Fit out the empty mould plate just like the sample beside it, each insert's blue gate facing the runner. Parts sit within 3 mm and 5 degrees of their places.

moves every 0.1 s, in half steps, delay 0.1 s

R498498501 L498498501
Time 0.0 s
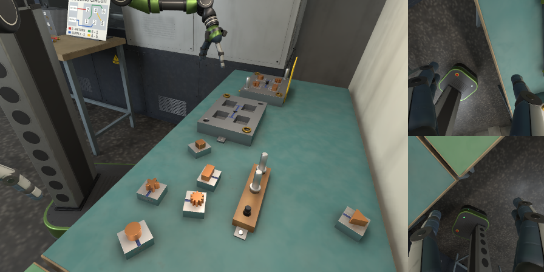C535 R417576304501600498415500447126t500425646i512574647m488574647e386513380 L512576515500600500563500422126t500575645i512426647m488426647e415510518

B504501500
B514502500
B528503500
L506504503 B539505500
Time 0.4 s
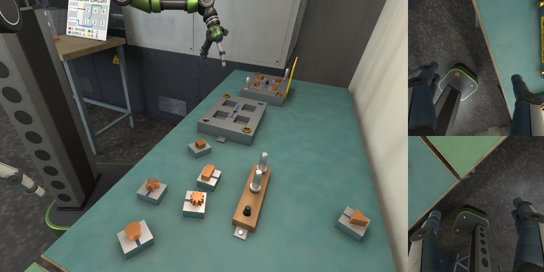C535 R419576304502600498415500447126t500425646i512574647m488574647e389513381 L514575515500600500563500422126t500575645i512426647m488426647e418510519

B545506499
B546506499
B541505500
B531504500
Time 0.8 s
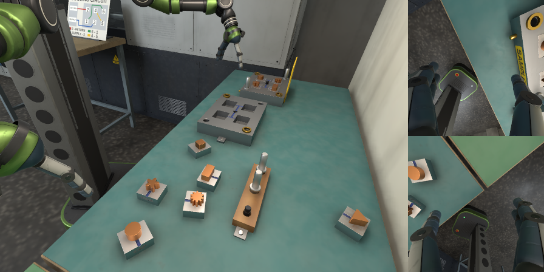C535 R440576307501600498415500447126t500425646i512574647m488574647e407513383 L535576518500600500563500422126t500575645i512426647m488426647e436510521

B517502500
hold
hold
hold
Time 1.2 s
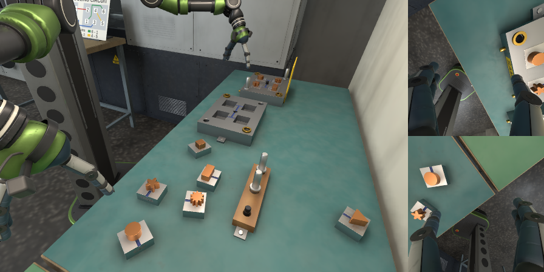C535 R445576308501600498415500447126t500425646i512574647m488574647e415513384 L541576519500600500563500422126t500575645i512426647m488426647e443510522

hold
hold
hold
hold
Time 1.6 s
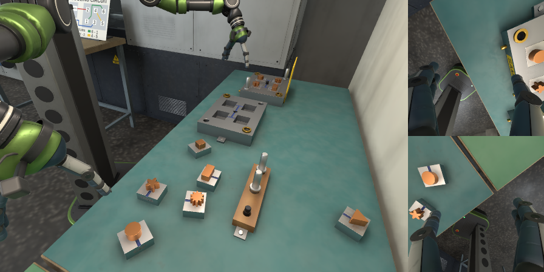C535 R445576307501600498415500447126t500425646i512574647m488574647e415513384 L540576518500600500563500422126t500575645i512426647m488426647e444510522

hold
hold
hold
hold
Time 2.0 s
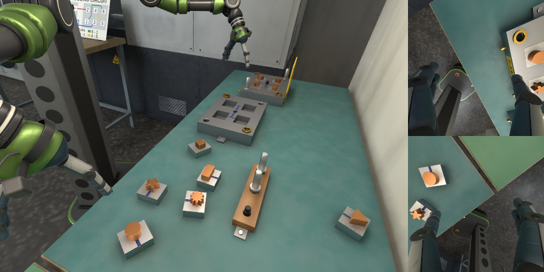C535 R445576307501600498415500447126t500425646i512574647m488574647e415513384 L541576518500600500563500422126t500575645i512426647m488426647e444510522

hold
hold
R517492502503498501500t500508500i500492500m500492500
R537482505505494502500t500512500i500488500m500488500
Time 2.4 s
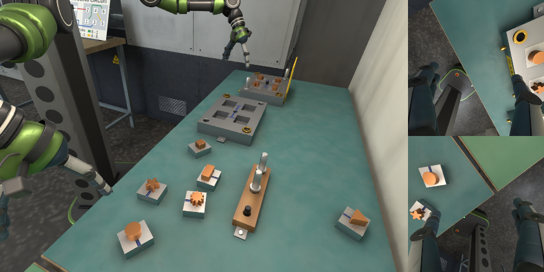C535 R445576307501600498415500447126t500425646i512573647m488573647e415513384 L541576518500600500563500422126t500575645i512426647m488426647e444510522

R559468509508486502500t500511500i500489500m500489500
R575458513509482504500t500510499i500490499m500490499
R591456513507484505500t500511500i500489500m500489500
R600464513504490503500t500502500i500501500m500501500
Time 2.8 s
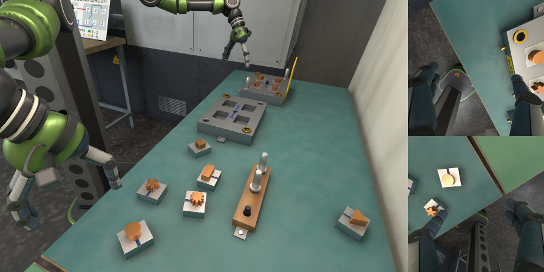C535 R455571309499600502420501441102t500440646i512559647m488559647e418512381 L540576518500600500563500422126t500575645i512426647m488426647e444510522

R591488509500498500500t500510501i500493501m500493501
R571514506495506496500t500503500i500497500m500497500
R547526503495508496500i500497499m500497499
R526526502495508496500t500501499i500498499m500498499
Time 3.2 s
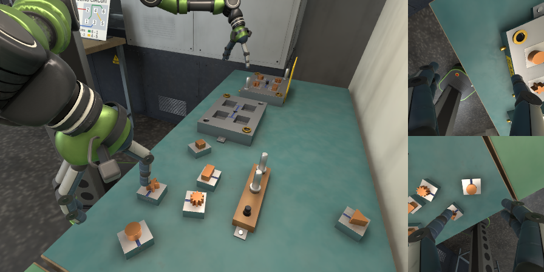C535 R470570310498600502420500440088t500448646i512553647m488553647e423511378 L541576518500600500563500422126t500575645i512426647m488426647e444510522

R512518501t500513499i500491500m500491500
R505512502t500501500i500498500m500498500
Rt500498500
R501500502497500499500
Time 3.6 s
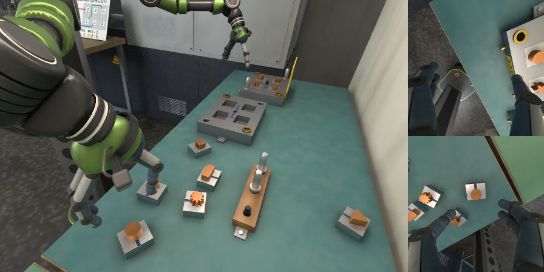C535 R473573310500600501419500442079t500453646i512548647m488548647e424511378 L540576518500600500563500422126t500575645i512426647m488426647e444510522

hold
hold
hold
hold
hold
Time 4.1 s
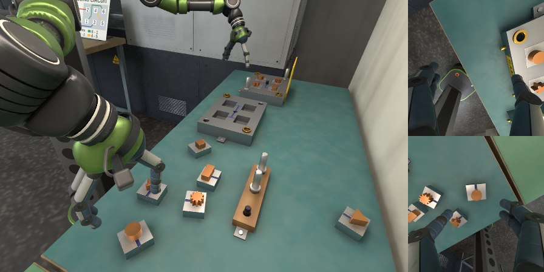C535 R473573310500600500419500442085t500448646i512550647m488550647e424511379 L541576518500600500563500422126t500575645i512426647m488426647e444510522

R496496502
hold
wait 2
R499512498t500504500i500496500m500496500
R502528495t500512500i500488500m500488500
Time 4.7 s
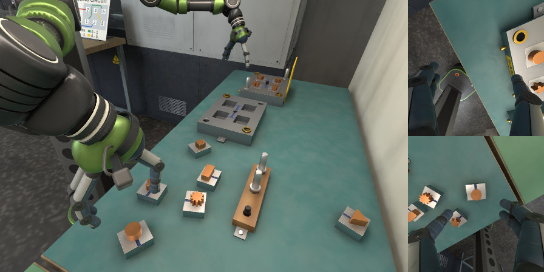C535 R473573310500600500419500442085t500448646i512550647m488550647e424511379 L541576518500600500563500422126t500575645i512426647m488426647e444510522

R506546490502502499500i500488500m500488500
R507558487t500512500i500488500m500488500
R506560490t500512500i500488500m500488500
R502556495t500504500i500497500m500497500
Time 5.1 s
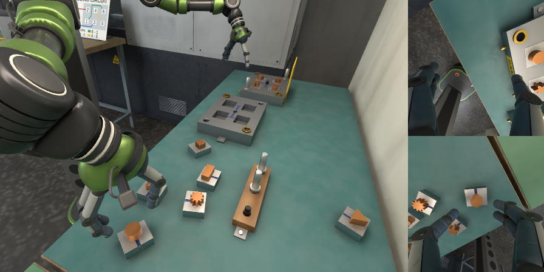C535 R474581308500600501418500443059t500461646i512537647m488537647e425510376 L541576518500600500563500422126t500575645i512426647m488426647e444510522

R500546500t500509498i500493499m500493499
R498532501t500503500i500497500m500497500
R497518504t500504500i500495500m500495500
Rt500508499i500494499m500494499
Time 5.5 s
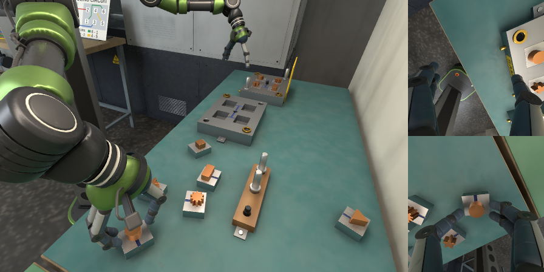C535 R474589307500600501418501443045t500469645i512531646m488531646e426508373 L541576518500600500563500422126t500575645i512426647m488426647e444510522

Rt500521493i500484496m500484496
Rt500505499i500496499m500496499
R498498501t500494502i500503501m500503501
Rt500487504i500507503
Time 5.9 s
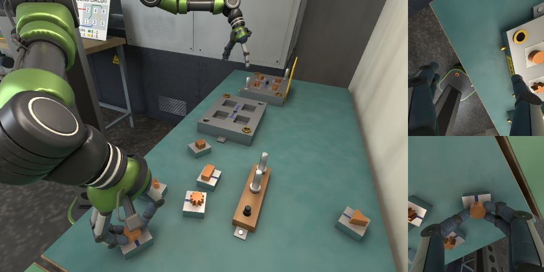C535 R474590307500600501418500443022t500482642i512521644m488520644e426508373 L541576518500600500563500422126t500575645i512426647m488426647e444510522

Rt500492502
Rt500504501i500496501m500497501
Rt500505500i500495500
Rt500506500i500494500
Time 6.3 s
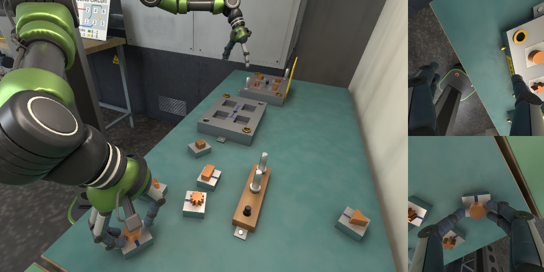C535 R474589307500600500418500443036t500473646i512526647m488526647e426508373 L541576518500600500563500422126t500575645i512426647m488426647e444510522

Rt500506500i500494500m500495500
Rt500506500i500494500m500494500
Rt500506500i500494500
Rt500506500i500499500m500495500
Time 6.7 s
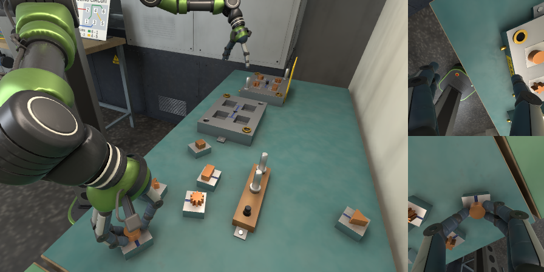C535 R474589307500600500418500443025t500479646i512521647m488521647e426508373 L541576518500600500563500422126t500575645i512426647m488426647e444510522

Rt500502499i500498499m500499499
Rt500510496i500491497m500493497
Rt500518492i500484494m500486495
Rt500523489i500479492m500481493
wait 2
R498496501
R499486503
R499472503500498500500
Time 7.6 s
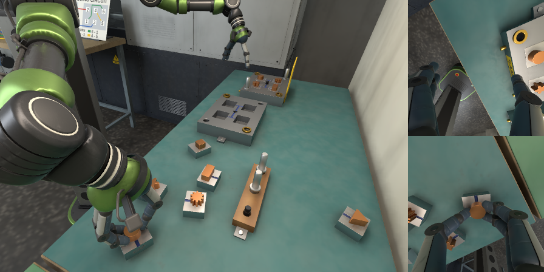C535 R474590307500600500418500443018t500483645i512519647m488517646e426508373 L541576518500600500563500422126t500575645i512426647m488426647e444510522

R503452510
R506434520500496500500
R513426543500494500500
R525424568500494500500
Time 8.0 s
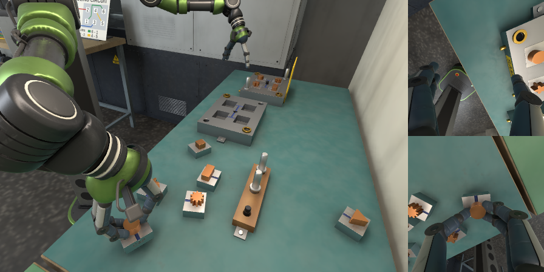C535 R475584308500600501419500442018t500483645i512519647m488517646e426509375 L541576518500600500563500422126t500575645i512426647m488426647e444510522

R537438596500492500500
R546458616500490500500
R550478625500488500500
R550490629500486500500
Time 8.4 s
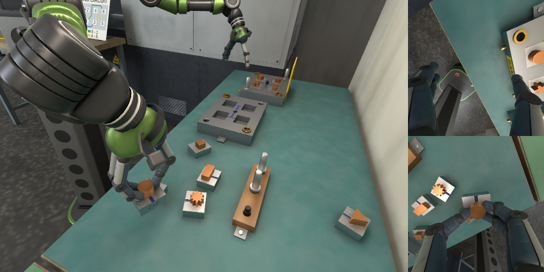C535 R480574322500600500421500438018t500483645i512519647m488517646e424513386 L541576518500600500563500422126t500575645i512426647m488426647e444510522

R551494631499484498500
R551496631499482498500
R551496631500482500500
R551496631500480500500
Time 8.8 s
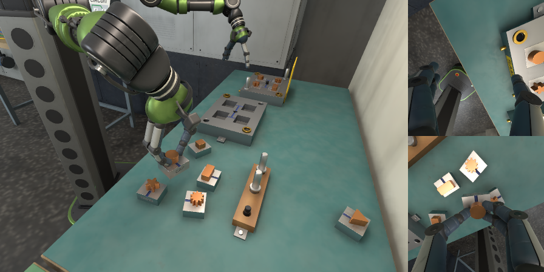C535 R489573343500600499427499432018t500483645i512519647m488517646e420515397 L541576518500600500563500422126t500575645i512426647m488426647e444510522

R551494631500478500500
R551494631502478499500
R551496631502478499500
R551496631502478499500
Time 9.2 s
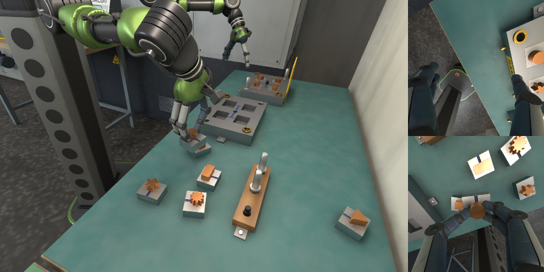C535 R498573365499600499436498423018t500483645i512519647m488517646e418516403 L541576518500600500563500422126t500575645i512426647m488426647e444510522

R553496630499478498500
R552494629499480498500
R552494629500482500500
R553494630502482499500
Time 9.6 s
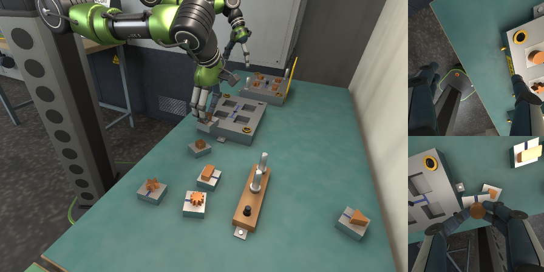C535 R507573386499600498446498416018t500483645i512519647m488517646e418516405 L541576518500600500563500422126t500575645i512426647m488426647e444510522

R553496630502484499500
R553496630502486499500
R551496627501488497500
R549494623501490497500
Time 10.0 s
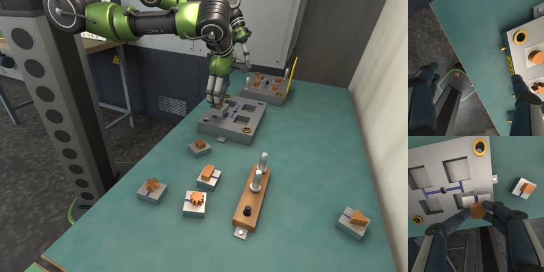C535 R515573405499600498453498412018t500483645i512519647m488517646e423516406 L541576519500600500563500422126t500575645i512426647m488426647e444510522

R545496610502492499500
R538500593502494499500
R528506569
R517512545500496500500
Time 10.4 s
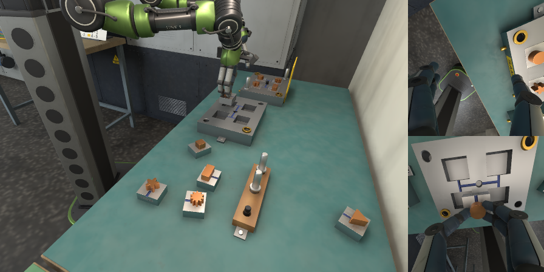C535 R524573427499600498459498409018t500483645i512519647m488517646e431514408 L541576519500600500563500422126t500575645i512426647m488426647e444510522

R509512525
R504508512
R503504505
hold
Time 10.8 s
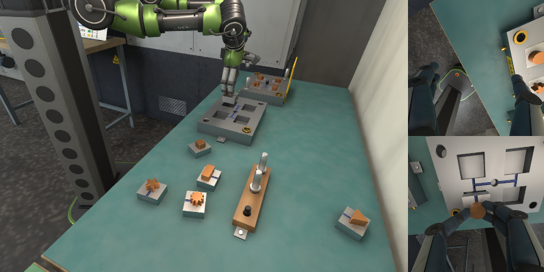C535 R527576433499600498460498408018t500483645i512519647m488517646e434514410 L541576519500600500563500422126t500575645i512426647m488426647e444510522

hold
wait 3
R497496499
R496496497
hold
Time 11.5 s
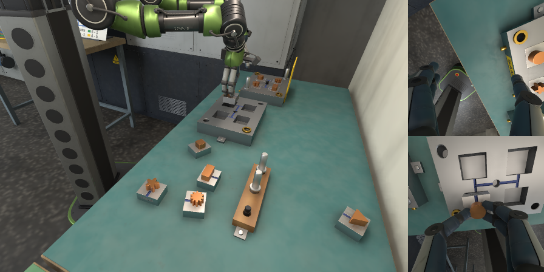C535 R527576433499600498460498408018t500483645i512519647m488517646e434513410 L541576519500600500563500422126t500575645i512426647m488426647e444510522

hold
hold
R497498499499502498500
R496500500
R496502502
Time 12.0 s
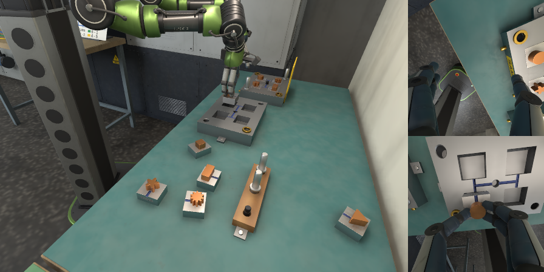C535 R527577433499600498460498408018t500483645i512519647m488517646e434514410 L541576519500600500563500422126t500575645i512426647m488426647e444510522

R496502502500502500500
R498506501
R497506499
R497508499
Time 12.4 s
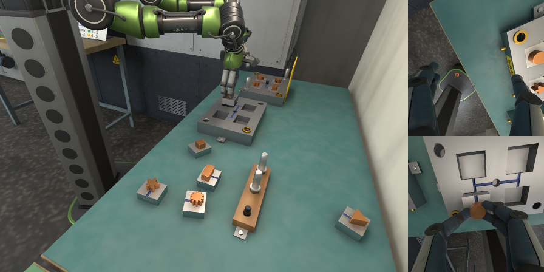C535 R527578433499600498459498409018t500483645i512519647m488517646e434514410 L541576519500600500563500422126t500575645i512426647m488426647e444510522

R497508499
R497510499
R498512501
R498514501
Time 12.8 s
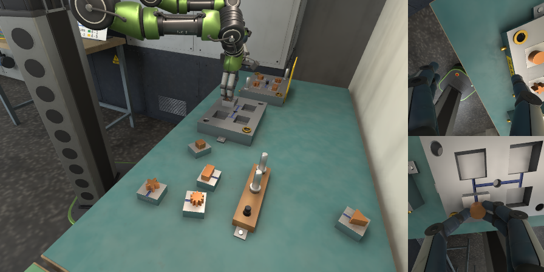C535 R527580433499600498459498409018t500483645i512519647m488517646e434514410 L541576519500600500563500422126t500575645i512426647m488426647e444510522

R499518498t500520491i500479492m500482493
R499520498
R499514498
R497510499
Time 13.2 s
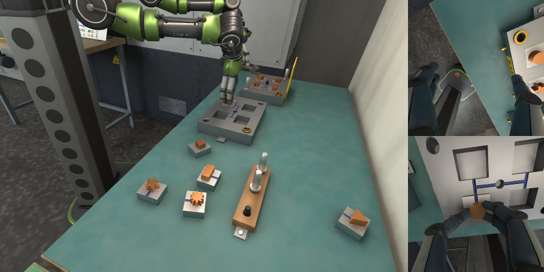C535 R527583433499600498459498409018t500483645i512519647m488517646e435513410 L541576519500600500563500422126t500575645i512426647m488426647e444510522

R497506499
hold
R499500498
hold
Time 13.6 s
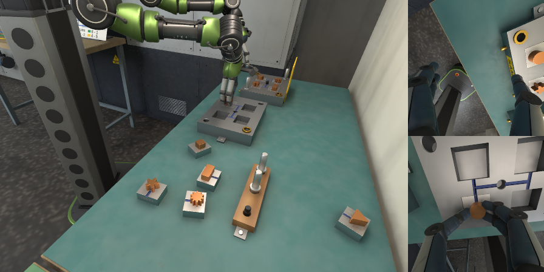C535 R527585433499600498459498409018t500483645i512519647m488517646e435513410 L541576519500600500563500422126t500575645i512426647m488426647e444510522

hold
Rt500516494i500484494m500487495
R499494498t500505498i500494498m500495498
R499486498t500499500i500501500m500501500
R498474496499500498500t500498500i500502500m500502500
R494458485497500495500t500498500i500503500m500503500
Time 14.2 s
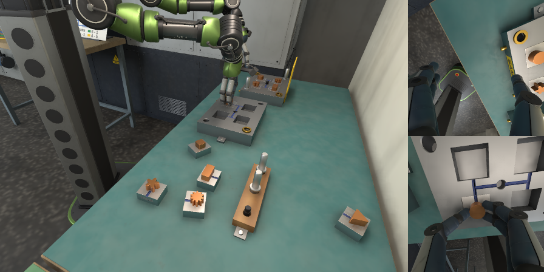C535 R527585433499600498459498409021t500481645i512520647m488518646e435513410 L541576519500600500563500422126t500575645i512426647m488426647e444510522

R489450470496500488500t500497500i500504500m500503500
R479460439494500480500t500488500i500511500m500511500
R473474410495498473500t500483500i500515500m500516500
R467488386491496466500
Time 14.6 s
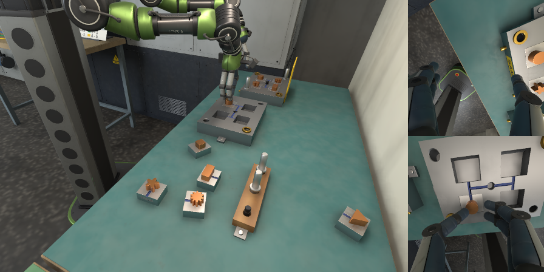C535 R526578428505600496459499409030t500477645i512524647m488523647e429515409 L541576519500600500563500422126t500575645i512426647m488426647e444510522

R466496376490496460500
R463500370487496455500
R462502368486498453500
R462502368486496453500m500501500
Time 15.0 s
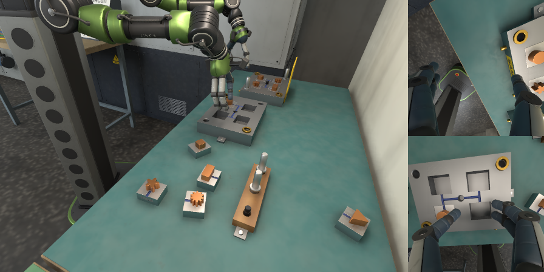C535 R521576409526596492461503408056t500463645i512536647m488536647e414516407 L540576519500600500563500422126t500575645i512426647m488426647e444510522

R462502368487496459500
R465500369491496471500
R467500368494496485500
R468500367497496504500
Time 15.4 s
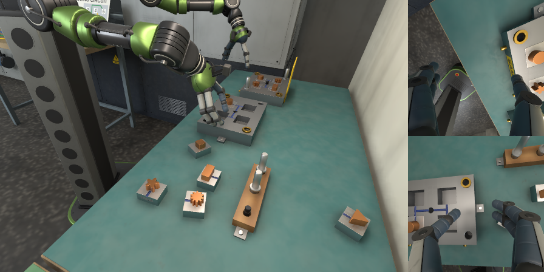C535 R516576387548587487464506407057t500463645i512537647m488536646e404516411 L540576519500600500563500422126t500575645i512426647m488426647e444510522

R472498366501496520500
R474498365504496534500
R474496365509496543500
R471496364510496549500
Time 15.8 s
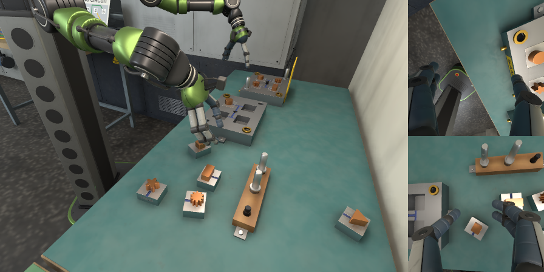C535 R511577365544589489466505406057t500463645i512537647m488537646e413516407 L541576519500600500563500422126t500575645i512426647m488426647e444510522

R472496366511498551500
R472496370509498547500
R474496378508498541500
R477504397506498533500
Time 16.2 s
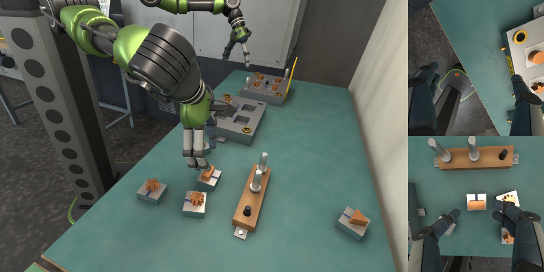C535 R506577345522597495467503406057t500463645i512537647m488537646e429513390 L541576518500600500563500422126t500575645i512426647m488426647e444510522

R482512419506498524500
R486518448504500516500
R492520472501500511500
R494516489499500507500
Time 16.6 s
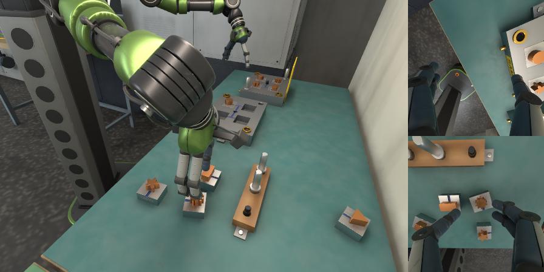C535 R503579328504600500468501405057t500463645i512537647m488537646e439506375 L541576518500600500563500422126t500575645i512426647m488426647e444510522

R496510497
hold
R498502501
R498500501
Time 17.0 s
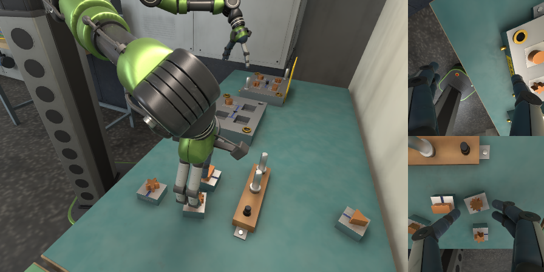C535 R502581326501600500468500405057t500463645i512537647m488537646e441504373 L541576518500600500563500422126t500575645i512426647m488426647e444510522

hold
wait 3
R497498504
R498496505
hold
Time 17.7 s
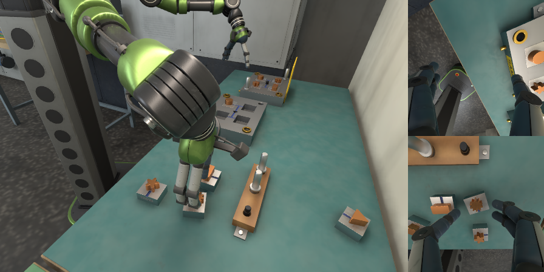C535 R502582326501600500468500405057t500463645i512537647m488537646e441504373 L541576518500600500563500422126t500575645i512426647m488426647e444510522

hold
hold
R498510501t500504500i500496499m500496500
R496522502t500512500i500488499m500488500
R497532504501500502500i500488500m500488500
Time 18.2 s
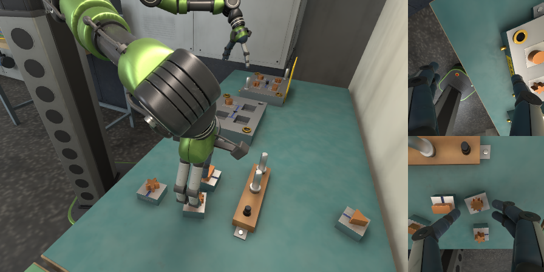C535 R502582326501600500468500405056t500463645i512536647m488536646e441505373 L541576518500600500563500422126t500575645i512426647m488426647e444510522

R497536504t500501500i500499500m500499500
R499530503t500507498i500495499m500495499
R498522501t500503500i500497500m500496500
R498512501t500507499i500494499m500494499
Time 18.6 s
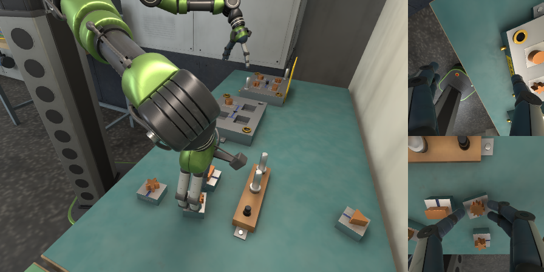C535 R502588327500600501468500405040t500471645i512528646m488528647e443503371 L541576518500600500563500422126t500575645i512426647m488426647e444510522

Rt500513496i500489497m500489497
Rt500501500i500499500m500499500
Rt500507498i500494499m500494499
Rt500494503i500503502m500503502
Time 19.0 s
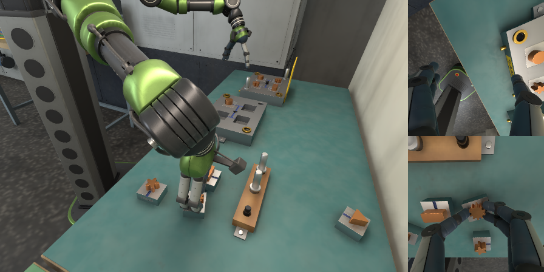C535 R502590326500600500468500405024t500480644i512521645m488520645e443503371 L541576518500600500563500422126t500575645i512426647m488426647e444510522

Rm500503502
Rt500504500i500497500m500497500
Rt500516494i500488496m500487496
R497498504t500524489i500482493m500481493
Rt500520491i500483494
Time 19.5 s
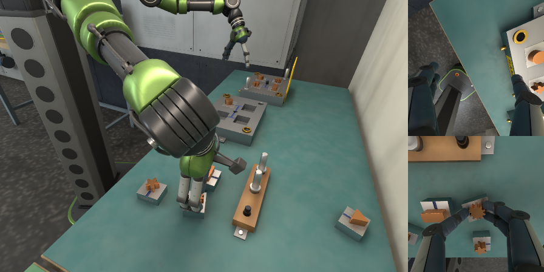C535 R502590326500600500468500405021t500481645i512519646m488519646e443503371 L541576518500600500563500422126t500575645i512426647m488426647e444510522

Rm500483494
R496494502
R497486504t500519492
R499474503
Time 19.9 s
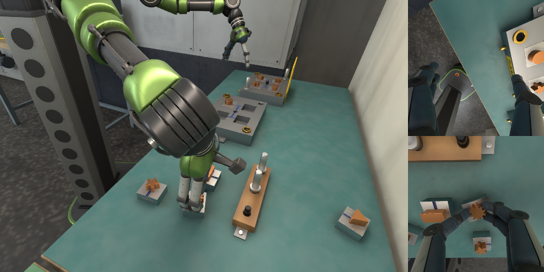C535 R502590327500600500468500405019t500482644i512519646m488518646e443503371 L541576518500600500563500422126t500575645i512426647m488426647e444510522

R502454508499502498500
R506434515
R512422535500504500500
R523420560500504500500
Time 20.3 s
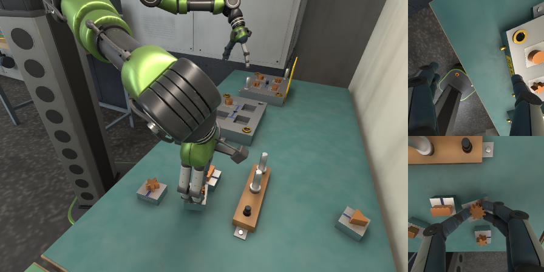C535 R503583328500600500467500406019t500483644i512519646m488518646e441505373 L541576518500600500563500422126t500575645i512426647m488426647e444510522

R535432588500506500500
R545452610500508500500
R548472621500510500500
R551486627500512500500
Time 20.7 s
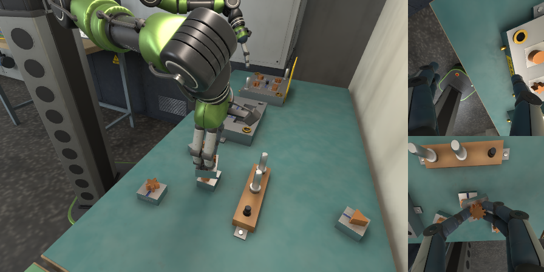C535 R508573339500600500464500407019t500483644i512519646m488518646e438509382 L541576518500600500563500422126t500575645i512426647m488426647e444510522

R551492627500512500500
R551494627500512500500
R551496627500514500500
R553496626500514500500
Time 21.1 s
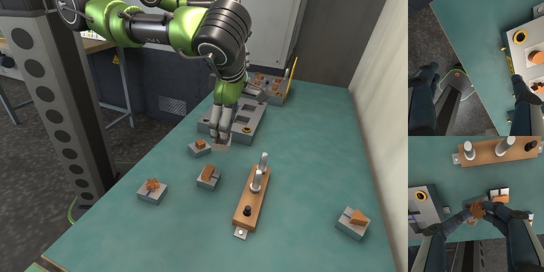C535 R517572360499600499458499409019t500483644i512519646m488518646e437511391 L541576518500600500563500422126t500575645i512426647m488426647e444510522

R552496629500516500500
R554494628500516500500
R551494627499514498500
R553494626499514498500
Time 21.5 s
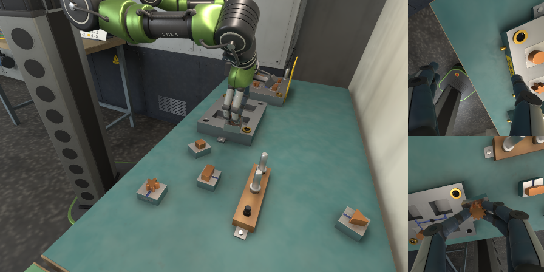C535 R526572381498600499450498413019t500483644i512519646m488518646e437512398 L541576518500600500563500422126t500575645i512426647m488426647e444510522

R551494627499512498500
R553496626502510499500
R551496622502508499500
R549496619502508499500
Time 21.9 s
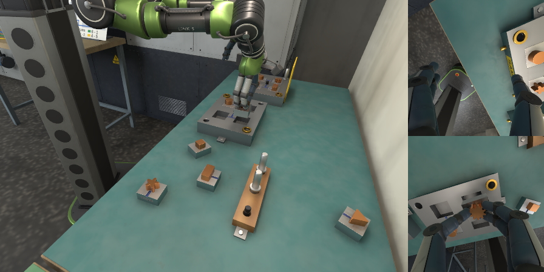C535 R536572404498600498444498417019t500483644i512519646m488518646e441512403 L541576519500600500563500422126t500575645i512426647m488426647e444510522

R542500605499506498500
R534510586
R523516560499504498500
R512522536
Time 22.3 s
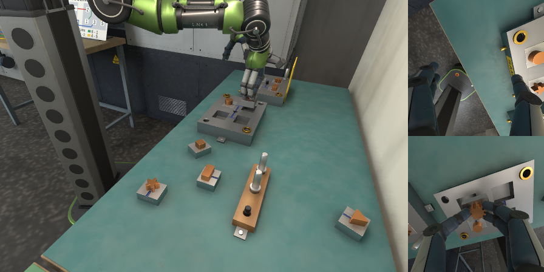C535 R544573421498600498441497419019t500483644i512519646m488518646e447509407 L541576519500600500563500422126t500575645i512426647m488426647e444510522

R505518518t500518493i500483494m500482493
R501512506
R499506503502500499500
hold
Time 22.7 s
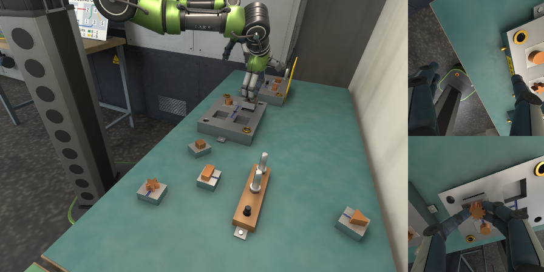C535 R545577425499600498440498420019t500482644i512518646m488518646e449508409 L541576519500600500563500422126t500575645i512426647m488426647e444510522

hold
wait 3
R496496497
hold
hold
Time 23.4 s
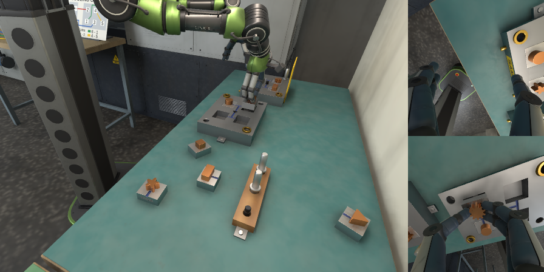C535 R545577425499600499440498420019t500482644i512518646m488518646e449508409 L541576519500600500563500422126t500575645i512426647m488426647e444510522

hold
R499496498501500502500
R500498500502500504500
R500500500
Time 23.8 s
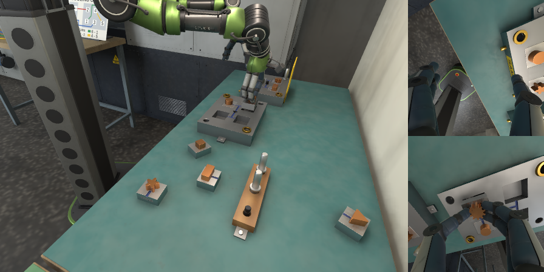C535 R545578424498600499440498420019t500482644i512518646m488518646e449508409 L541576519500600500563500422126t500575645i512426647m488426647e444510522

R498500501500500504500
R498502501
R498502501
R497506499
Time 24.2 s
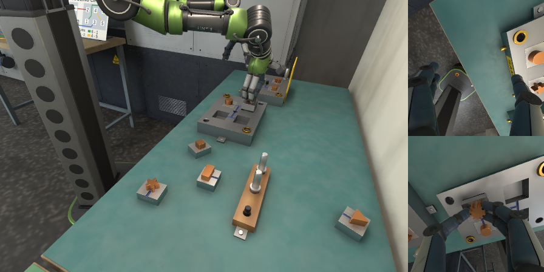C535 R545578424496600499440497420019t500482644i512518646m488518646e451508409 L541576519500600500563500422126t500575645i512426647m488426647e444510522

R497506499
R497508499
R497510499
R497516499
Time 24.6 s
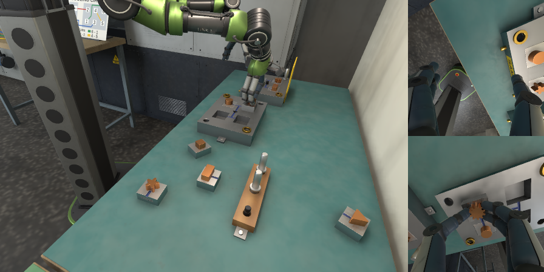C535 R545580425496600499440497420019t500482644i512518646m488518646e451507409 L541576519500600500563500422126t500575645i512426647m488426647e444510522

R497520499
R496524497
R498518496
R498510496
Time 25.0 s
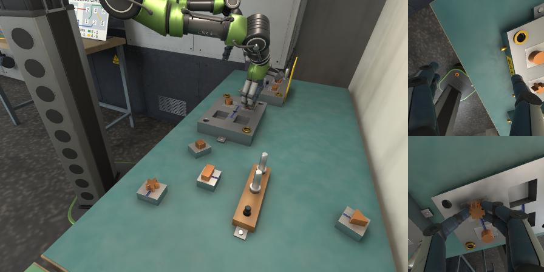C535 R545584425496600499440497420019t500482644i512518646m488517646e452507409 L541576519500600500563500422126t500575645i512426647m488426647e444510522

R496506497
hold
hold
hold
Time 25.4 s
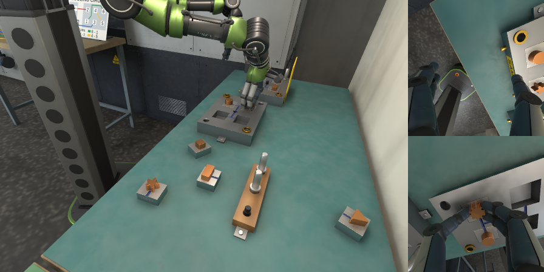C535 R545585425496600499440497420019t500482644i512518646m488517646e453507409 L540576519500600500563500422126t500575645i512426647m488426647e444510522

hold
Rt500510497i500492497m500491497
R499496498t500499500i500499500m500499500 L497498499
R498486496t500498500i500501500m500501500
R497476495499500498500t500498500i500503500m500503500
R492464484500498491500t500497500i500504500m500504500
R479460468498498483500t500493500i500509500m500509500
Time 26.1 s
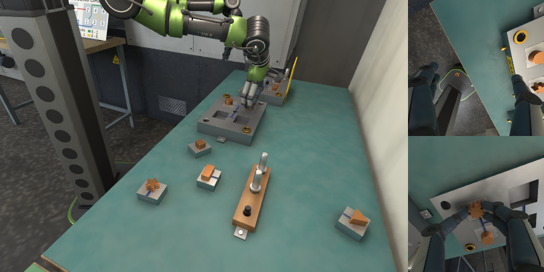C535 R545584424496600499440497420024t500478645i512519646m488520647e452507409 L541576519500600500563500422126t500575645i512426647m488426647e444510522

R464470440495496473500t500483500i500516500m500517500
R451482415491494462500t500477501i500522501m500522500
R440494396490492451500t500482501m500518500
R435498385487490441500t500490500i500512500
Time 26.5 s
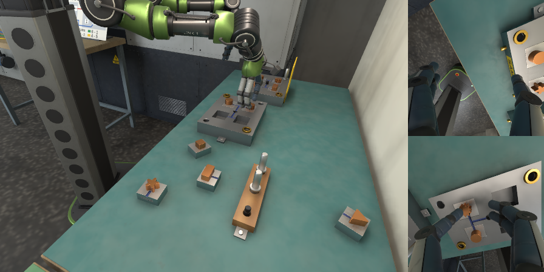C535 R541578416510599497442503419053t500464645i512534647m488534647e440512407 L541576519500600500563500422126t500575645i512426647m488426647e444510522

R434500379485490438500
R433500377483488441500
R435500378484488457500
R440500378487488475500
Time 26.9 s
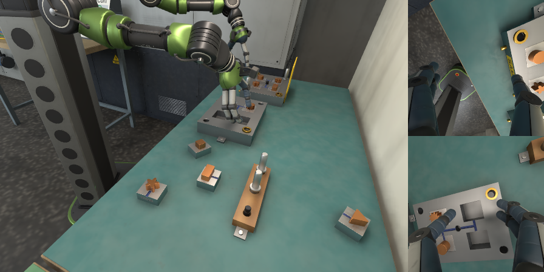C535 R532578397542590492450515415074t500454645i512545647m488545647e417516406 L540576519500600500563500422126t500575645i512426647m488426647e444510522

R444500378493488504500
R446500377499488528500
R445498375503488548500
R445496375507490560500
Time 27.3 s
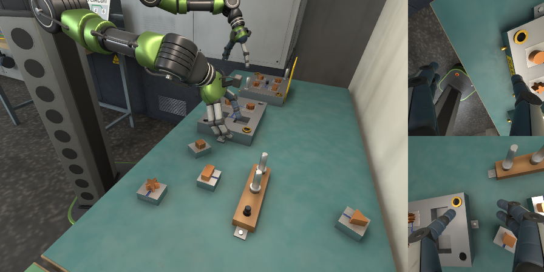C535 R522578377547588491458514410075t500454645i512545647m488545647e414516406 L540576519500600500563500422126t500575645i512426647m488426647e444510522

R447496379507492560500
R449496387507492555500
R455498402506494546500
R461500419505496536500
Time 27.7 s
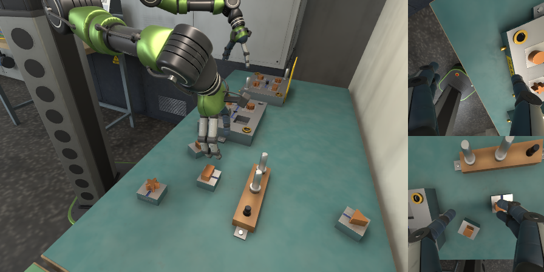C535 R514578357519598497460505408075t500454645i512546647m488545647e428514395 L541576518500600500563500422126t500575645i512426647m488426647e444510522

R473506444502498526500
R483512468502498517500
R491512487
R495510496501500506500
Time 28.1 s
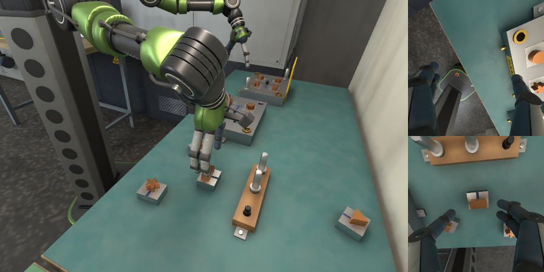C535 R508579346503600499462501408075t500454645i512546647m488545647e436511386 L541576518500600500563500422126t500575645i512426647m488426647e444510522

R497504499499500503500
hold
hold
R498498501
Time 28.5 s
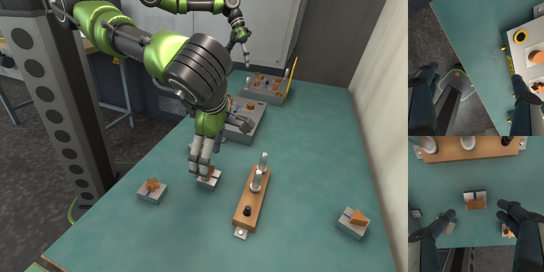C535 R508581345500600500462500407075t500454645i512546647m488545647e437510385 L540576518500600500563500422126t500575645i512426647m488426647e444510522

hold
hold
R499498503
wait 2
R497510504t500509500i500492500m500492500
R497524504t500512500i500488500m500488500
R497536504t500512500i500488500m500488500
R498538501t500503500i500498500m500498500
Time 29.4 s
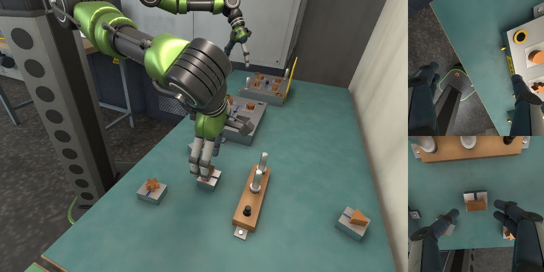C535 R508583345500600500462500407058t500462645i512538647m488537647e437510385 L540576518500600500563500422126t500575645i512426647m488426647e444510522

R498534501t500511498i500492499m500492499
R496524502t500503500i500498500m500498500
R496514502t500511498i500491499m500490499
Rt500497501i500499500m500499500
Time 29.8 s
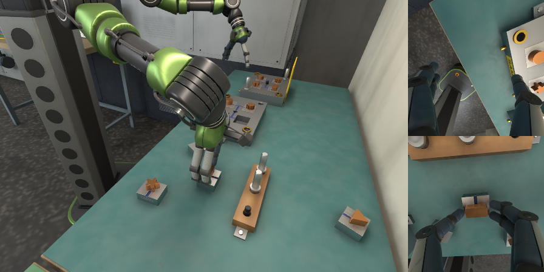C535 R508589345500600500462500407045t500470645i512532646m488531646e438509384 L541576518500600500563500422126t500575645i512426647m488426647e444510522

Rt500497501m500501500
Rt500494501
Rt500498500
Rt500499500
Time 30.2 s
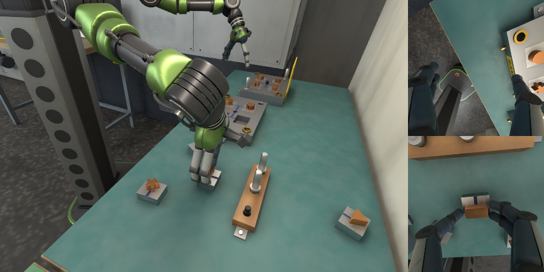C535 R508590346500600500462500407046t500468645i512530646m488531646e438509384 L540576518500600500563500422126t500575645i512426647m488426647e444510522

Rt500505500i500496500m500495500
Rm500495500
Ri500496500
Rt500505500i500496500m500495500
Rt500505500i500496500
Rt500501500i500500501m500499500
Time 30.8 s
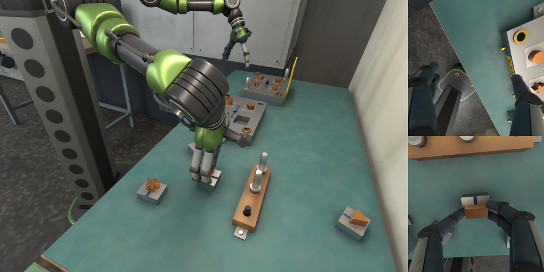C535 R508590345500600500462500407037t500473645i512526646m488526647e438509384 L540576518500600500563500422126t500575645i512426647m488426647e444510522

Rt500509497i500494498m500493498
Rt500517494i500487496m500487496
Rt500523491i500482494m500482494
hold
Rt500522492i500482495m500481495
R498496501
R498490501498498496500
R499480503494496494500
R498466505487490489500
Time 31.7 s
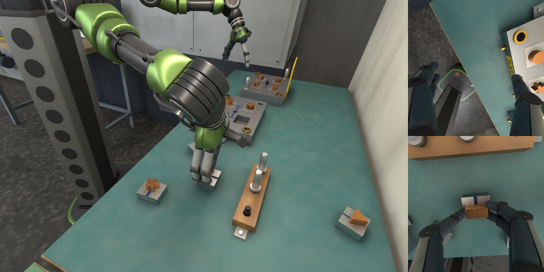C535 R508590346500600499462499407033t500475645i512525646m488525647e438509384 L540576518500600500563500422126t500575645i512426647m488426647e444510522

R498454510477482483500
R500442518467470477500
R504436529461458473500
R510436540457448475500
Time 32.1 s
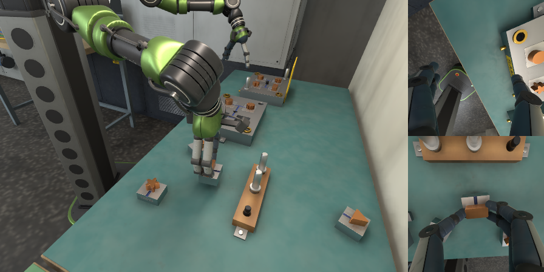C535 R508584346509599489471492405033t500475645i512525646m488525647e432512390 L541576518500600500563500422126t500575645i512426647m488426647e444510522

R515446549457440479500
R519458553459434483500
R520470555462430488500
R519480553464426492500
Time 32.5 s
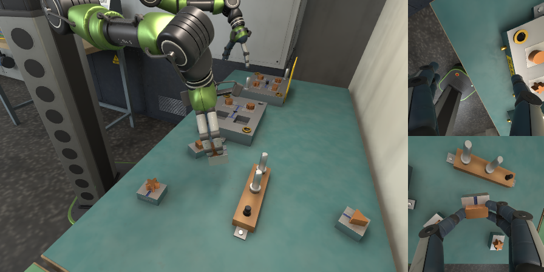C535 R510576352526593473495474404033t500475645i512525646m488525647e423515400 L540576519500600500563500422126t500575645i512426647m488426647e444510522

R518486551464426496500
R517490550466426500500
R518492547467426502500
R518494547470424502500
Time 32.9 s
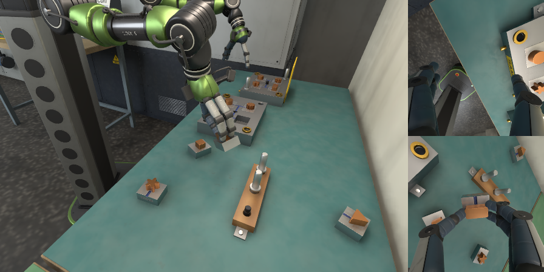C535 R515572361544584469537452420033t500475645i512525646m488525647e420516403 L541576518500600500563500422126t500575645i512426647m488426647e444510522

R517498545471424504500
R516498543470424507500
R515496542471424509500
R518496543472424510500
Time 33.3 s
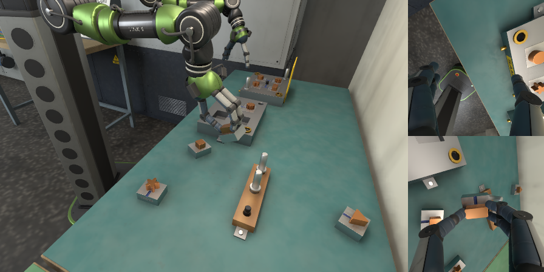C535 R518572368553581475563442448033t500475645i512525646m488525647e419516405 L541576518500600500563500422126t500575645i512426647m488426647e444510522

R518494543473424512500
R518496543473424514500
R519494544474424516500
R520494546476426519500
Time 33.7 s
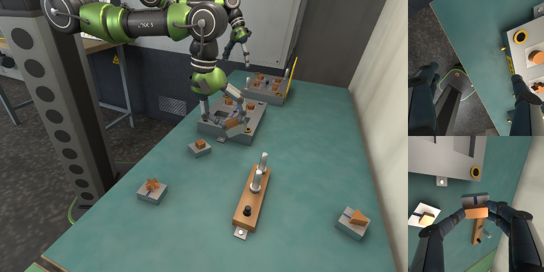C535 R522572376556582488582443496033t500475645i512525646m488525647e421516405 L541576519500600500563500422126t500575645i512426647m488426647e444510522

R523494547475426522500
R523494549476426524500
R525494552477426526500
R527494556478428527500
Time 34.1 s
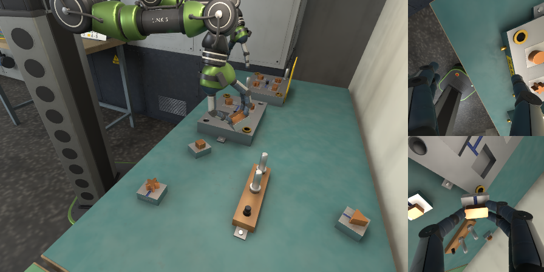C535 R526572383550586498582453534033t500475645i512525646m488525647e427515405 L541576519500600500563500422126t500575645i512426647m488426647e444510522

R530494561477428530500
R533496566479430534500
R535500570483434536500
R531506563486444537500
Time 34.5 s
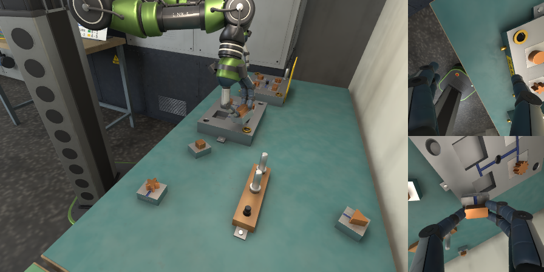C535 R531572394532595505563475574033t500475645i512525646m488525647e437513407 L541576519500600500563500422126t500575645i512426647m488426647e444510522

R525514548487458536500
R514518531490472532500
R507516517495484525500
R502512508498490517500
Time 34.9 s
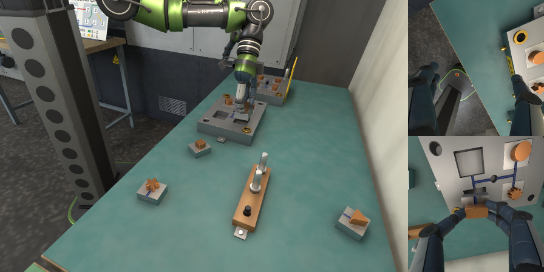C535 R535575402510599503543493590033t500475645i512525646m488525647e451507411 L541576519500600500563500422126t500575645i512426647m488426647e444510522

R499506503498496510500t500521493i500482494m500481493
R498502501498498505500
hold
hold
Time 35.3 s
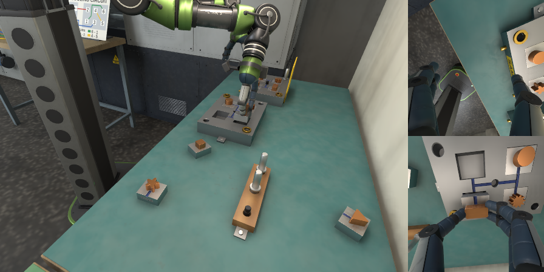C535 R536578403502600502540498592033t500475645i512525646m488525647e457505412 L541576519500600500563500422126t500575645i512426647m488426647e444510522

R497496499
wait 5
R497494499
hold
hold
hold
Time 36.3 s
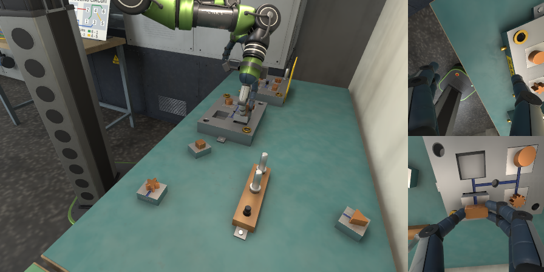C535 R536578403501600502540498592033t500475645i512525646m488525647e457504412 L541576519500600500563500422126t500575645i512426647m488426647e444510522

R497496499501500502500
R496498497500500504500
hold
R497500499
R498500501
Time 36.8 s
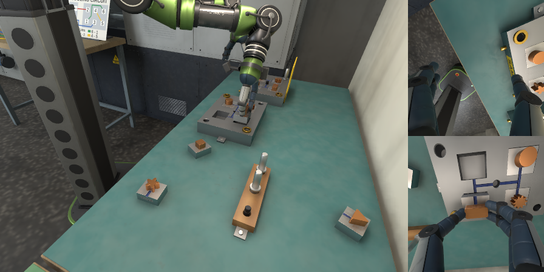C535 R536578403499600502540499592033t500475645i512525646m488525647e458504412 L541576519500600500563500422126t500575645i512426647m488426647e444510522

R498502501
R498504501
R497506499
R497508499
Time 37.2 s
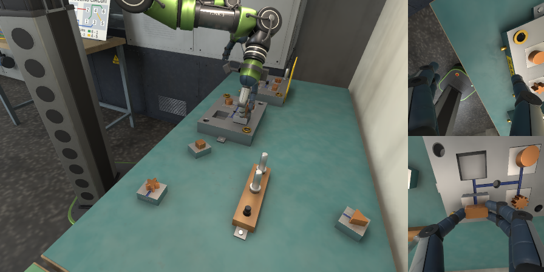C535 R536579403499600502540499592033t500475645i512525646m488525647e459504412 L541576519500600500563500422126t500575645i512426647m488426647e444510522

R496510500
R496514500
R496518500
R497516499
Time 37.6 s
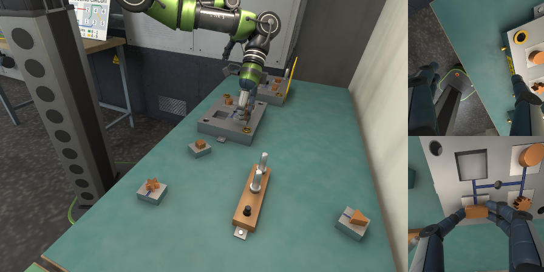C535 R536581403499600502540499592033t500475645i512525646m488525646e459503412 L540576519500600500563500422126t500575645i512426647m488426647e444510522

R497514499
R497510499
R497506499i500481493
hold
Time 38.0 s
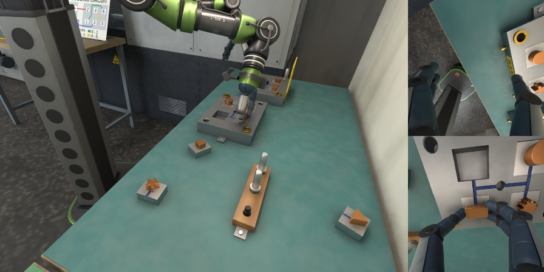C535 R536585403499600502540499592033t500475645i512525646m488525646e460503412 L541576519500600500563500422126t500575645i512426647m488426647e444510522

hold
R497498499
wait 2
Rt500516495i500486495m500486495
R497494499t500505499i500495499m500495499
R497486499t500499500i500501500m500501500
R495474498t500498500i500502500m500502500
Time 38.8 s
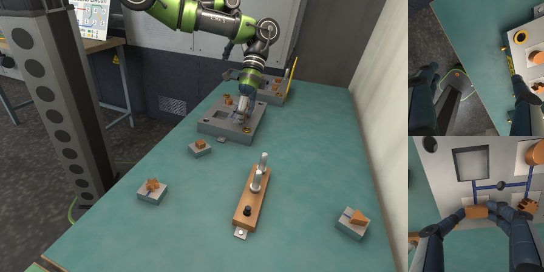C535 R536585403499600502540499592034t500474645i512526647m488526647e461502412 L541576519500600500563500422126t500575645i512426647m488426647e444510522

R486458487496498493500t500497500i500503500m500503500
R473448474494498485500t500496500i500503500m500503500
R448458448489498474500t500490500i500510500m500510500
R429474426486500465500t500490500
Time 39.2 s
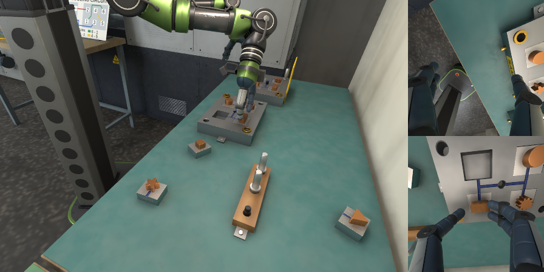C535 R534579400504600500539499592042t500470645i512529647m488529647e455506411 L541576519500600500563500422126t500575645i512426647m488426647e444510522

R413490408481500456500
R406496398477498449500
R401498394475498448500
R401500394476498450500
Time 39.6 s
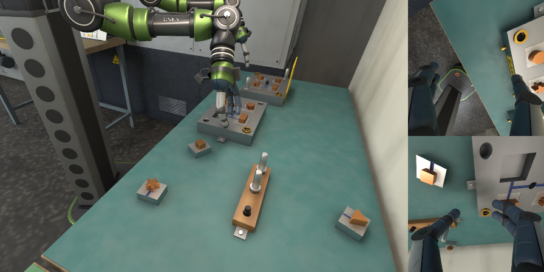C535 R521577385528595490538499592058t500462645i512537647m488537647e429515408 L540576519500600500563500422126t500575645i512426647m488426647e444510522

R402500396480496463500
R404498395
R407498393497496504500
R409498392506498524500
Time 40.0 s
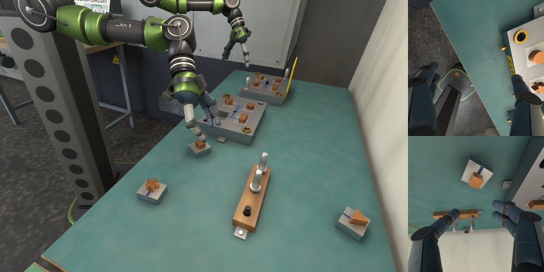C535 R505576368546587482536500593059t500462645i512537647m488537647e403516409 L540576519500600500563500422126t500575645i512426647m488426647e444510522

R412498390513498543500
R412498390518498551500
R416498393520498551500
R420500400518498547500
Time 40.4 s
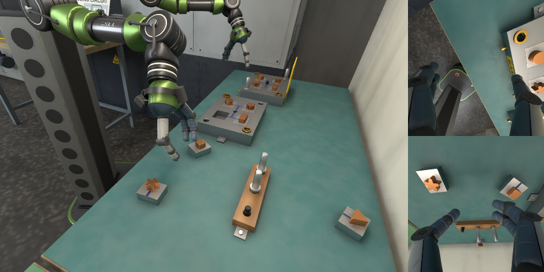C535 R490576350526596489535501594059t500462645i512537647m488537647e404516411 L541576519500600500563500422126t500575645i512426647m488426647e444510522

R429506413516498539500
R441514432512498532500
R461520455507500521500
R476524476503500514500
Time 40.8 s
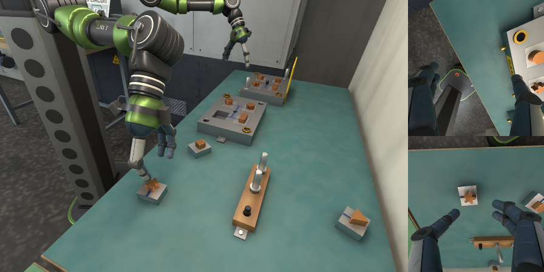C535 R479578336505600499533499594059t500462645i512537647m488537647e413516407 L540576518500600500563500422126t500575645i512426647m488426647e444510522

R490518489502500508500
R495512496
hold
hold
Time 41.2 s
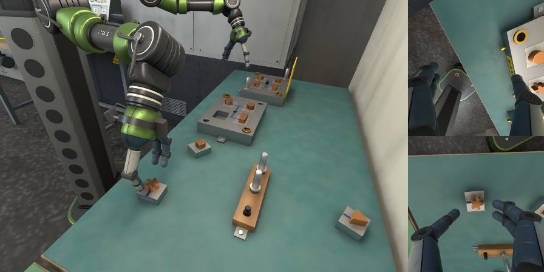C535 R477581334500600500533500594059t500462645i512537647m488537647e415516404 L540576519500600500563500422126t500575645i512426647m488426647e444510522

hold
hold
hold
R498500501
R499500503
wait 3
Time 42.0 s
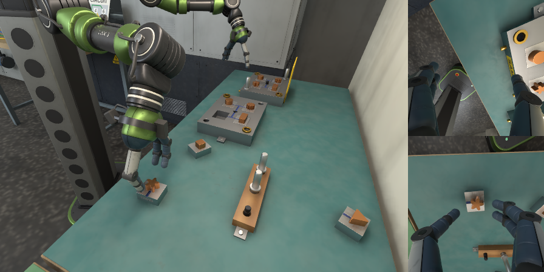C535 R477581334500600500533500594059t500462645i512537647m488537647e416516404 L540576519500600500563500422126t500575645i512426647m488426647e444510522

R496510502t500504500i500496500m500496500
R496524502t500512500i500488500m500488500
R496534502i500488500m500488500
R498538501t500501500i500499500m500499500
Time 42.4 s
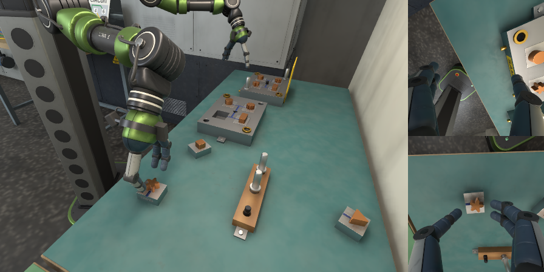C535 R477584334500600500533500594046t500468645i512531647m488531647e416516404 L540576519500600500563500422126t500575645i512426647m488426647e444510522

R498532501t500507499i500495499m500495499
R498526501t500503500i500496500m500496500
Rt500507499i500494499m500494499
Rt500514496i500488497m500488497
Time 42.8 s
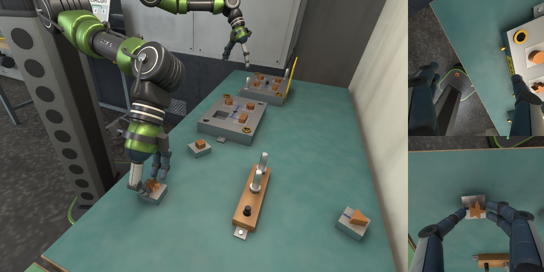C535 R477589334500600500533500594034t500474645i512525646m488525646e416516404 L540576518500600500563500422126t500575645i512426647m488426647e444510522

R498500501t500502500i500498500m500498500
Rt500508498i500493499m500493499
Rt500493503i500505502m500505502
Rt500494502m500504501
Rt500496502i500502501m500498501
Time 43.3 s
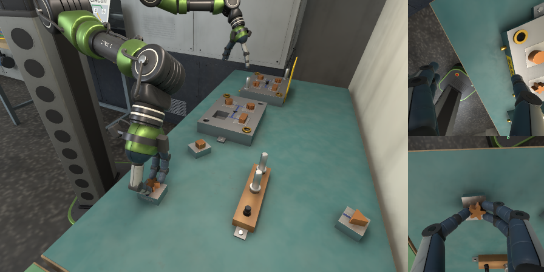C535 R477590334500600500533500594021t500481644i512519646m488519645e416516404 L540576518500600500563500422126t500575645i512426647m488426647e444510522

Ri500501500
hold
Rm500495500
Rm500495500
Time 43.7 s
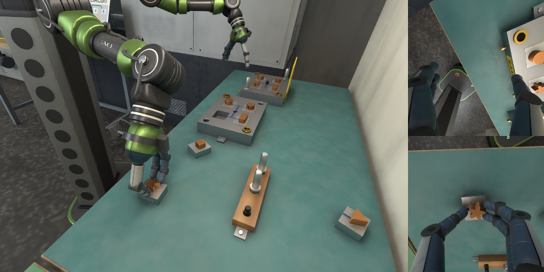C535 R477590334500600500533500594027t500476646i512522646m488518647e416516404 L540576519500600500563500422126t500575645i512426647m488426647e444510522

Rt500505499i500497500m500497499
Rt500514495i500490497m500491496
Rt500521491i500485495m500485493
Rt500516493i500488496m500487495
R498496501t500512496i500493498
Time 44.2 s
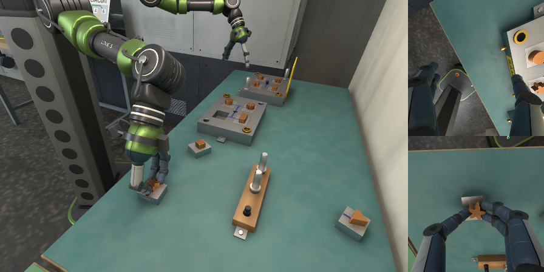C535 R477590334500600500533500594017t500482644i512517645m488516646e416516404 L541576519500600500563500422126t500575645i512426647m488426647e444510522

R498486501t500513496i500492498m500487496
R499474503499498503500
R502454508498492501500t500514495i500491497m500486495
R508436519500486500500t500516493i500488496m500483493
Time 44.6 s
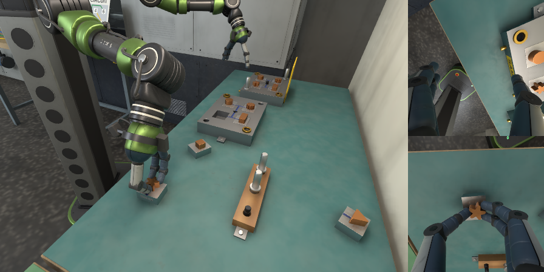C535 R477589334500600500533500594017t500483644i512517645m488516647e416516404 L541576518500600500563500422126t500575645i512426647m488426647e444510522

R519424540500476500500t500518492i500487495m500482492
R536426567500466500500t500519491i500486495m500481492
R548444595501456502500t500520491i500485495m500480492
R557466612501444502500i500485494
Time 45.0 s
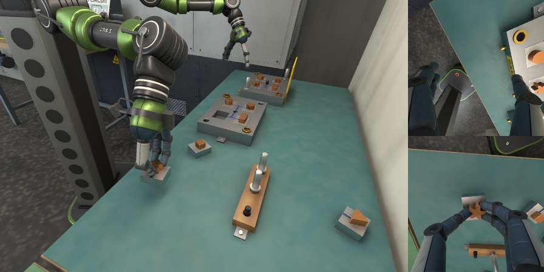C535 R480578340499600500522500598016t500483644i512517645m488516646e413516406 L540576518500600500563500422126t500575645i512426647m488426647e444510522

R561482619503434501500
R559492620502426499500
R559496616504422498500
R555498613502420499500
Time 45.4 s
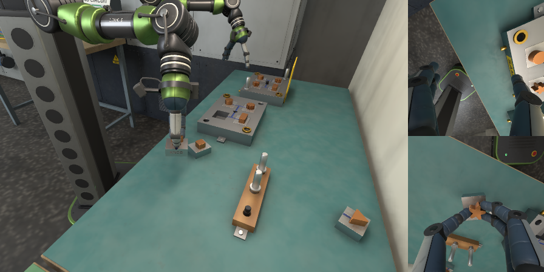C535 R489574356498600500493500600016t500483644i512516646m488516647e408516409 L541576519500600500563500422126t500575645i512426647m488426647e444510522

R557498612504418500500
R558498614503418501500
R560498618504420500500
R562496621504426498500
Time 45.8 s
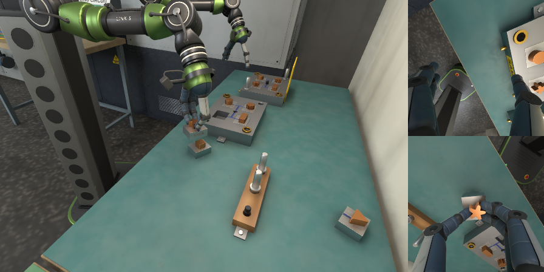C535 R498574375498600500449499586016t500483644i512516646m488516647e406516409 L540576519500600500563500422126t500575645i512426647m488426647e444510522

R562496621504434498500
R561496619504444498500
R557498608504456498500
R548502595502468499500
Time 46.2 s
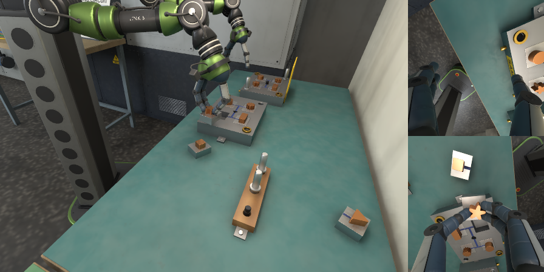C535 R509574394497600500419498558016t500483644i512516646m488516647e410516408 L541576519500600500563500422126t500575645i512426647m488426647e444510522

R537506571502478499500
R522512545502486499500
R509514522502492499500
R503510510
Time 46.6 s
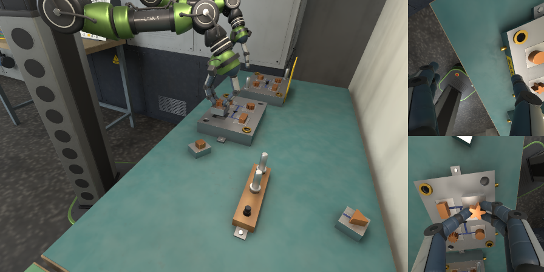C535 R517575409497600500409498542016t500483644i512516646m488516647e416516408 L541576519500600500563500422126t500575645i512426647m488426647e444510522

R499506503502498499500
R498502501
hold
hold
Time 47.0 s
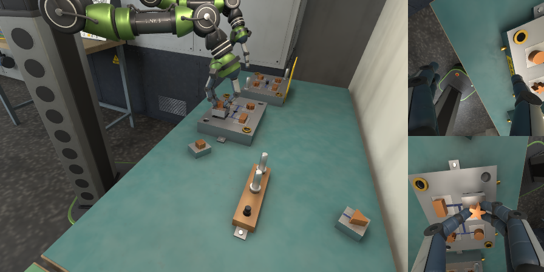C535 R518578411497600501408497540016t500483644i512516646m488516647e417516408 L540576519500600500563500422126t500575645i512426647m488426647e444510522

hold
R500496500500498500500
R502498499503496501500
R502498499504496503500
R499500498
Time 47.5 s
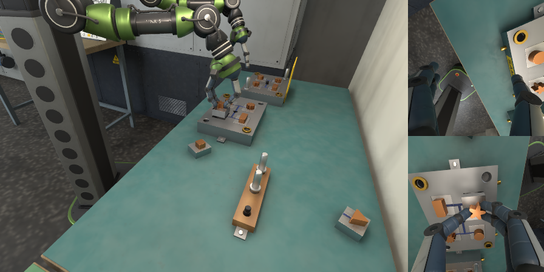C535 R518578411497600502408497539016t500483644i512516646m488516647e417516408 L540576519500600500563500422126t500575645i512426647m488426647e444510522

R497502499501498502500
R497504499
R498506501
R498506501
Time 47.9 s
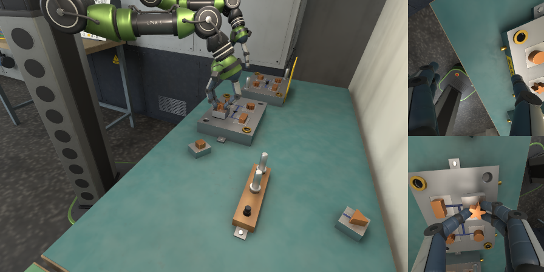C535 R518579411496600502407495537016t500483644i512516646m488516647e418516408 L541576519500600500563500422126t500575645i512426647m488426647e444510522

R498510501
R497512499
R497514499t500519492m500479491
R497516499
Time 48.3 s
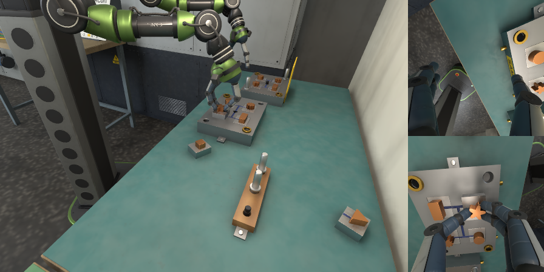C535 R518581411496600502407495537016t500483644i512516646m488516647e418516408 L540576519500600500563500422126t500575645i512426647m488426647e444510522

R498516501
R497514499
R497510499
R497506499
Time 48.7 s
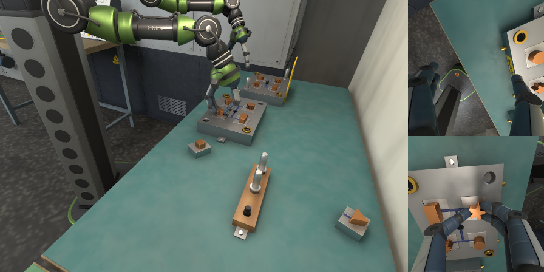C535 R518585411496600502407495537016t500483644i512516646m488515647e418516408 L541576519500600500563500422126t500575645i512426647m488426647e444510522

hold
R497500499
hold
hold
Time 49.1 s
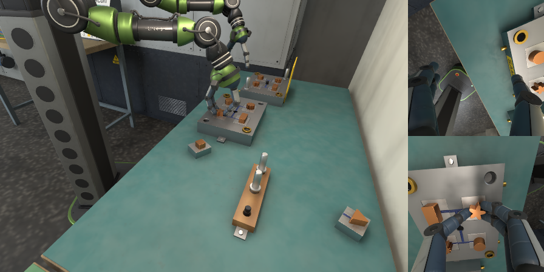C535 R518585411496600502407496538016t500483644i512516646m488516647e418516408 L540576519500600500563500422126t500575645i512426647m488426647e444510522

Rt500510497i500492497m500489496
R499496498t500499500i500499500m500499500
R497488499t500498500i500501500m500501500
R499476498499500498500t500497500i500503500m500502500
R500458491498502492500t500497500i500504500m500503500
R500444479494504485500t500497500i500504500m500503500
R499444451492508477500t500499500m500504499
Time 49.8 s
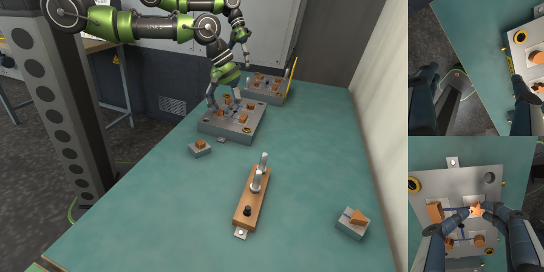C535 R518583411497600502407496538022t500480645i512519646m488519647e417516408 L541576519500600500563500422126t500575645i512426647m488426647e444510522

R502452422488512468500t500498500i500502500m500505499
R505470393485516458500i500502500
R508484378483520450500t500498501m500502500
R508496369483524443500
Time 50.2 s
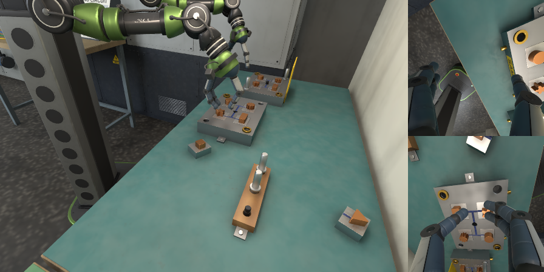C535 R519574400514599496411514543029t500477645i512522646m488523646e409516408 L540576519500600500563500422126t500575645i512426647m488426647e444510522

R507500367487526441500
R508502369492528446500t500499500
R509502371497528456500
R512500369507530474500
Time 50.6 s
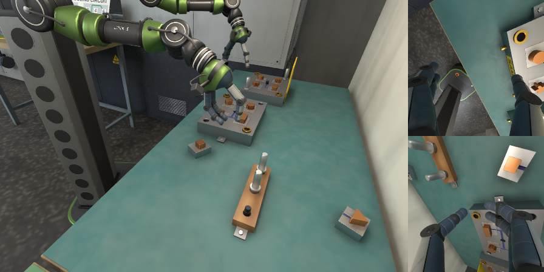C535 R521573377542589484427543553031t500476646i512523646m488524647e401516409 L540576519500600500563500422126t500575645i512426647m488426647e444510522

R515498365514532493500
R517496362521532514500
R517496362526530532500
R518496364528528544500
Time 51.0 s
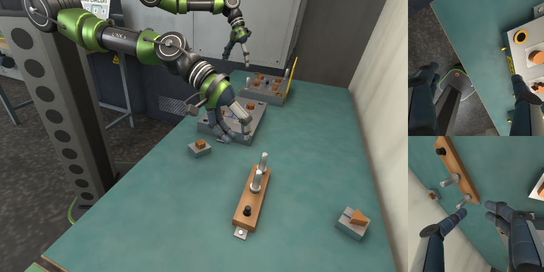C535 R524573355546587482442545567032t500475645i512523646m488524647e409516409 L540576519500600500563500422126t500575645i512426647m488426647e444510522

R518496368529524550500
R517500373525520548500
R515506383521516543500
R511522406515514533500
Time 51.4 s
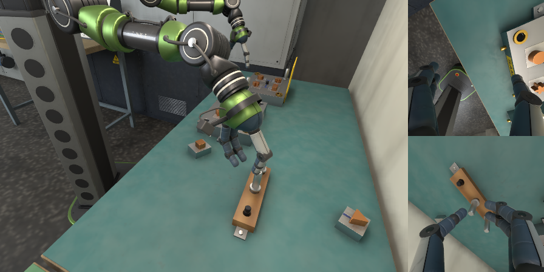C535 R527574336524597490444522580032t500475645i512523646m488524647e431513396 L541576519500600500563500422126t500575645i512426647m488426647e444510522

R506534431510510527500
R502536461505508518500
R501530481504504512500
R499518494
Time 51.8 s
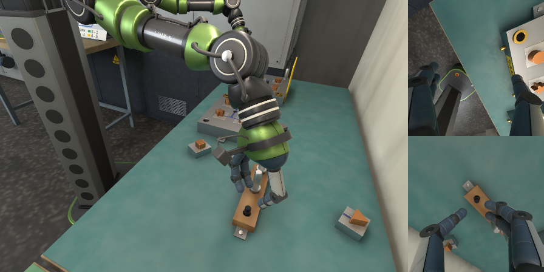C535 R528579320503600499448503585032t500475645i512523646m488524647e447506383 L541576518500600500563500422126t500575645i512426647m488426647e444510522

R499510498
hold
hold
hold
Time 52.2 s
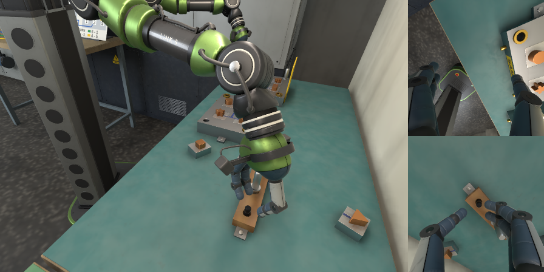C535 R528582319501600500449500586032t500475645i512523646m488524647e450504381 L540576518500600500563500422126t500575645i512426647m488426647e444510522

R496516502499502503500t500504500i500497500m500496500
R496532505t500511500i500490500m500490500
R496540505t500506499i500497500m500496499
R496534505t500502500m500498500
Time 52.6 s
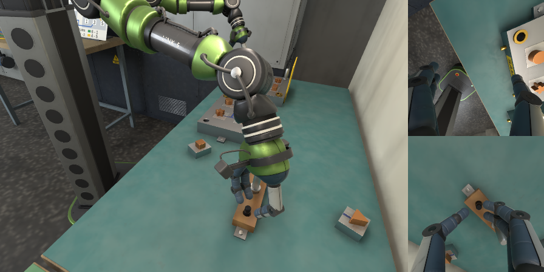C535 R528585319499600500449500586021t500481645i512519646m488519647e451503381 L540576518500600500563500422126t500575645i512426647m488426647e444510522

R496522502t500503500i500496500m500496500
R496510502t500508498i500494499m500494499
Rt500502500i500498500m500498500
Rt500503499i500498499m500497499
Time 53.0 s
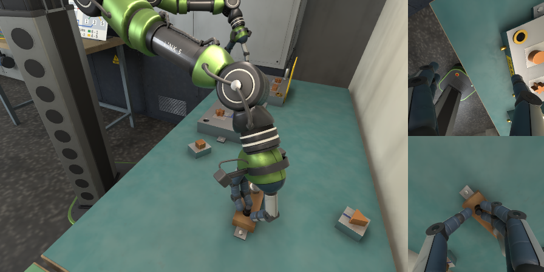C535 R528590319499600500450500586011t500486644i512515646m488514646e452502380 L541576518500600500563500422126t500575645i512426647m488426647e444510522

Rt500510496i500492497m500492497
Rt500501500i500499500m500499500
Rt500499502i500500502m500500502
Rt500494503i500504502m500499502
Rm500497501
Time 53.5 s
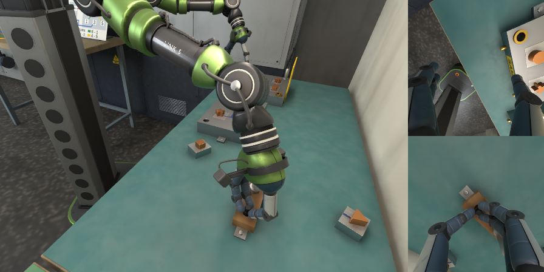C535 R528590319499600500450500586007t500489644i512513646m488512646e452502380 L540576518500600500563500422126t500575645i512426647m488426647e444510522

Rm500495500
Rt500499500m500494500
Ri500501500m500494500
Rt500504498i500497499m500498498
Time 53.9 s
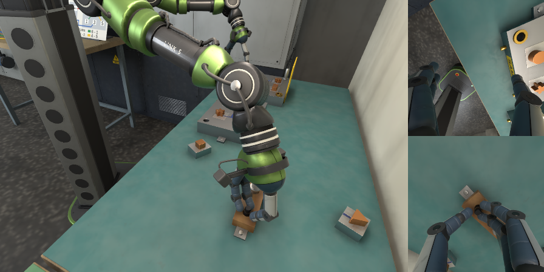C535 R528590319499600500450500586010t500485646i512515647m488509647e452502380 L540576518500600500563500422126t500575645i512426647m488426647e444510522

Rt500508497i500494498m500496497
hold
Rt500504499m500499499
Rt500501500i500498499
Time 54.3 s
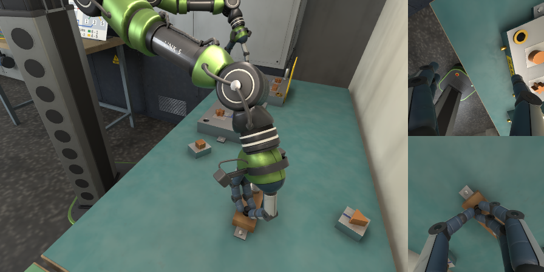C535 R528590319499600500450500586001t500490644i512513646m488504645e452502380 L540576518500600500563500422126t500575645i512426647m488426647e444510522

hold
Rm500501501
R498496501
R498494501
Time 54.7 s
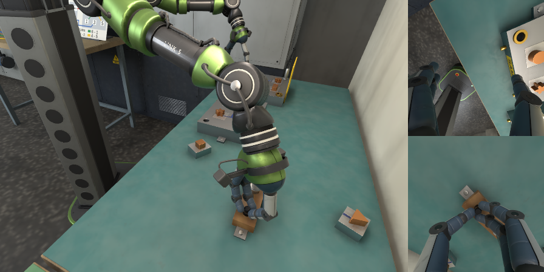C535 R528590319499600500450500586002t500490644i512513646m488504645e452502380 L540576518500600500563500422126t500575645i512426647m488426647e444510522

R498490501m500499500
R498486501i500497500
R496480502
R497470504
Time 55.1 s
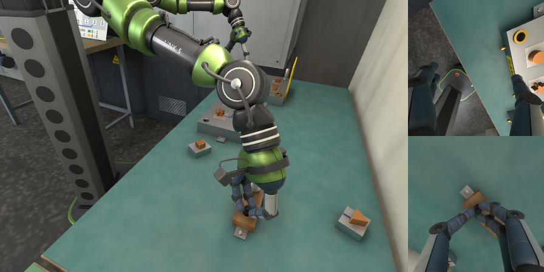C535 R528589319499600500450500586002t500490644i512513646m488504645e452502380 L541576518500600500563500422126t500575645i512426647m488426647e444510522

R497456504500502500500t500502500
R499440514500504500500t500501500
R499424528502508499500i500498499m500501500
R499418555502510499500
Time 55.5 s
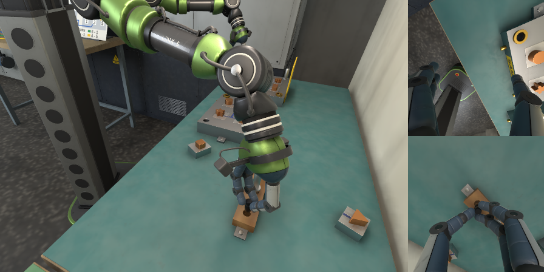C535 R528583320500600500450500587001t500490644i512513646m488504645e450504382 L540576518500600500563500422126t500575645i512426647m488426647e444510522

R499426584503512501500i500497499
R502442610501516502500t500502499m500499500
R502464628503520501500t500503499i500496499
R502480637503524501500
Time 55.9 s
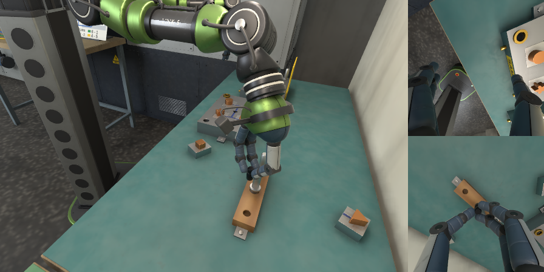C535 R528570331500600500456500590002t500490644i512513646m488504645e445508389 L540576518500600500563500422126t500575645i512426647m488426647e444510522

R501492640503526501500t500504499m500498500
R502496641503528501500i500495498m500498499
R503498639503530501500
R503500639503532501500t500504499i500494498
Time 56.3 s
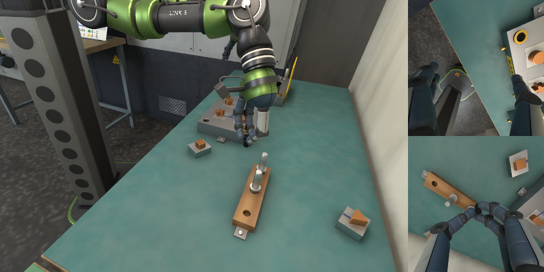C535 R529568354500600501469499595000t500491644i512513647m488503645e442511398 L540576519500600500563500422126t500575645i512426647m488426647e444510522

R503500639503532501500m500499500
R503498639505532502500
R501498640505530502500
R501498640505528502500
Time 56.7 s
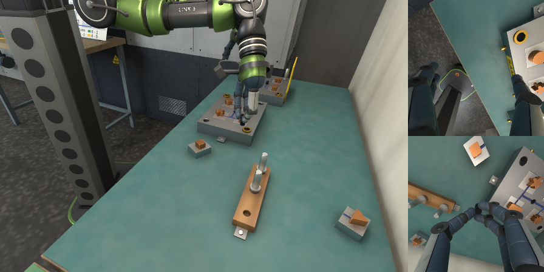C535 R530568377500600503487497599000t500492645i512512647m488503645e442511404 L540576519500600500563500422126t500575645i512426647m488426647e444510522

R501498640503524501500
R504506636503520501500
R502516628503516501500
R501532608503512501500
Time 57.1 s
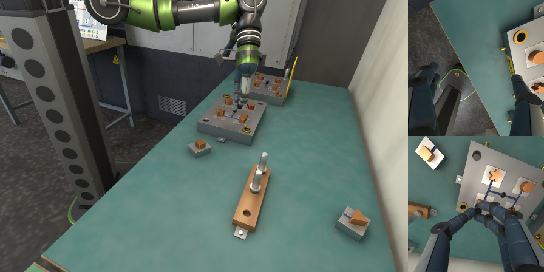C535 R531568400501600504502496600000t500492645i512512647m488502645e444510410 L540576519500600500563500422126t500575645i512426647m488426647e444510522

R499546580503510501500
R498550548503508501500
R499544523
R498532510
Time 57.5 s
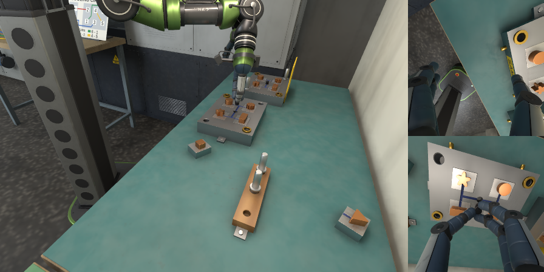C535 R531575415500600505509495599000t500492645i512512647m488502645e448509415 L541576519500600500563500422126t500575645i512426647m488426647e444510522

R497520504t500502499i500495498
Rt500501500i500496499m500501501
hold
hold
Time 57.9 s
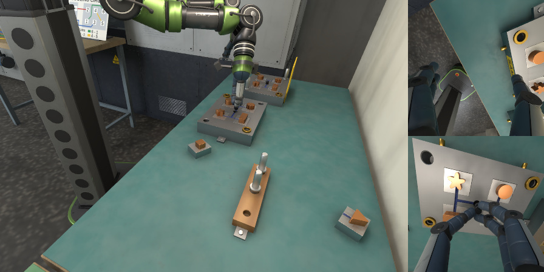C535 R531580417500600506510494599000t500491645i512512647m488503645e449508415 L540576519500600500563500422126t500575645i512426647m488426647e444510522

hold
Rm500499499
Rt500503498i500495498
hold
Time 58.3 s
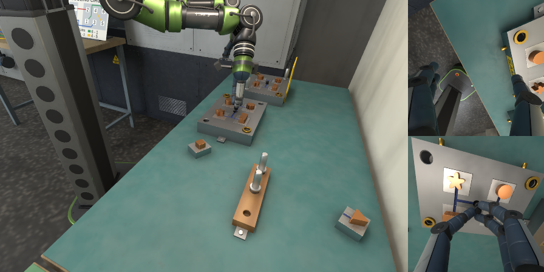C535 R531580417500600506510494599000t500491645i512512647m488503646e449508415 L540576519500600500563500422126t500575645i512426647m488426647e444510522

R496500497t500504499i500494498m500499500
Rt500503499i500495498
hold
R499498498
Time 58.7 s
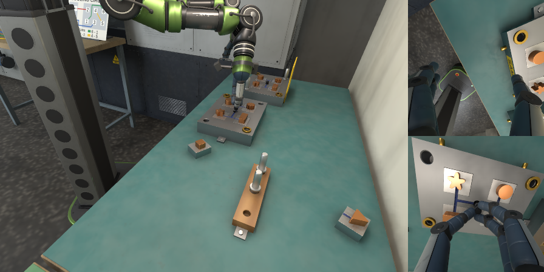C535 R531580417500600506510494599000t500491645i512512647m488503645e449508415 L540576519500600500563500422126t500575645i512426647m488426647e444510522

hold
hold
R497500499498500501500
R499504498
R500506500
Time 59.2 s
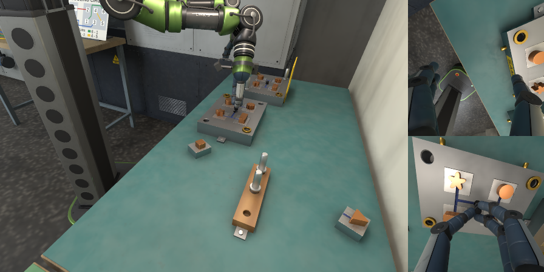C535 R531580416500600505510495599000t500491645i512512647m488502646e449508415 L540576519500600500563500422126t500575645i512426647m488426647e444510522

R500508500
R498510501
R497510499
hold
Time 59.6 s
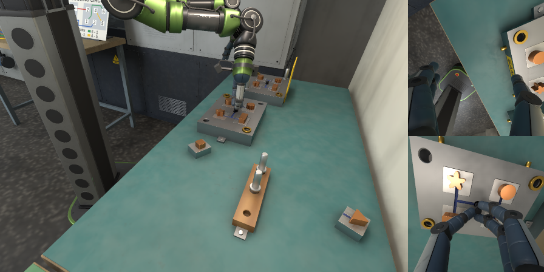C535 R532582416500600505510495599000t500491645i512512647m488502646e450508415 L541576519500600500563500422126t500575645i512426647m488426647e444510522

Rm500501500
Rt500502499
Rt500503499m500499500
hold
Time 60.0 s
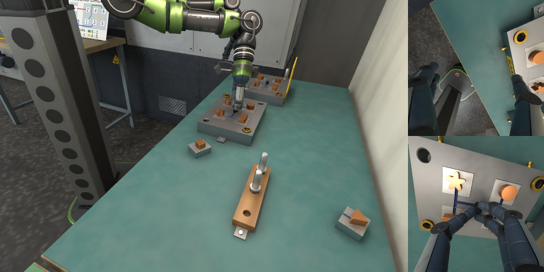C535 R532582416500600505510495599000t500491645i512512647m488503646e450508415 L540576519500600500563500422126t500575645i512426647m488426647e444510522

hold
R498502501
R498504501
R498510501
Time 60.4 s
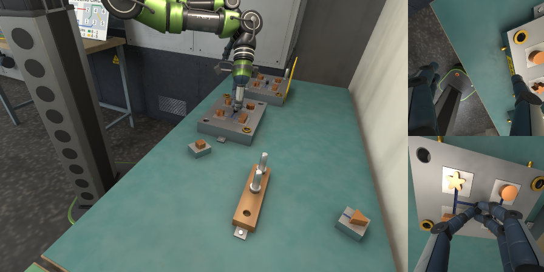C535 R532583416500600505510495599000t500491645i512512646m488502646e450508415 L540576519500600500563500422126t500575645i512426647m488426647e444510522

R497512499
R497512499
R497510499t500503499i500496499m500501500
hold
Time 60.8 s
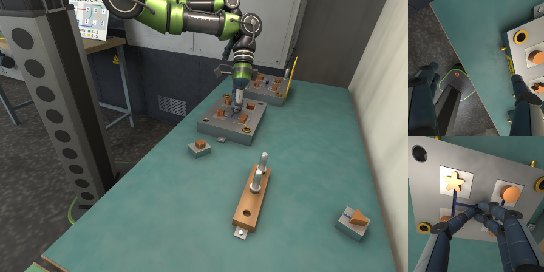C535 R532585416500600505510495599000t500491645i512512647m488502646e450507415 L540576519500600500563500422126t500575645i512426647m488426647e444510522

hold
Rt500504499i500494498m500499500
Rt500504498m500498499
Rt500505498i500493497
Rm500498499
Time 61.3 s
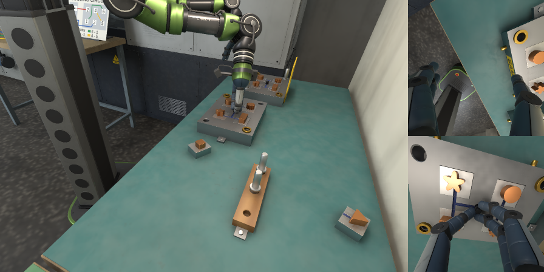C535 R532585416500600505510495599000t500491645i512512647m488503646e451507415 L540576519500600500563500422126t500575645i512426647m488426647e444510522

Rt500502499i500496499m500499500
R497498499t500499500i500500501m500501500
R497492499499502498500t500498500i500502500m500502500
R497482499t500497500i500503500m500504500
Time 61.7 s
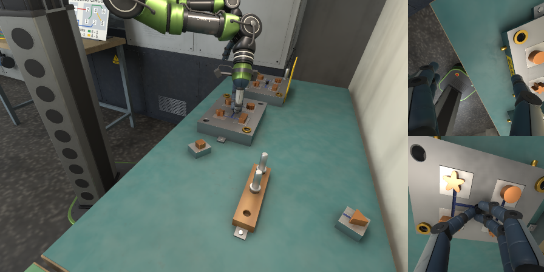C535 R532585417500600505510495599000t500491645i512513647m488502646e451507415 L540576519500600500563500422126t500575645i512426647m488426647e444510522

R497466495498508496500t500496500i500504499m500505500
R496448488498522492500t500492501i500508500m500514501
R497440472496538484500t500487501i500512500m500518501
R497442452496552480500i500508500
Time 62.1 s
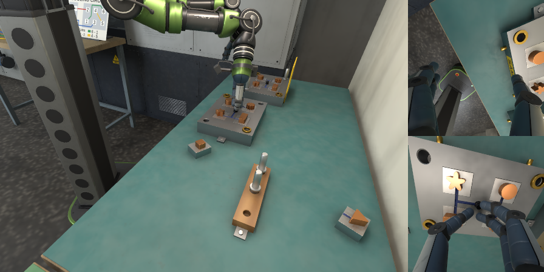C535 R532582416501600504512496599007t500488645i512516647m488506645e449508415 L541576519500600500563500422126t500575645i512426647m488426647e444510522

R497456434498560474500i500504500
R496472425500568470500t500497500m500504500
R494488424502570470500m500502500
R496494428506572469500
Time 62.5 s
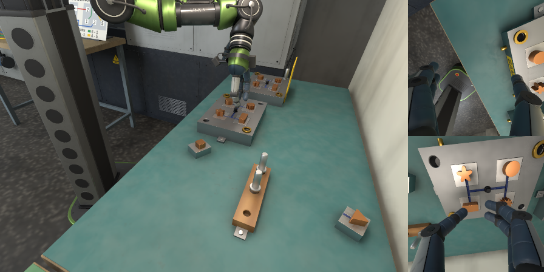C535 R532573407517599500544493589031t500476646i512525647m488523646e444510412 L540576519500600500563500422126t500575645i512426647m488426647e444510522

R497498434511572469500
R497498438513572468500i500499500
R495500444515570469500
R494500446519570467500
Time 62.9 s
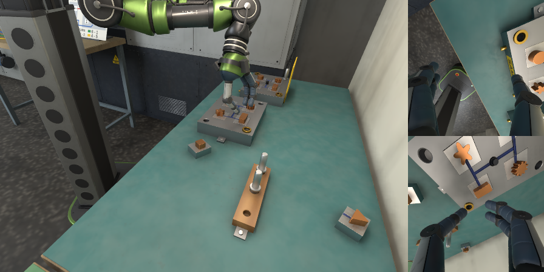C535 R532572395533594494574478564032t500475646i512524647m488524646e440512408 L540576519500600500563500422126t500575645i512426647m488426647e444510522

R497500447522570468500
R496500450525570471500
R499498451528568472500
R497500452532566472500
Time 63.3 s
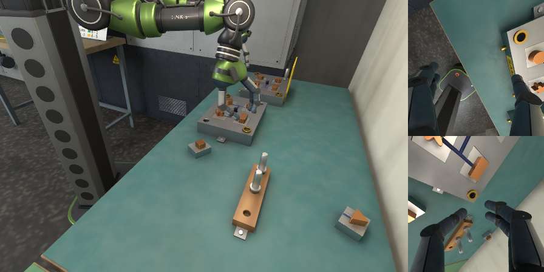C535 R532572386546588489587458527032t500475646i512524647m488524646e435513405 L540576519500600500563500422126t500575645i512426647m488426647e444510522

R497500452535566472500
R497498452536566474500
R497498452538566478500
R497498452541564478500
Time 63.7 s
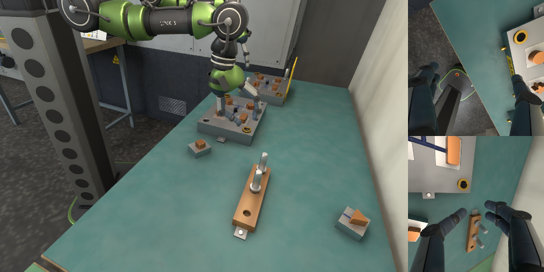C535 R532572378554583486581444484032t500475646i512524647m488524646e432514403 L540576519500600500563500422126t500575645i512426647m488426647e444510522

R498498449542564480500
R498500449544564481500
R499498446545564483500
R498498445544562486500
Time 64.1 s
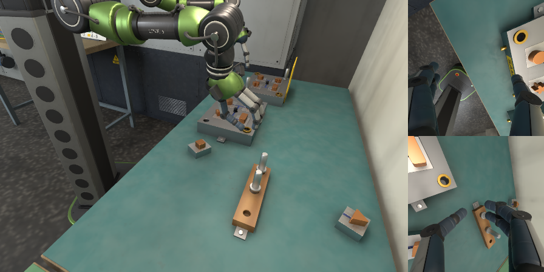C535 R532572370558580484561444443032t500475646i512524647m488524646e430514400 L540576519500600500563500422126t500575645i512426647m488426647e444510522

R499498442545562487500
R499498437546564489500
R500498432547564491500
R501498425545564492500
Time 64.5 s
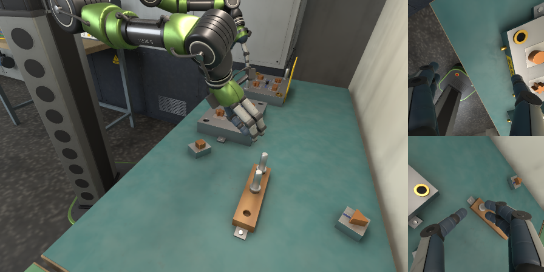C535 R532572360558580483530460413032t500475646i512524647m488524646e430514397 L540576519500600500563500422126t500575645i512426647m488426647e444510522

R501498416544562493500
R499498412542558494500
R500502414538552496500
R499512426530546498500
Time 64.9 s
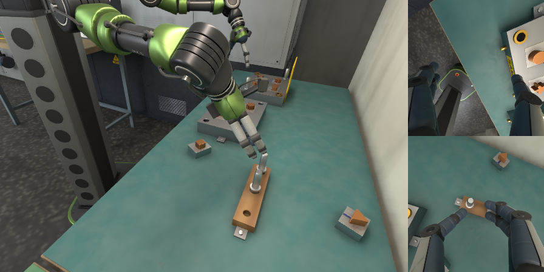C535 R533572347555582484495484401032t500475646i512524647m488524646e433512391 L540576519500600500563500422126t500575645i512426647m488426647e444510522

R499524446521534498500
R498534470512520498500
R496540488
R498542496502504499500
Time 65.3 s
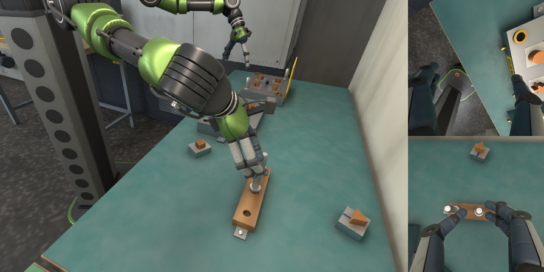C535 R533576336553584485474499403032t500475646i512524647m488524646e436510385 L540576518500600500563500422126t500575645i512426647m488426647e444510522

R498540501
R498534501
R496526502
R498516501
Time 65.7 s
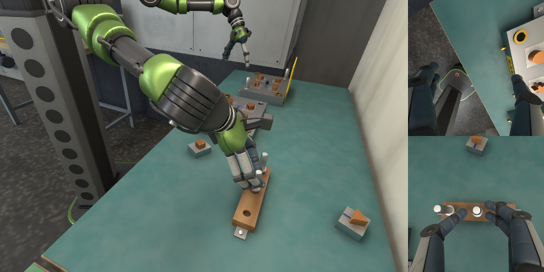C535 R533583336553584485472500404032t500475646i512524647m488524646e438509383 L540576518500600500563500422126t500575645i512426647m488426647e444510522

hold
hold
hold
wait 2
R497498504
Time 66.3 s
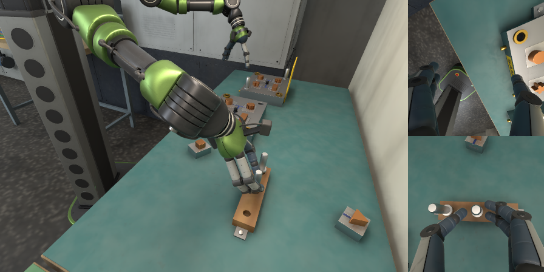C535 R533585336553583485472500404032t500475646i512524647m488524646e438509383 L540576518500600500563500422126t500575645i512426647m488426647e444510522

hold
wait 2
R499498503t500505500i500495500m500496500
R500498504500498500500t500506500m500495500
Ri500494500
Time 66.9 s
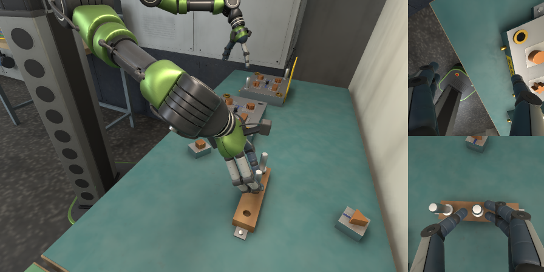C535 R533585336553584485472500404028t500477646i512522647m488522646e438509383 L540576518500600500563500422126t500575645i512426647m488426647e444510522

Rt500504500i500495500m500495500
Rt500503499i500498499m500498500
Rt500506498i500495498m500496499
Rt500501500i500499500m500498500
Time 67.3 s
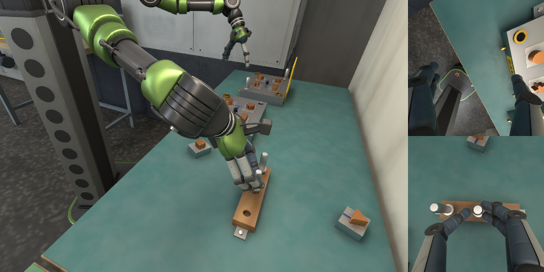C535 R533585337553584485473500404018t500482645i512517646m488518646e438509383 L540576518500600500563500422126t500575645i512426647m488426647e444510522

hold
hold
Rt500504500i500495500m500496500
Rm500495500
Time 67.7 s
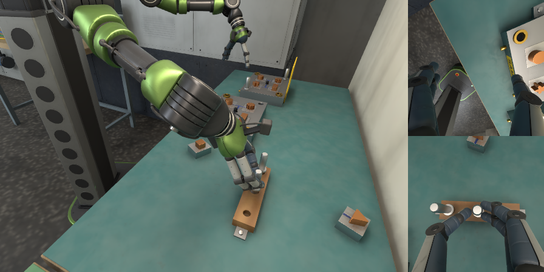C535 R533585337553584485473500404016t500483645i512516647m488516646e438509383 L540576518500600500563500422126t500575645i512426647m488426647e444510522

Rt500505500i500494500
Rt500500501i500499500m500499500
Rt500504498i500496498m500497498
Rt500509495i500492496m500493497
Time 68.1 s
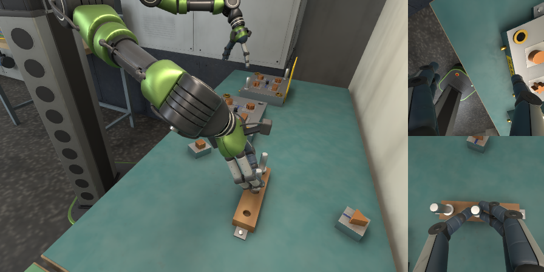C535 R533585336553584485473500404010t500486646i512513647m488513647e438509383 L540576518500600500563500422126t500575645i512426647m488426647e444510522

Rt500513493i500490495m500491496
Rt500511495
Rm500491497
R497494504
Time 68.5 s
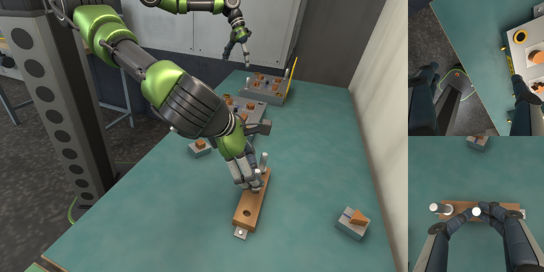C535 R533585336553584485473500404007t500488644i512512646m488513646e438509383 L541576518500600500563500422126t500575645i512426647m488426647e444510522

R497488504
R497478504
R499466503
R499456503
R499444507497498499500
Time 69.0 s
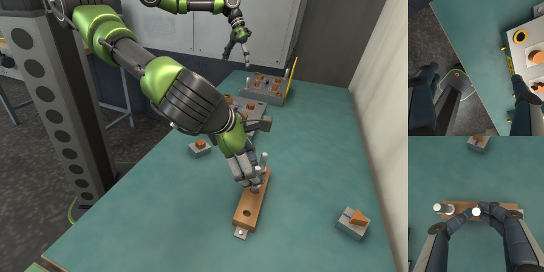C535 R533584337553584485473500404007t500488644i512512646m488513646e437509384 L541576518500600500563500422126t500575645i512426647m488426647e444510522

R500432513
R504420529497496499500
R510412553496494497500
R515422585496490497500
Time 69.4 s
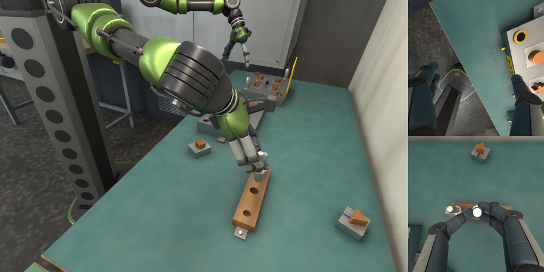C535 R533575338553583485474499404007t500489644i512512646m488512646e435511387 L540576518500600500563500422126t500575645i512426647m488426647e444510522

R521438609496488497500
R523460624496486497500
R526478631494486497500
R527490633494484497500
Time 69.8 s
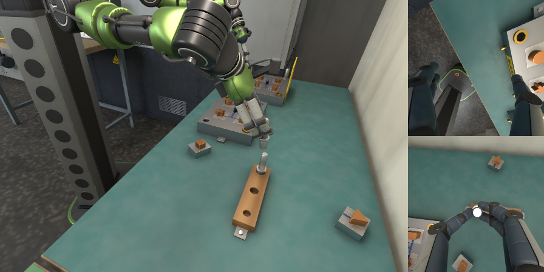C535 R537562354555583486480497402007t500489644i512512646m488512646e431513394 L540576518500600500563500422126t500575645i512426647m488426647e444510522

R526496635495482498500
R526496635496480500500
R525496634496478502500
R527496633498478505500i500491497m500490496
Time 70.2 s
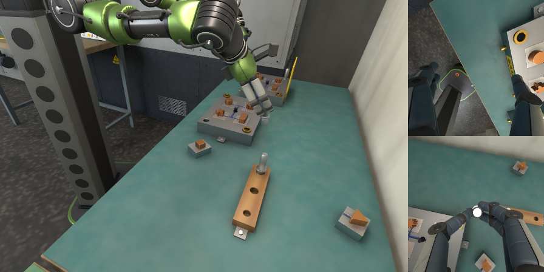C535 R542561376557582488489493401007t500489644i512512646m488512646e429514400 L541576519500600500563500422126t500575645i512426647m488426647e444510522

R527498633499478507500
R528498634500478509500
R528498634503480510500
R528498634503480510500
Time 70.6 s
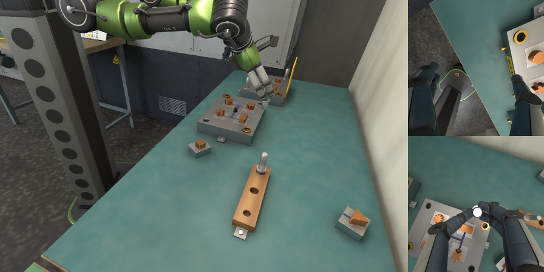C535 R547561398554584494502492400007t500488644i512512646m488512646e432514403 L540576519500600500563500422126t500575645i512426647m488426647e444510522

R527500633505482509500
R526510626504486507500
R523524617503488505500
R517542597503490505500
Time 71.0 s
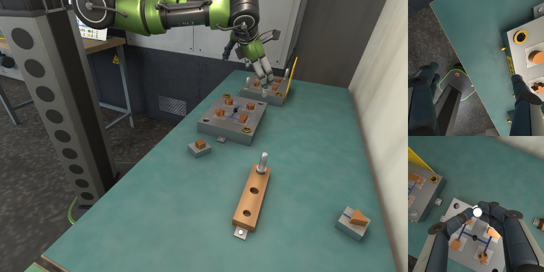C535 R552562421550587501512494401007t500489644i512512646m488512646e439512407 L541576519500600500563500422126t500575645i512426647m488426647e444510522

R511552569502492504500
R505554540502494504500
R501546520
R499530507
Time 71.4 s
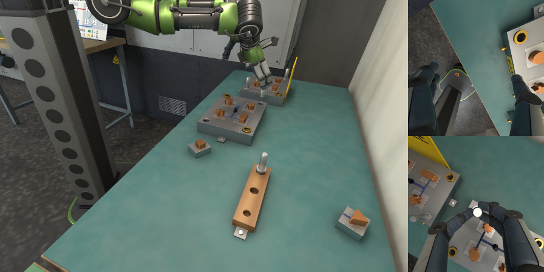C535 R555570434547588504517495402007t500488644i512512646m488512646e445510410 L541576519500600500563500422126t500575645i512426647m488426647e444510522

R499518503502498499500
hold
hold
hold
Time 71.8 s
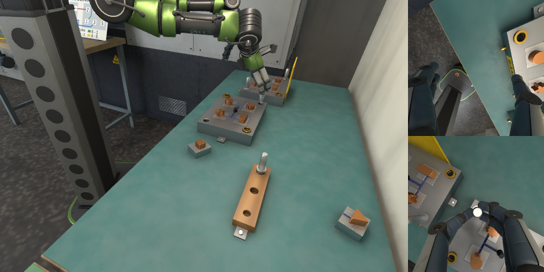C535 R555574435547588505518496402007t500489644i512512646m488512646e446510410 L540576519500600500563500422126t500575645i512426647m488426647e444510522

R497498499
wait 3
R497498499
hold
R496498497
hold
hold
Rt500509497
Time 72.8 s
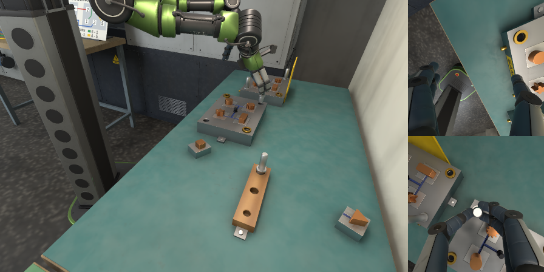C535 R555575435547588505518496402007t500489644i512512646m488512646e446510410 L541576519500600500563500422126t500575645i512426647m488426647e444510522

hold
hold
R500498500501500502500
R502500499
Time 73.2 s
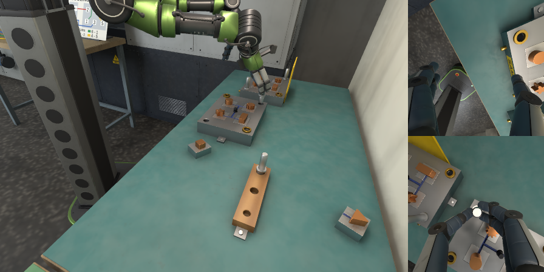C535 R555575435547588505518496402007t500488645i512512646m488512646e446510410 L540576519500600500563500422126t500575645i512426647m488426647e444510522

R502500499503500501500
R501502497503500501500
R499502498
R499504498
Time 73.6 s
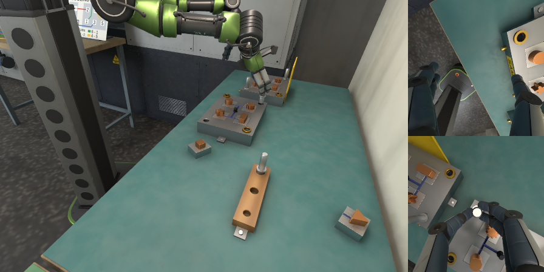C535 R555575435546588506518497402007t500488645i512512646m488512646e447509410 L541576519500600500563500422126t500575645i512426647m488426647e444510522

R498506501
R498508501
R498512501
R497514499
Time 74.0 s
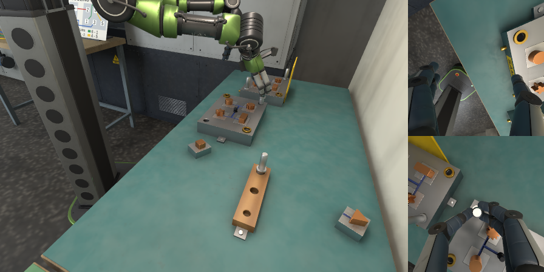C535 R555576435546589506518498402007t500488645i512512646m488512646e448509410 L540576519500600500563500422126t500575645i512426647m488426647e444510522

R497516499
R497518499
R497520499
R497518499
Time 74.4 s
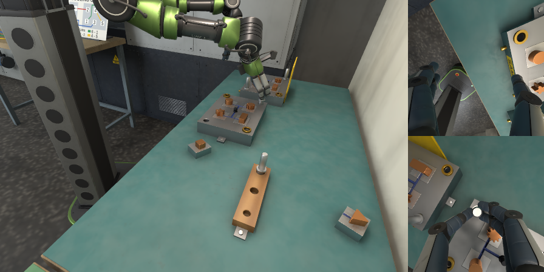C535 R555579435546589506518498402007t500488645i512512646m488512646e449509410 L540576519500600500563500422126t500575645i512426647m488426647e444510522

R497514499
R498510501
hold
hold
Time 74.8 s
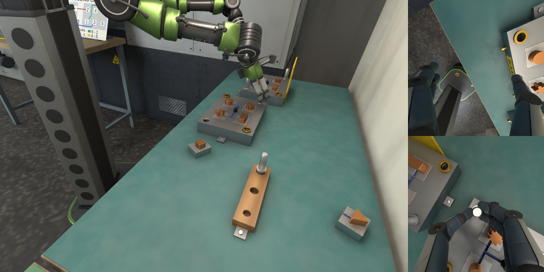C535 R555582435546589506518498402007t500488645i512512646m488512646e449508410 L540576519500600500563500422126t500575645i512426647m488426647e444510522

hold
R497498499t500507497i500493497m500493497
R497494499t500502499i500498499m500497499
R497486499t500499500i500501500m500501500
R497474499t500498500i500502500m500502500
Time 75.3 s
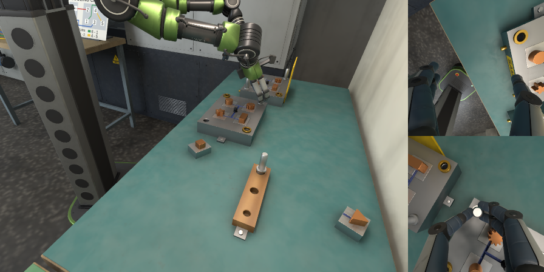C535 R555582435546588506518498402007t500488645i512512646m488512646e449508410 L540576519500600500563500422126t500575645i512426647m488426647e444510522

R498452496t500497500i500503500m500504500
R495436487499502498500t500496500i500504500m500504500
R490438455498504496500t500490500i500510500m500510500
R482454419497508495500t500491500
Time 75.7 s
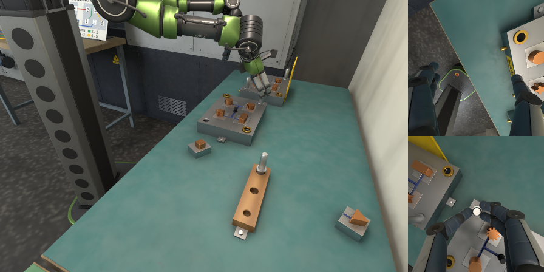C535 R555576434546588506518497402014t500484645i512515647m488515646e447509409 L541576519500600500563500422126t500575645i512426647m488426647e444510522

R474476387497512490500
R472488370496514488500
R470496362495518487500
R470498362495520487500
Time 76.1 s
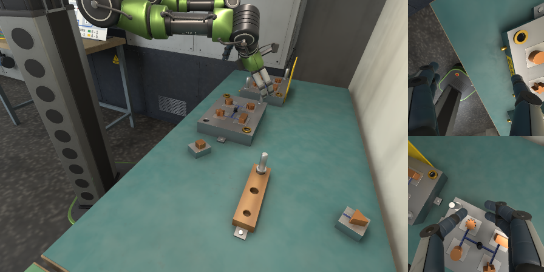C535 R552570418551586502513495401031t500476645i512524647m488523646e440512406 L540576519500600500563500422126t500575645i512426647m488426647e444510522

R470500362497522486500
R471500364499522489500
R470500362502522492500
R472498361504520495500
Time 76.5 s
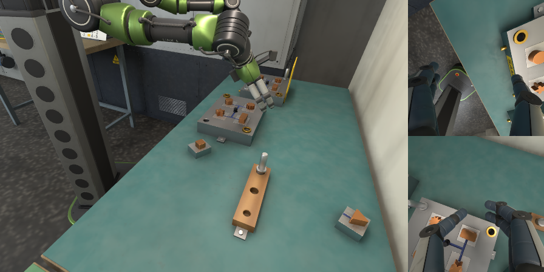C535 R548570395557582495501494400032t500475645i512524647m488524646e433514402 L540576519500600500563500422126t500575645i512426647m488426647e444510522

R472500361506518499500
R472498361506516503500
R473498367506514503500
R473502376505512504500
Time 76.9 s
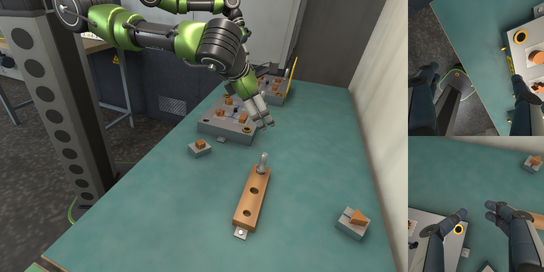C535 R544570375557582492491497400032t500475645i512524647m488524646e432513397 L540576519500600500563500422126t500575645i512426647m488426647e444510522

R478516399505508504500
R483530425
R490540455501504502500
R494544480
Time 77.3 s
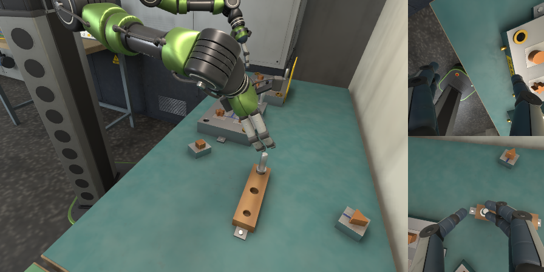C535 R540573354555583492485500401032t500475645i512524647m488524646e436511390 L540576518500600500563500422126t500575645i512426647m488426647e444510522

R497546495
R496544500
R496538502
R496530502
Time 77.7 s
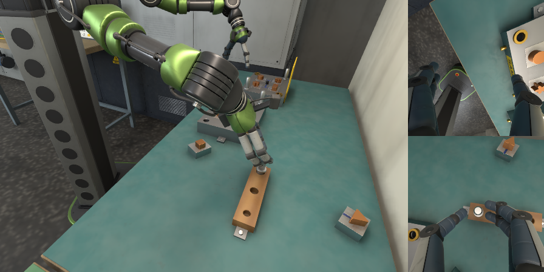C535 R539581351554583491484500401032t500475645i512524647m488524646e438510388 L540576518500600500563500422126t500575645i512426647m488426647e444510522

R498520501
R498512501
hold
hold
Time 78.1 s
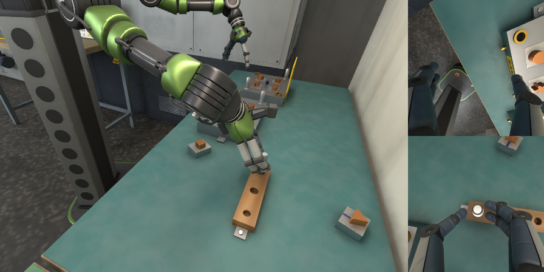C535 R539585351554583491484500401032t500475645i512524647m488524646e440510387 L540576518500600500563500422126t500575645i512426647m488426647e444510522

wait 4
R497498504
hold
hold
hold
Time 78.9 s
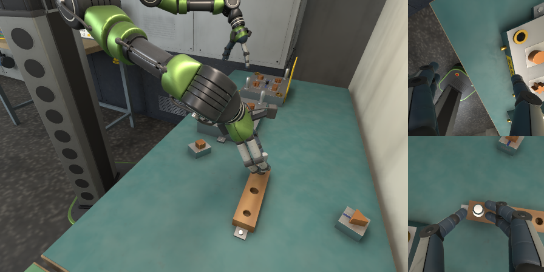C535 R539585351554583491484500401032t500475645i512524647m488524646e440510387 L540576518500600500563500422126t500575645i512426647m488426647e444510522

Rt500503500i500496500m500496500
Rt500504500i500495500
Ri500495500m500496500
Rt500504500i500495500m500496500
Rt500504500i500495500m500496500
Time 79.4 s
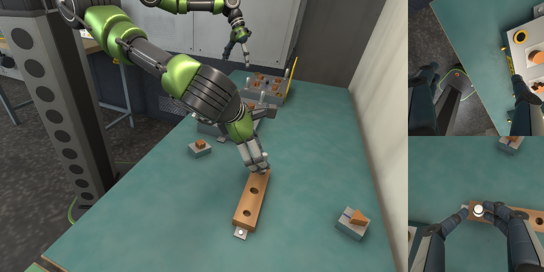C535 R539585351554583491484500401025t500479645i512520647m488520646e439510387 L540576518500600500563500422126t500575645i512426647m488426647e444510522

Ri500495500m500496500
Rt500504501i500495500m500496501
Rt500504501i500495500m500496501
Rt500504500i500497500m500495500
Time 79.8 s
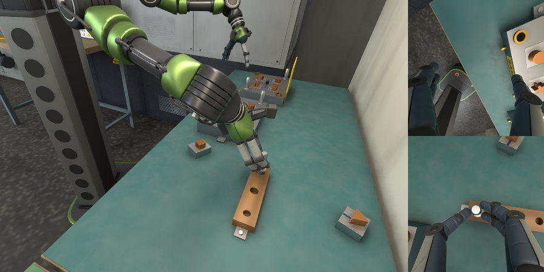C535 R539585351554583491484500401015t500483645i512515647m488516647e439510387 L540576518500600500563500422126t500575645i512426647m488426647e444510522

Rt500506500i500500499m500494500
Rt500506500m500494500
Rt500503499i500496499m500496499
Rt500506496i500490497m500492496
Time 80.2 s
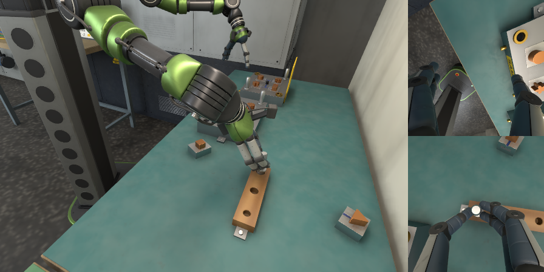C535 R539585351554583491484500401010t500487646i512515647m488514648e439510387 L540576518500600500563500422126t500575645i512426647m488426647e444510522

Rt500511494i500486496m500488494
Rt500512494i500488496
hold
R499494503
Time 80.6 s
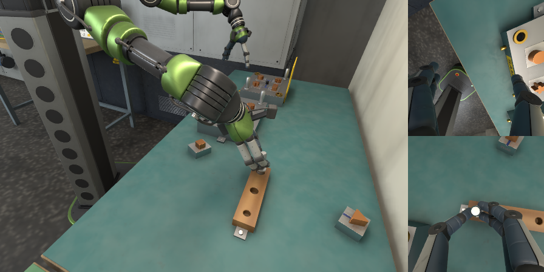C535 R539585351554583491484500401007t500488645i512512647m488512647e439510387 L540576518500600500563500422126t500575645i512426647m488426647e444510522

R499486503
R499476503
R499464503
R497454504
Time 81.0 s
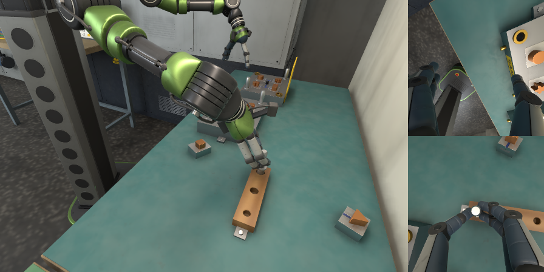C535 R539583351554584491484500401007t500488645i512512647m488512647e439510387 L541576518500600500563500422126t500575645i512426647m488426647e444510522

R491444514
R482440525497500499500
R465446550494498501500
R451458574492498502500
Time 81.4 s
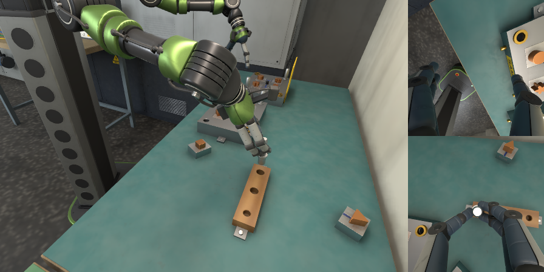C535 R538575354554583490484499401006t500488645i512512647m488511646e436511390 L541576518500600500563500422126t500575645i512426647m488426647e444510522

R436476593490498503500
R428488604490496503500
R426494607493496504500
R426496609496494505500
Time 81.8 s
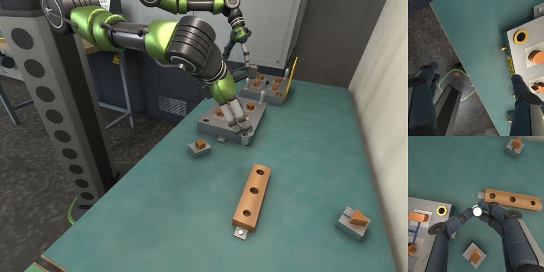C535 R528571369553584486485493401006t500488644i512512647m488511646e423515401 L540576519500600500563500422126t500575645i512426647m488426647e444510522

R426496609501492506500
R427498606505492509500
R429498601506492508500
R434498594506494508500
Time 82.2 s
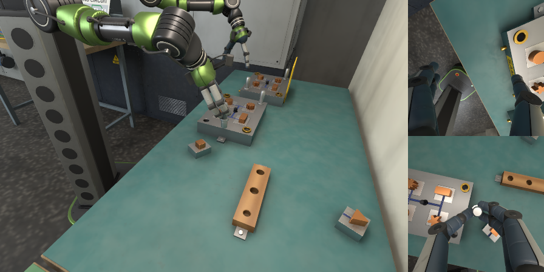C535 R516571387550586488490493401006t500488644i512512647m488511646e408516409 L540576519500600500563500422126t500575645i512426647m488426647e444510522

R443502580506494506500
R453506565505496504500
R469514544
R482516525503498501500
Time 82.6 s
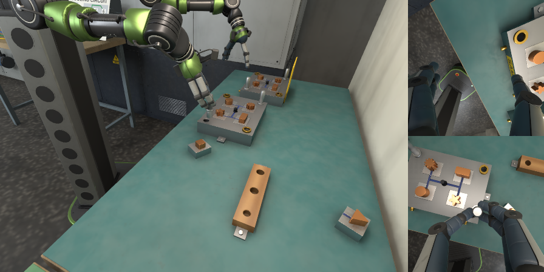C535 R507571400547588492492495400006t500488644i512512647m488511646e397515412 L540576519500600500563500422126t500575645i512426647m488426647e444510522

R490516512t500510496i500488495
R496510505
hold
hold
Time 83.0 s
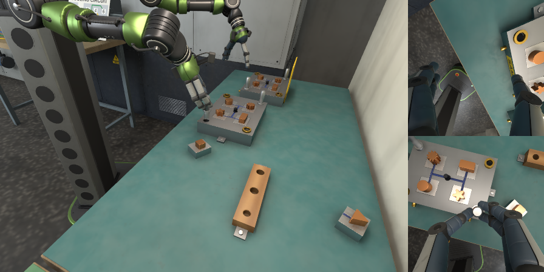C535 R505574402547588493493496400006t500488645i512512647m488511646e395515412 L541576519500600500563500422126t500575645i512426647m488426647e444510522

hold
R497502499501500502500
R497504499
R497508499
R497510499
R497512499
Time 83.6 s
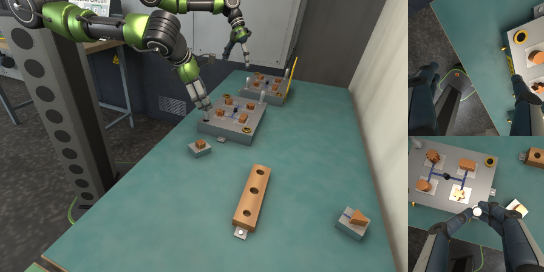C535 R505575402546588493493496400006t500488645i512512647m488511646e396515412 L540576519500600500563500422126t500575645i512426647m488426647e444510522

R497512499
R497514499
R498516501
R498518501
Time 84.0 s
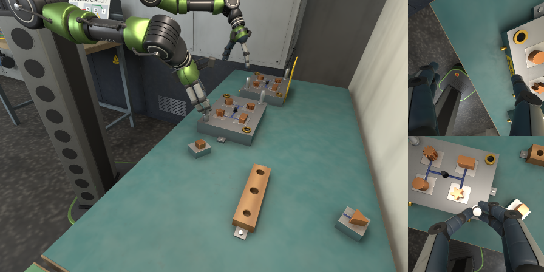C535 R505577402546588493493496400006t500488645i512512647m488511646e396515412 L540576519500600500563500422126t500575645i512426647m488426647e444510522

R498518501
R498518501
R497518499
R497514499
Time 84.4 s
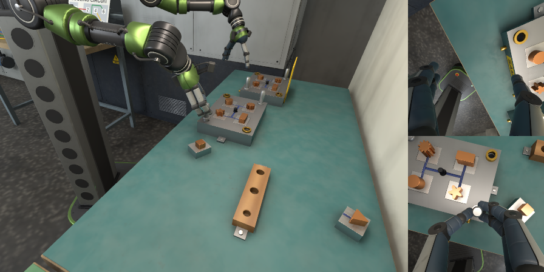C535 R505581402546588493493496400006t500488645i512512647m488511646e396515412 L540576519500600500563500422126t500575645i512426647m488426647e444510522

R497510499
R498506501
hold
hold
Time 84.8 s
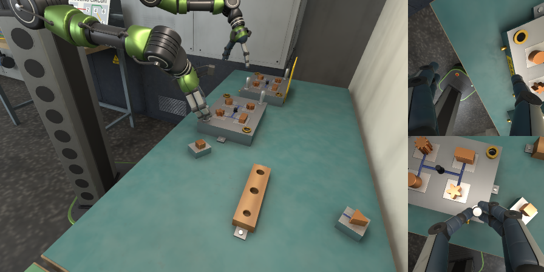C535 R505582402546588493493496400006t500488645i512512647m488511646e397515412 L540576519500600500563500422126t500575645i512426647m488426647e444510522

hold
R498502501t500505498i500494497m500495498
R498498501t500500501i500500501m500499500
R498492501t500498500i500501500m500502500
R498480501t500497500i500503500m500503500
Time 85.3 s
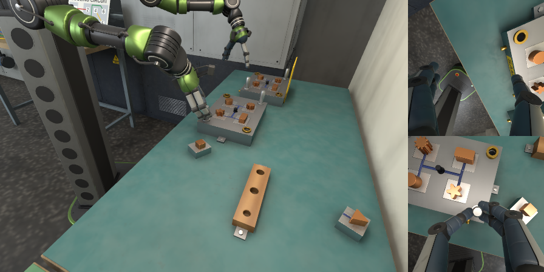C535 R505582402546588493493496400008t500487645i512513647m488511646e397515412 L540576519500600500563500422126t500575645i512426647m488426647e444510522

R497462499t500496499i500503499m500504499
R497442499t500492500i500509500m500509500
R495422498t500484501i500516500m500517500
R493406495502500499500t500478501i500522500m500522501
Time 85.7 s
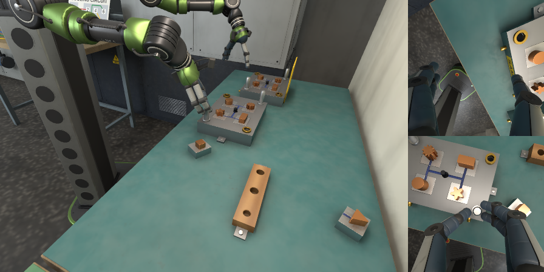C535 R505578402546588494493496400017t500483645i512516647m488516646e396515412 L541576519500600500563500422126t500575645i512426647m488426647e444510522

R484396486
R473394474504500503500
R453412459503500505500
R439438444505500509500i500501500
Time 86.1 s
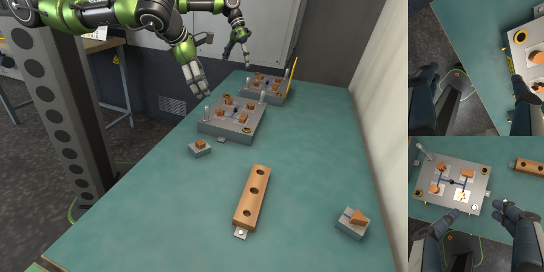C535 R502559400546589495493498400059t500462646i512537647m488537647e394515414 L540576519500600500563500422126t500575645i512426647m488426647e444510522

R432466441505498509500
R436484443505498509500
R449500455
R463508468
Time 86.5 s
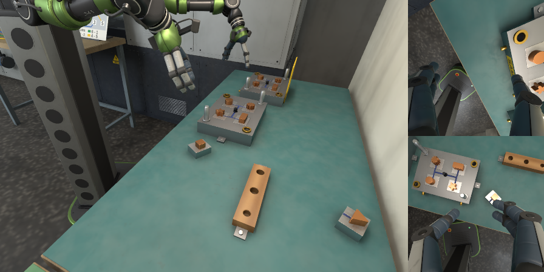C535 R493553391543590497494500400060t500461646i512538647m488537647e394514418 L540576519500600500563500422126t500575645i512426647m488426647e444510522

R476508481
hold
R495502498501500502500
R497500499
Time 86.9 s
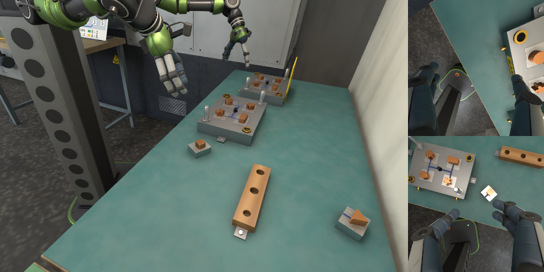C535 R488554387541591498494500400060t500461646i512538647m488537647e394514420 L540576519500600500563500422126t500575645i512426647m488426647e444510522

hold
hold
hold
hold
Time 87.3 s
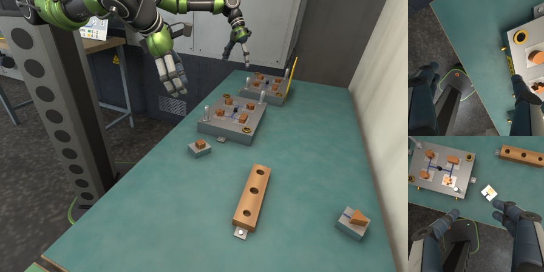C535 R488554387541591498494501400060t500461646i512538647m488537647e395514420 L540576519500600500563500422126t500575645i512426647m488426647e444510522

hold
hold
hold
hold
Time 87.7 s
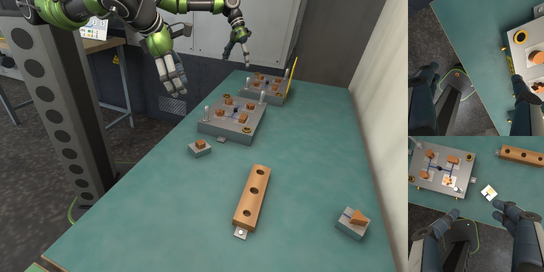C535 R488554387541591498494501400060t500461646i512538647m488537647e395514419 L540576519500600500563500422126t500575645i512426647m488426647e444510522

hold
hold
hold
hold
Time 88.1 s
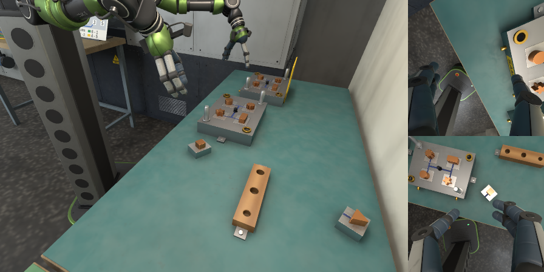C535 R488554387541591498494501400060t500461646i512538647m488537647e395514419 L540576519500600500563500422126t500575645i512426647m488426647e444510522

done
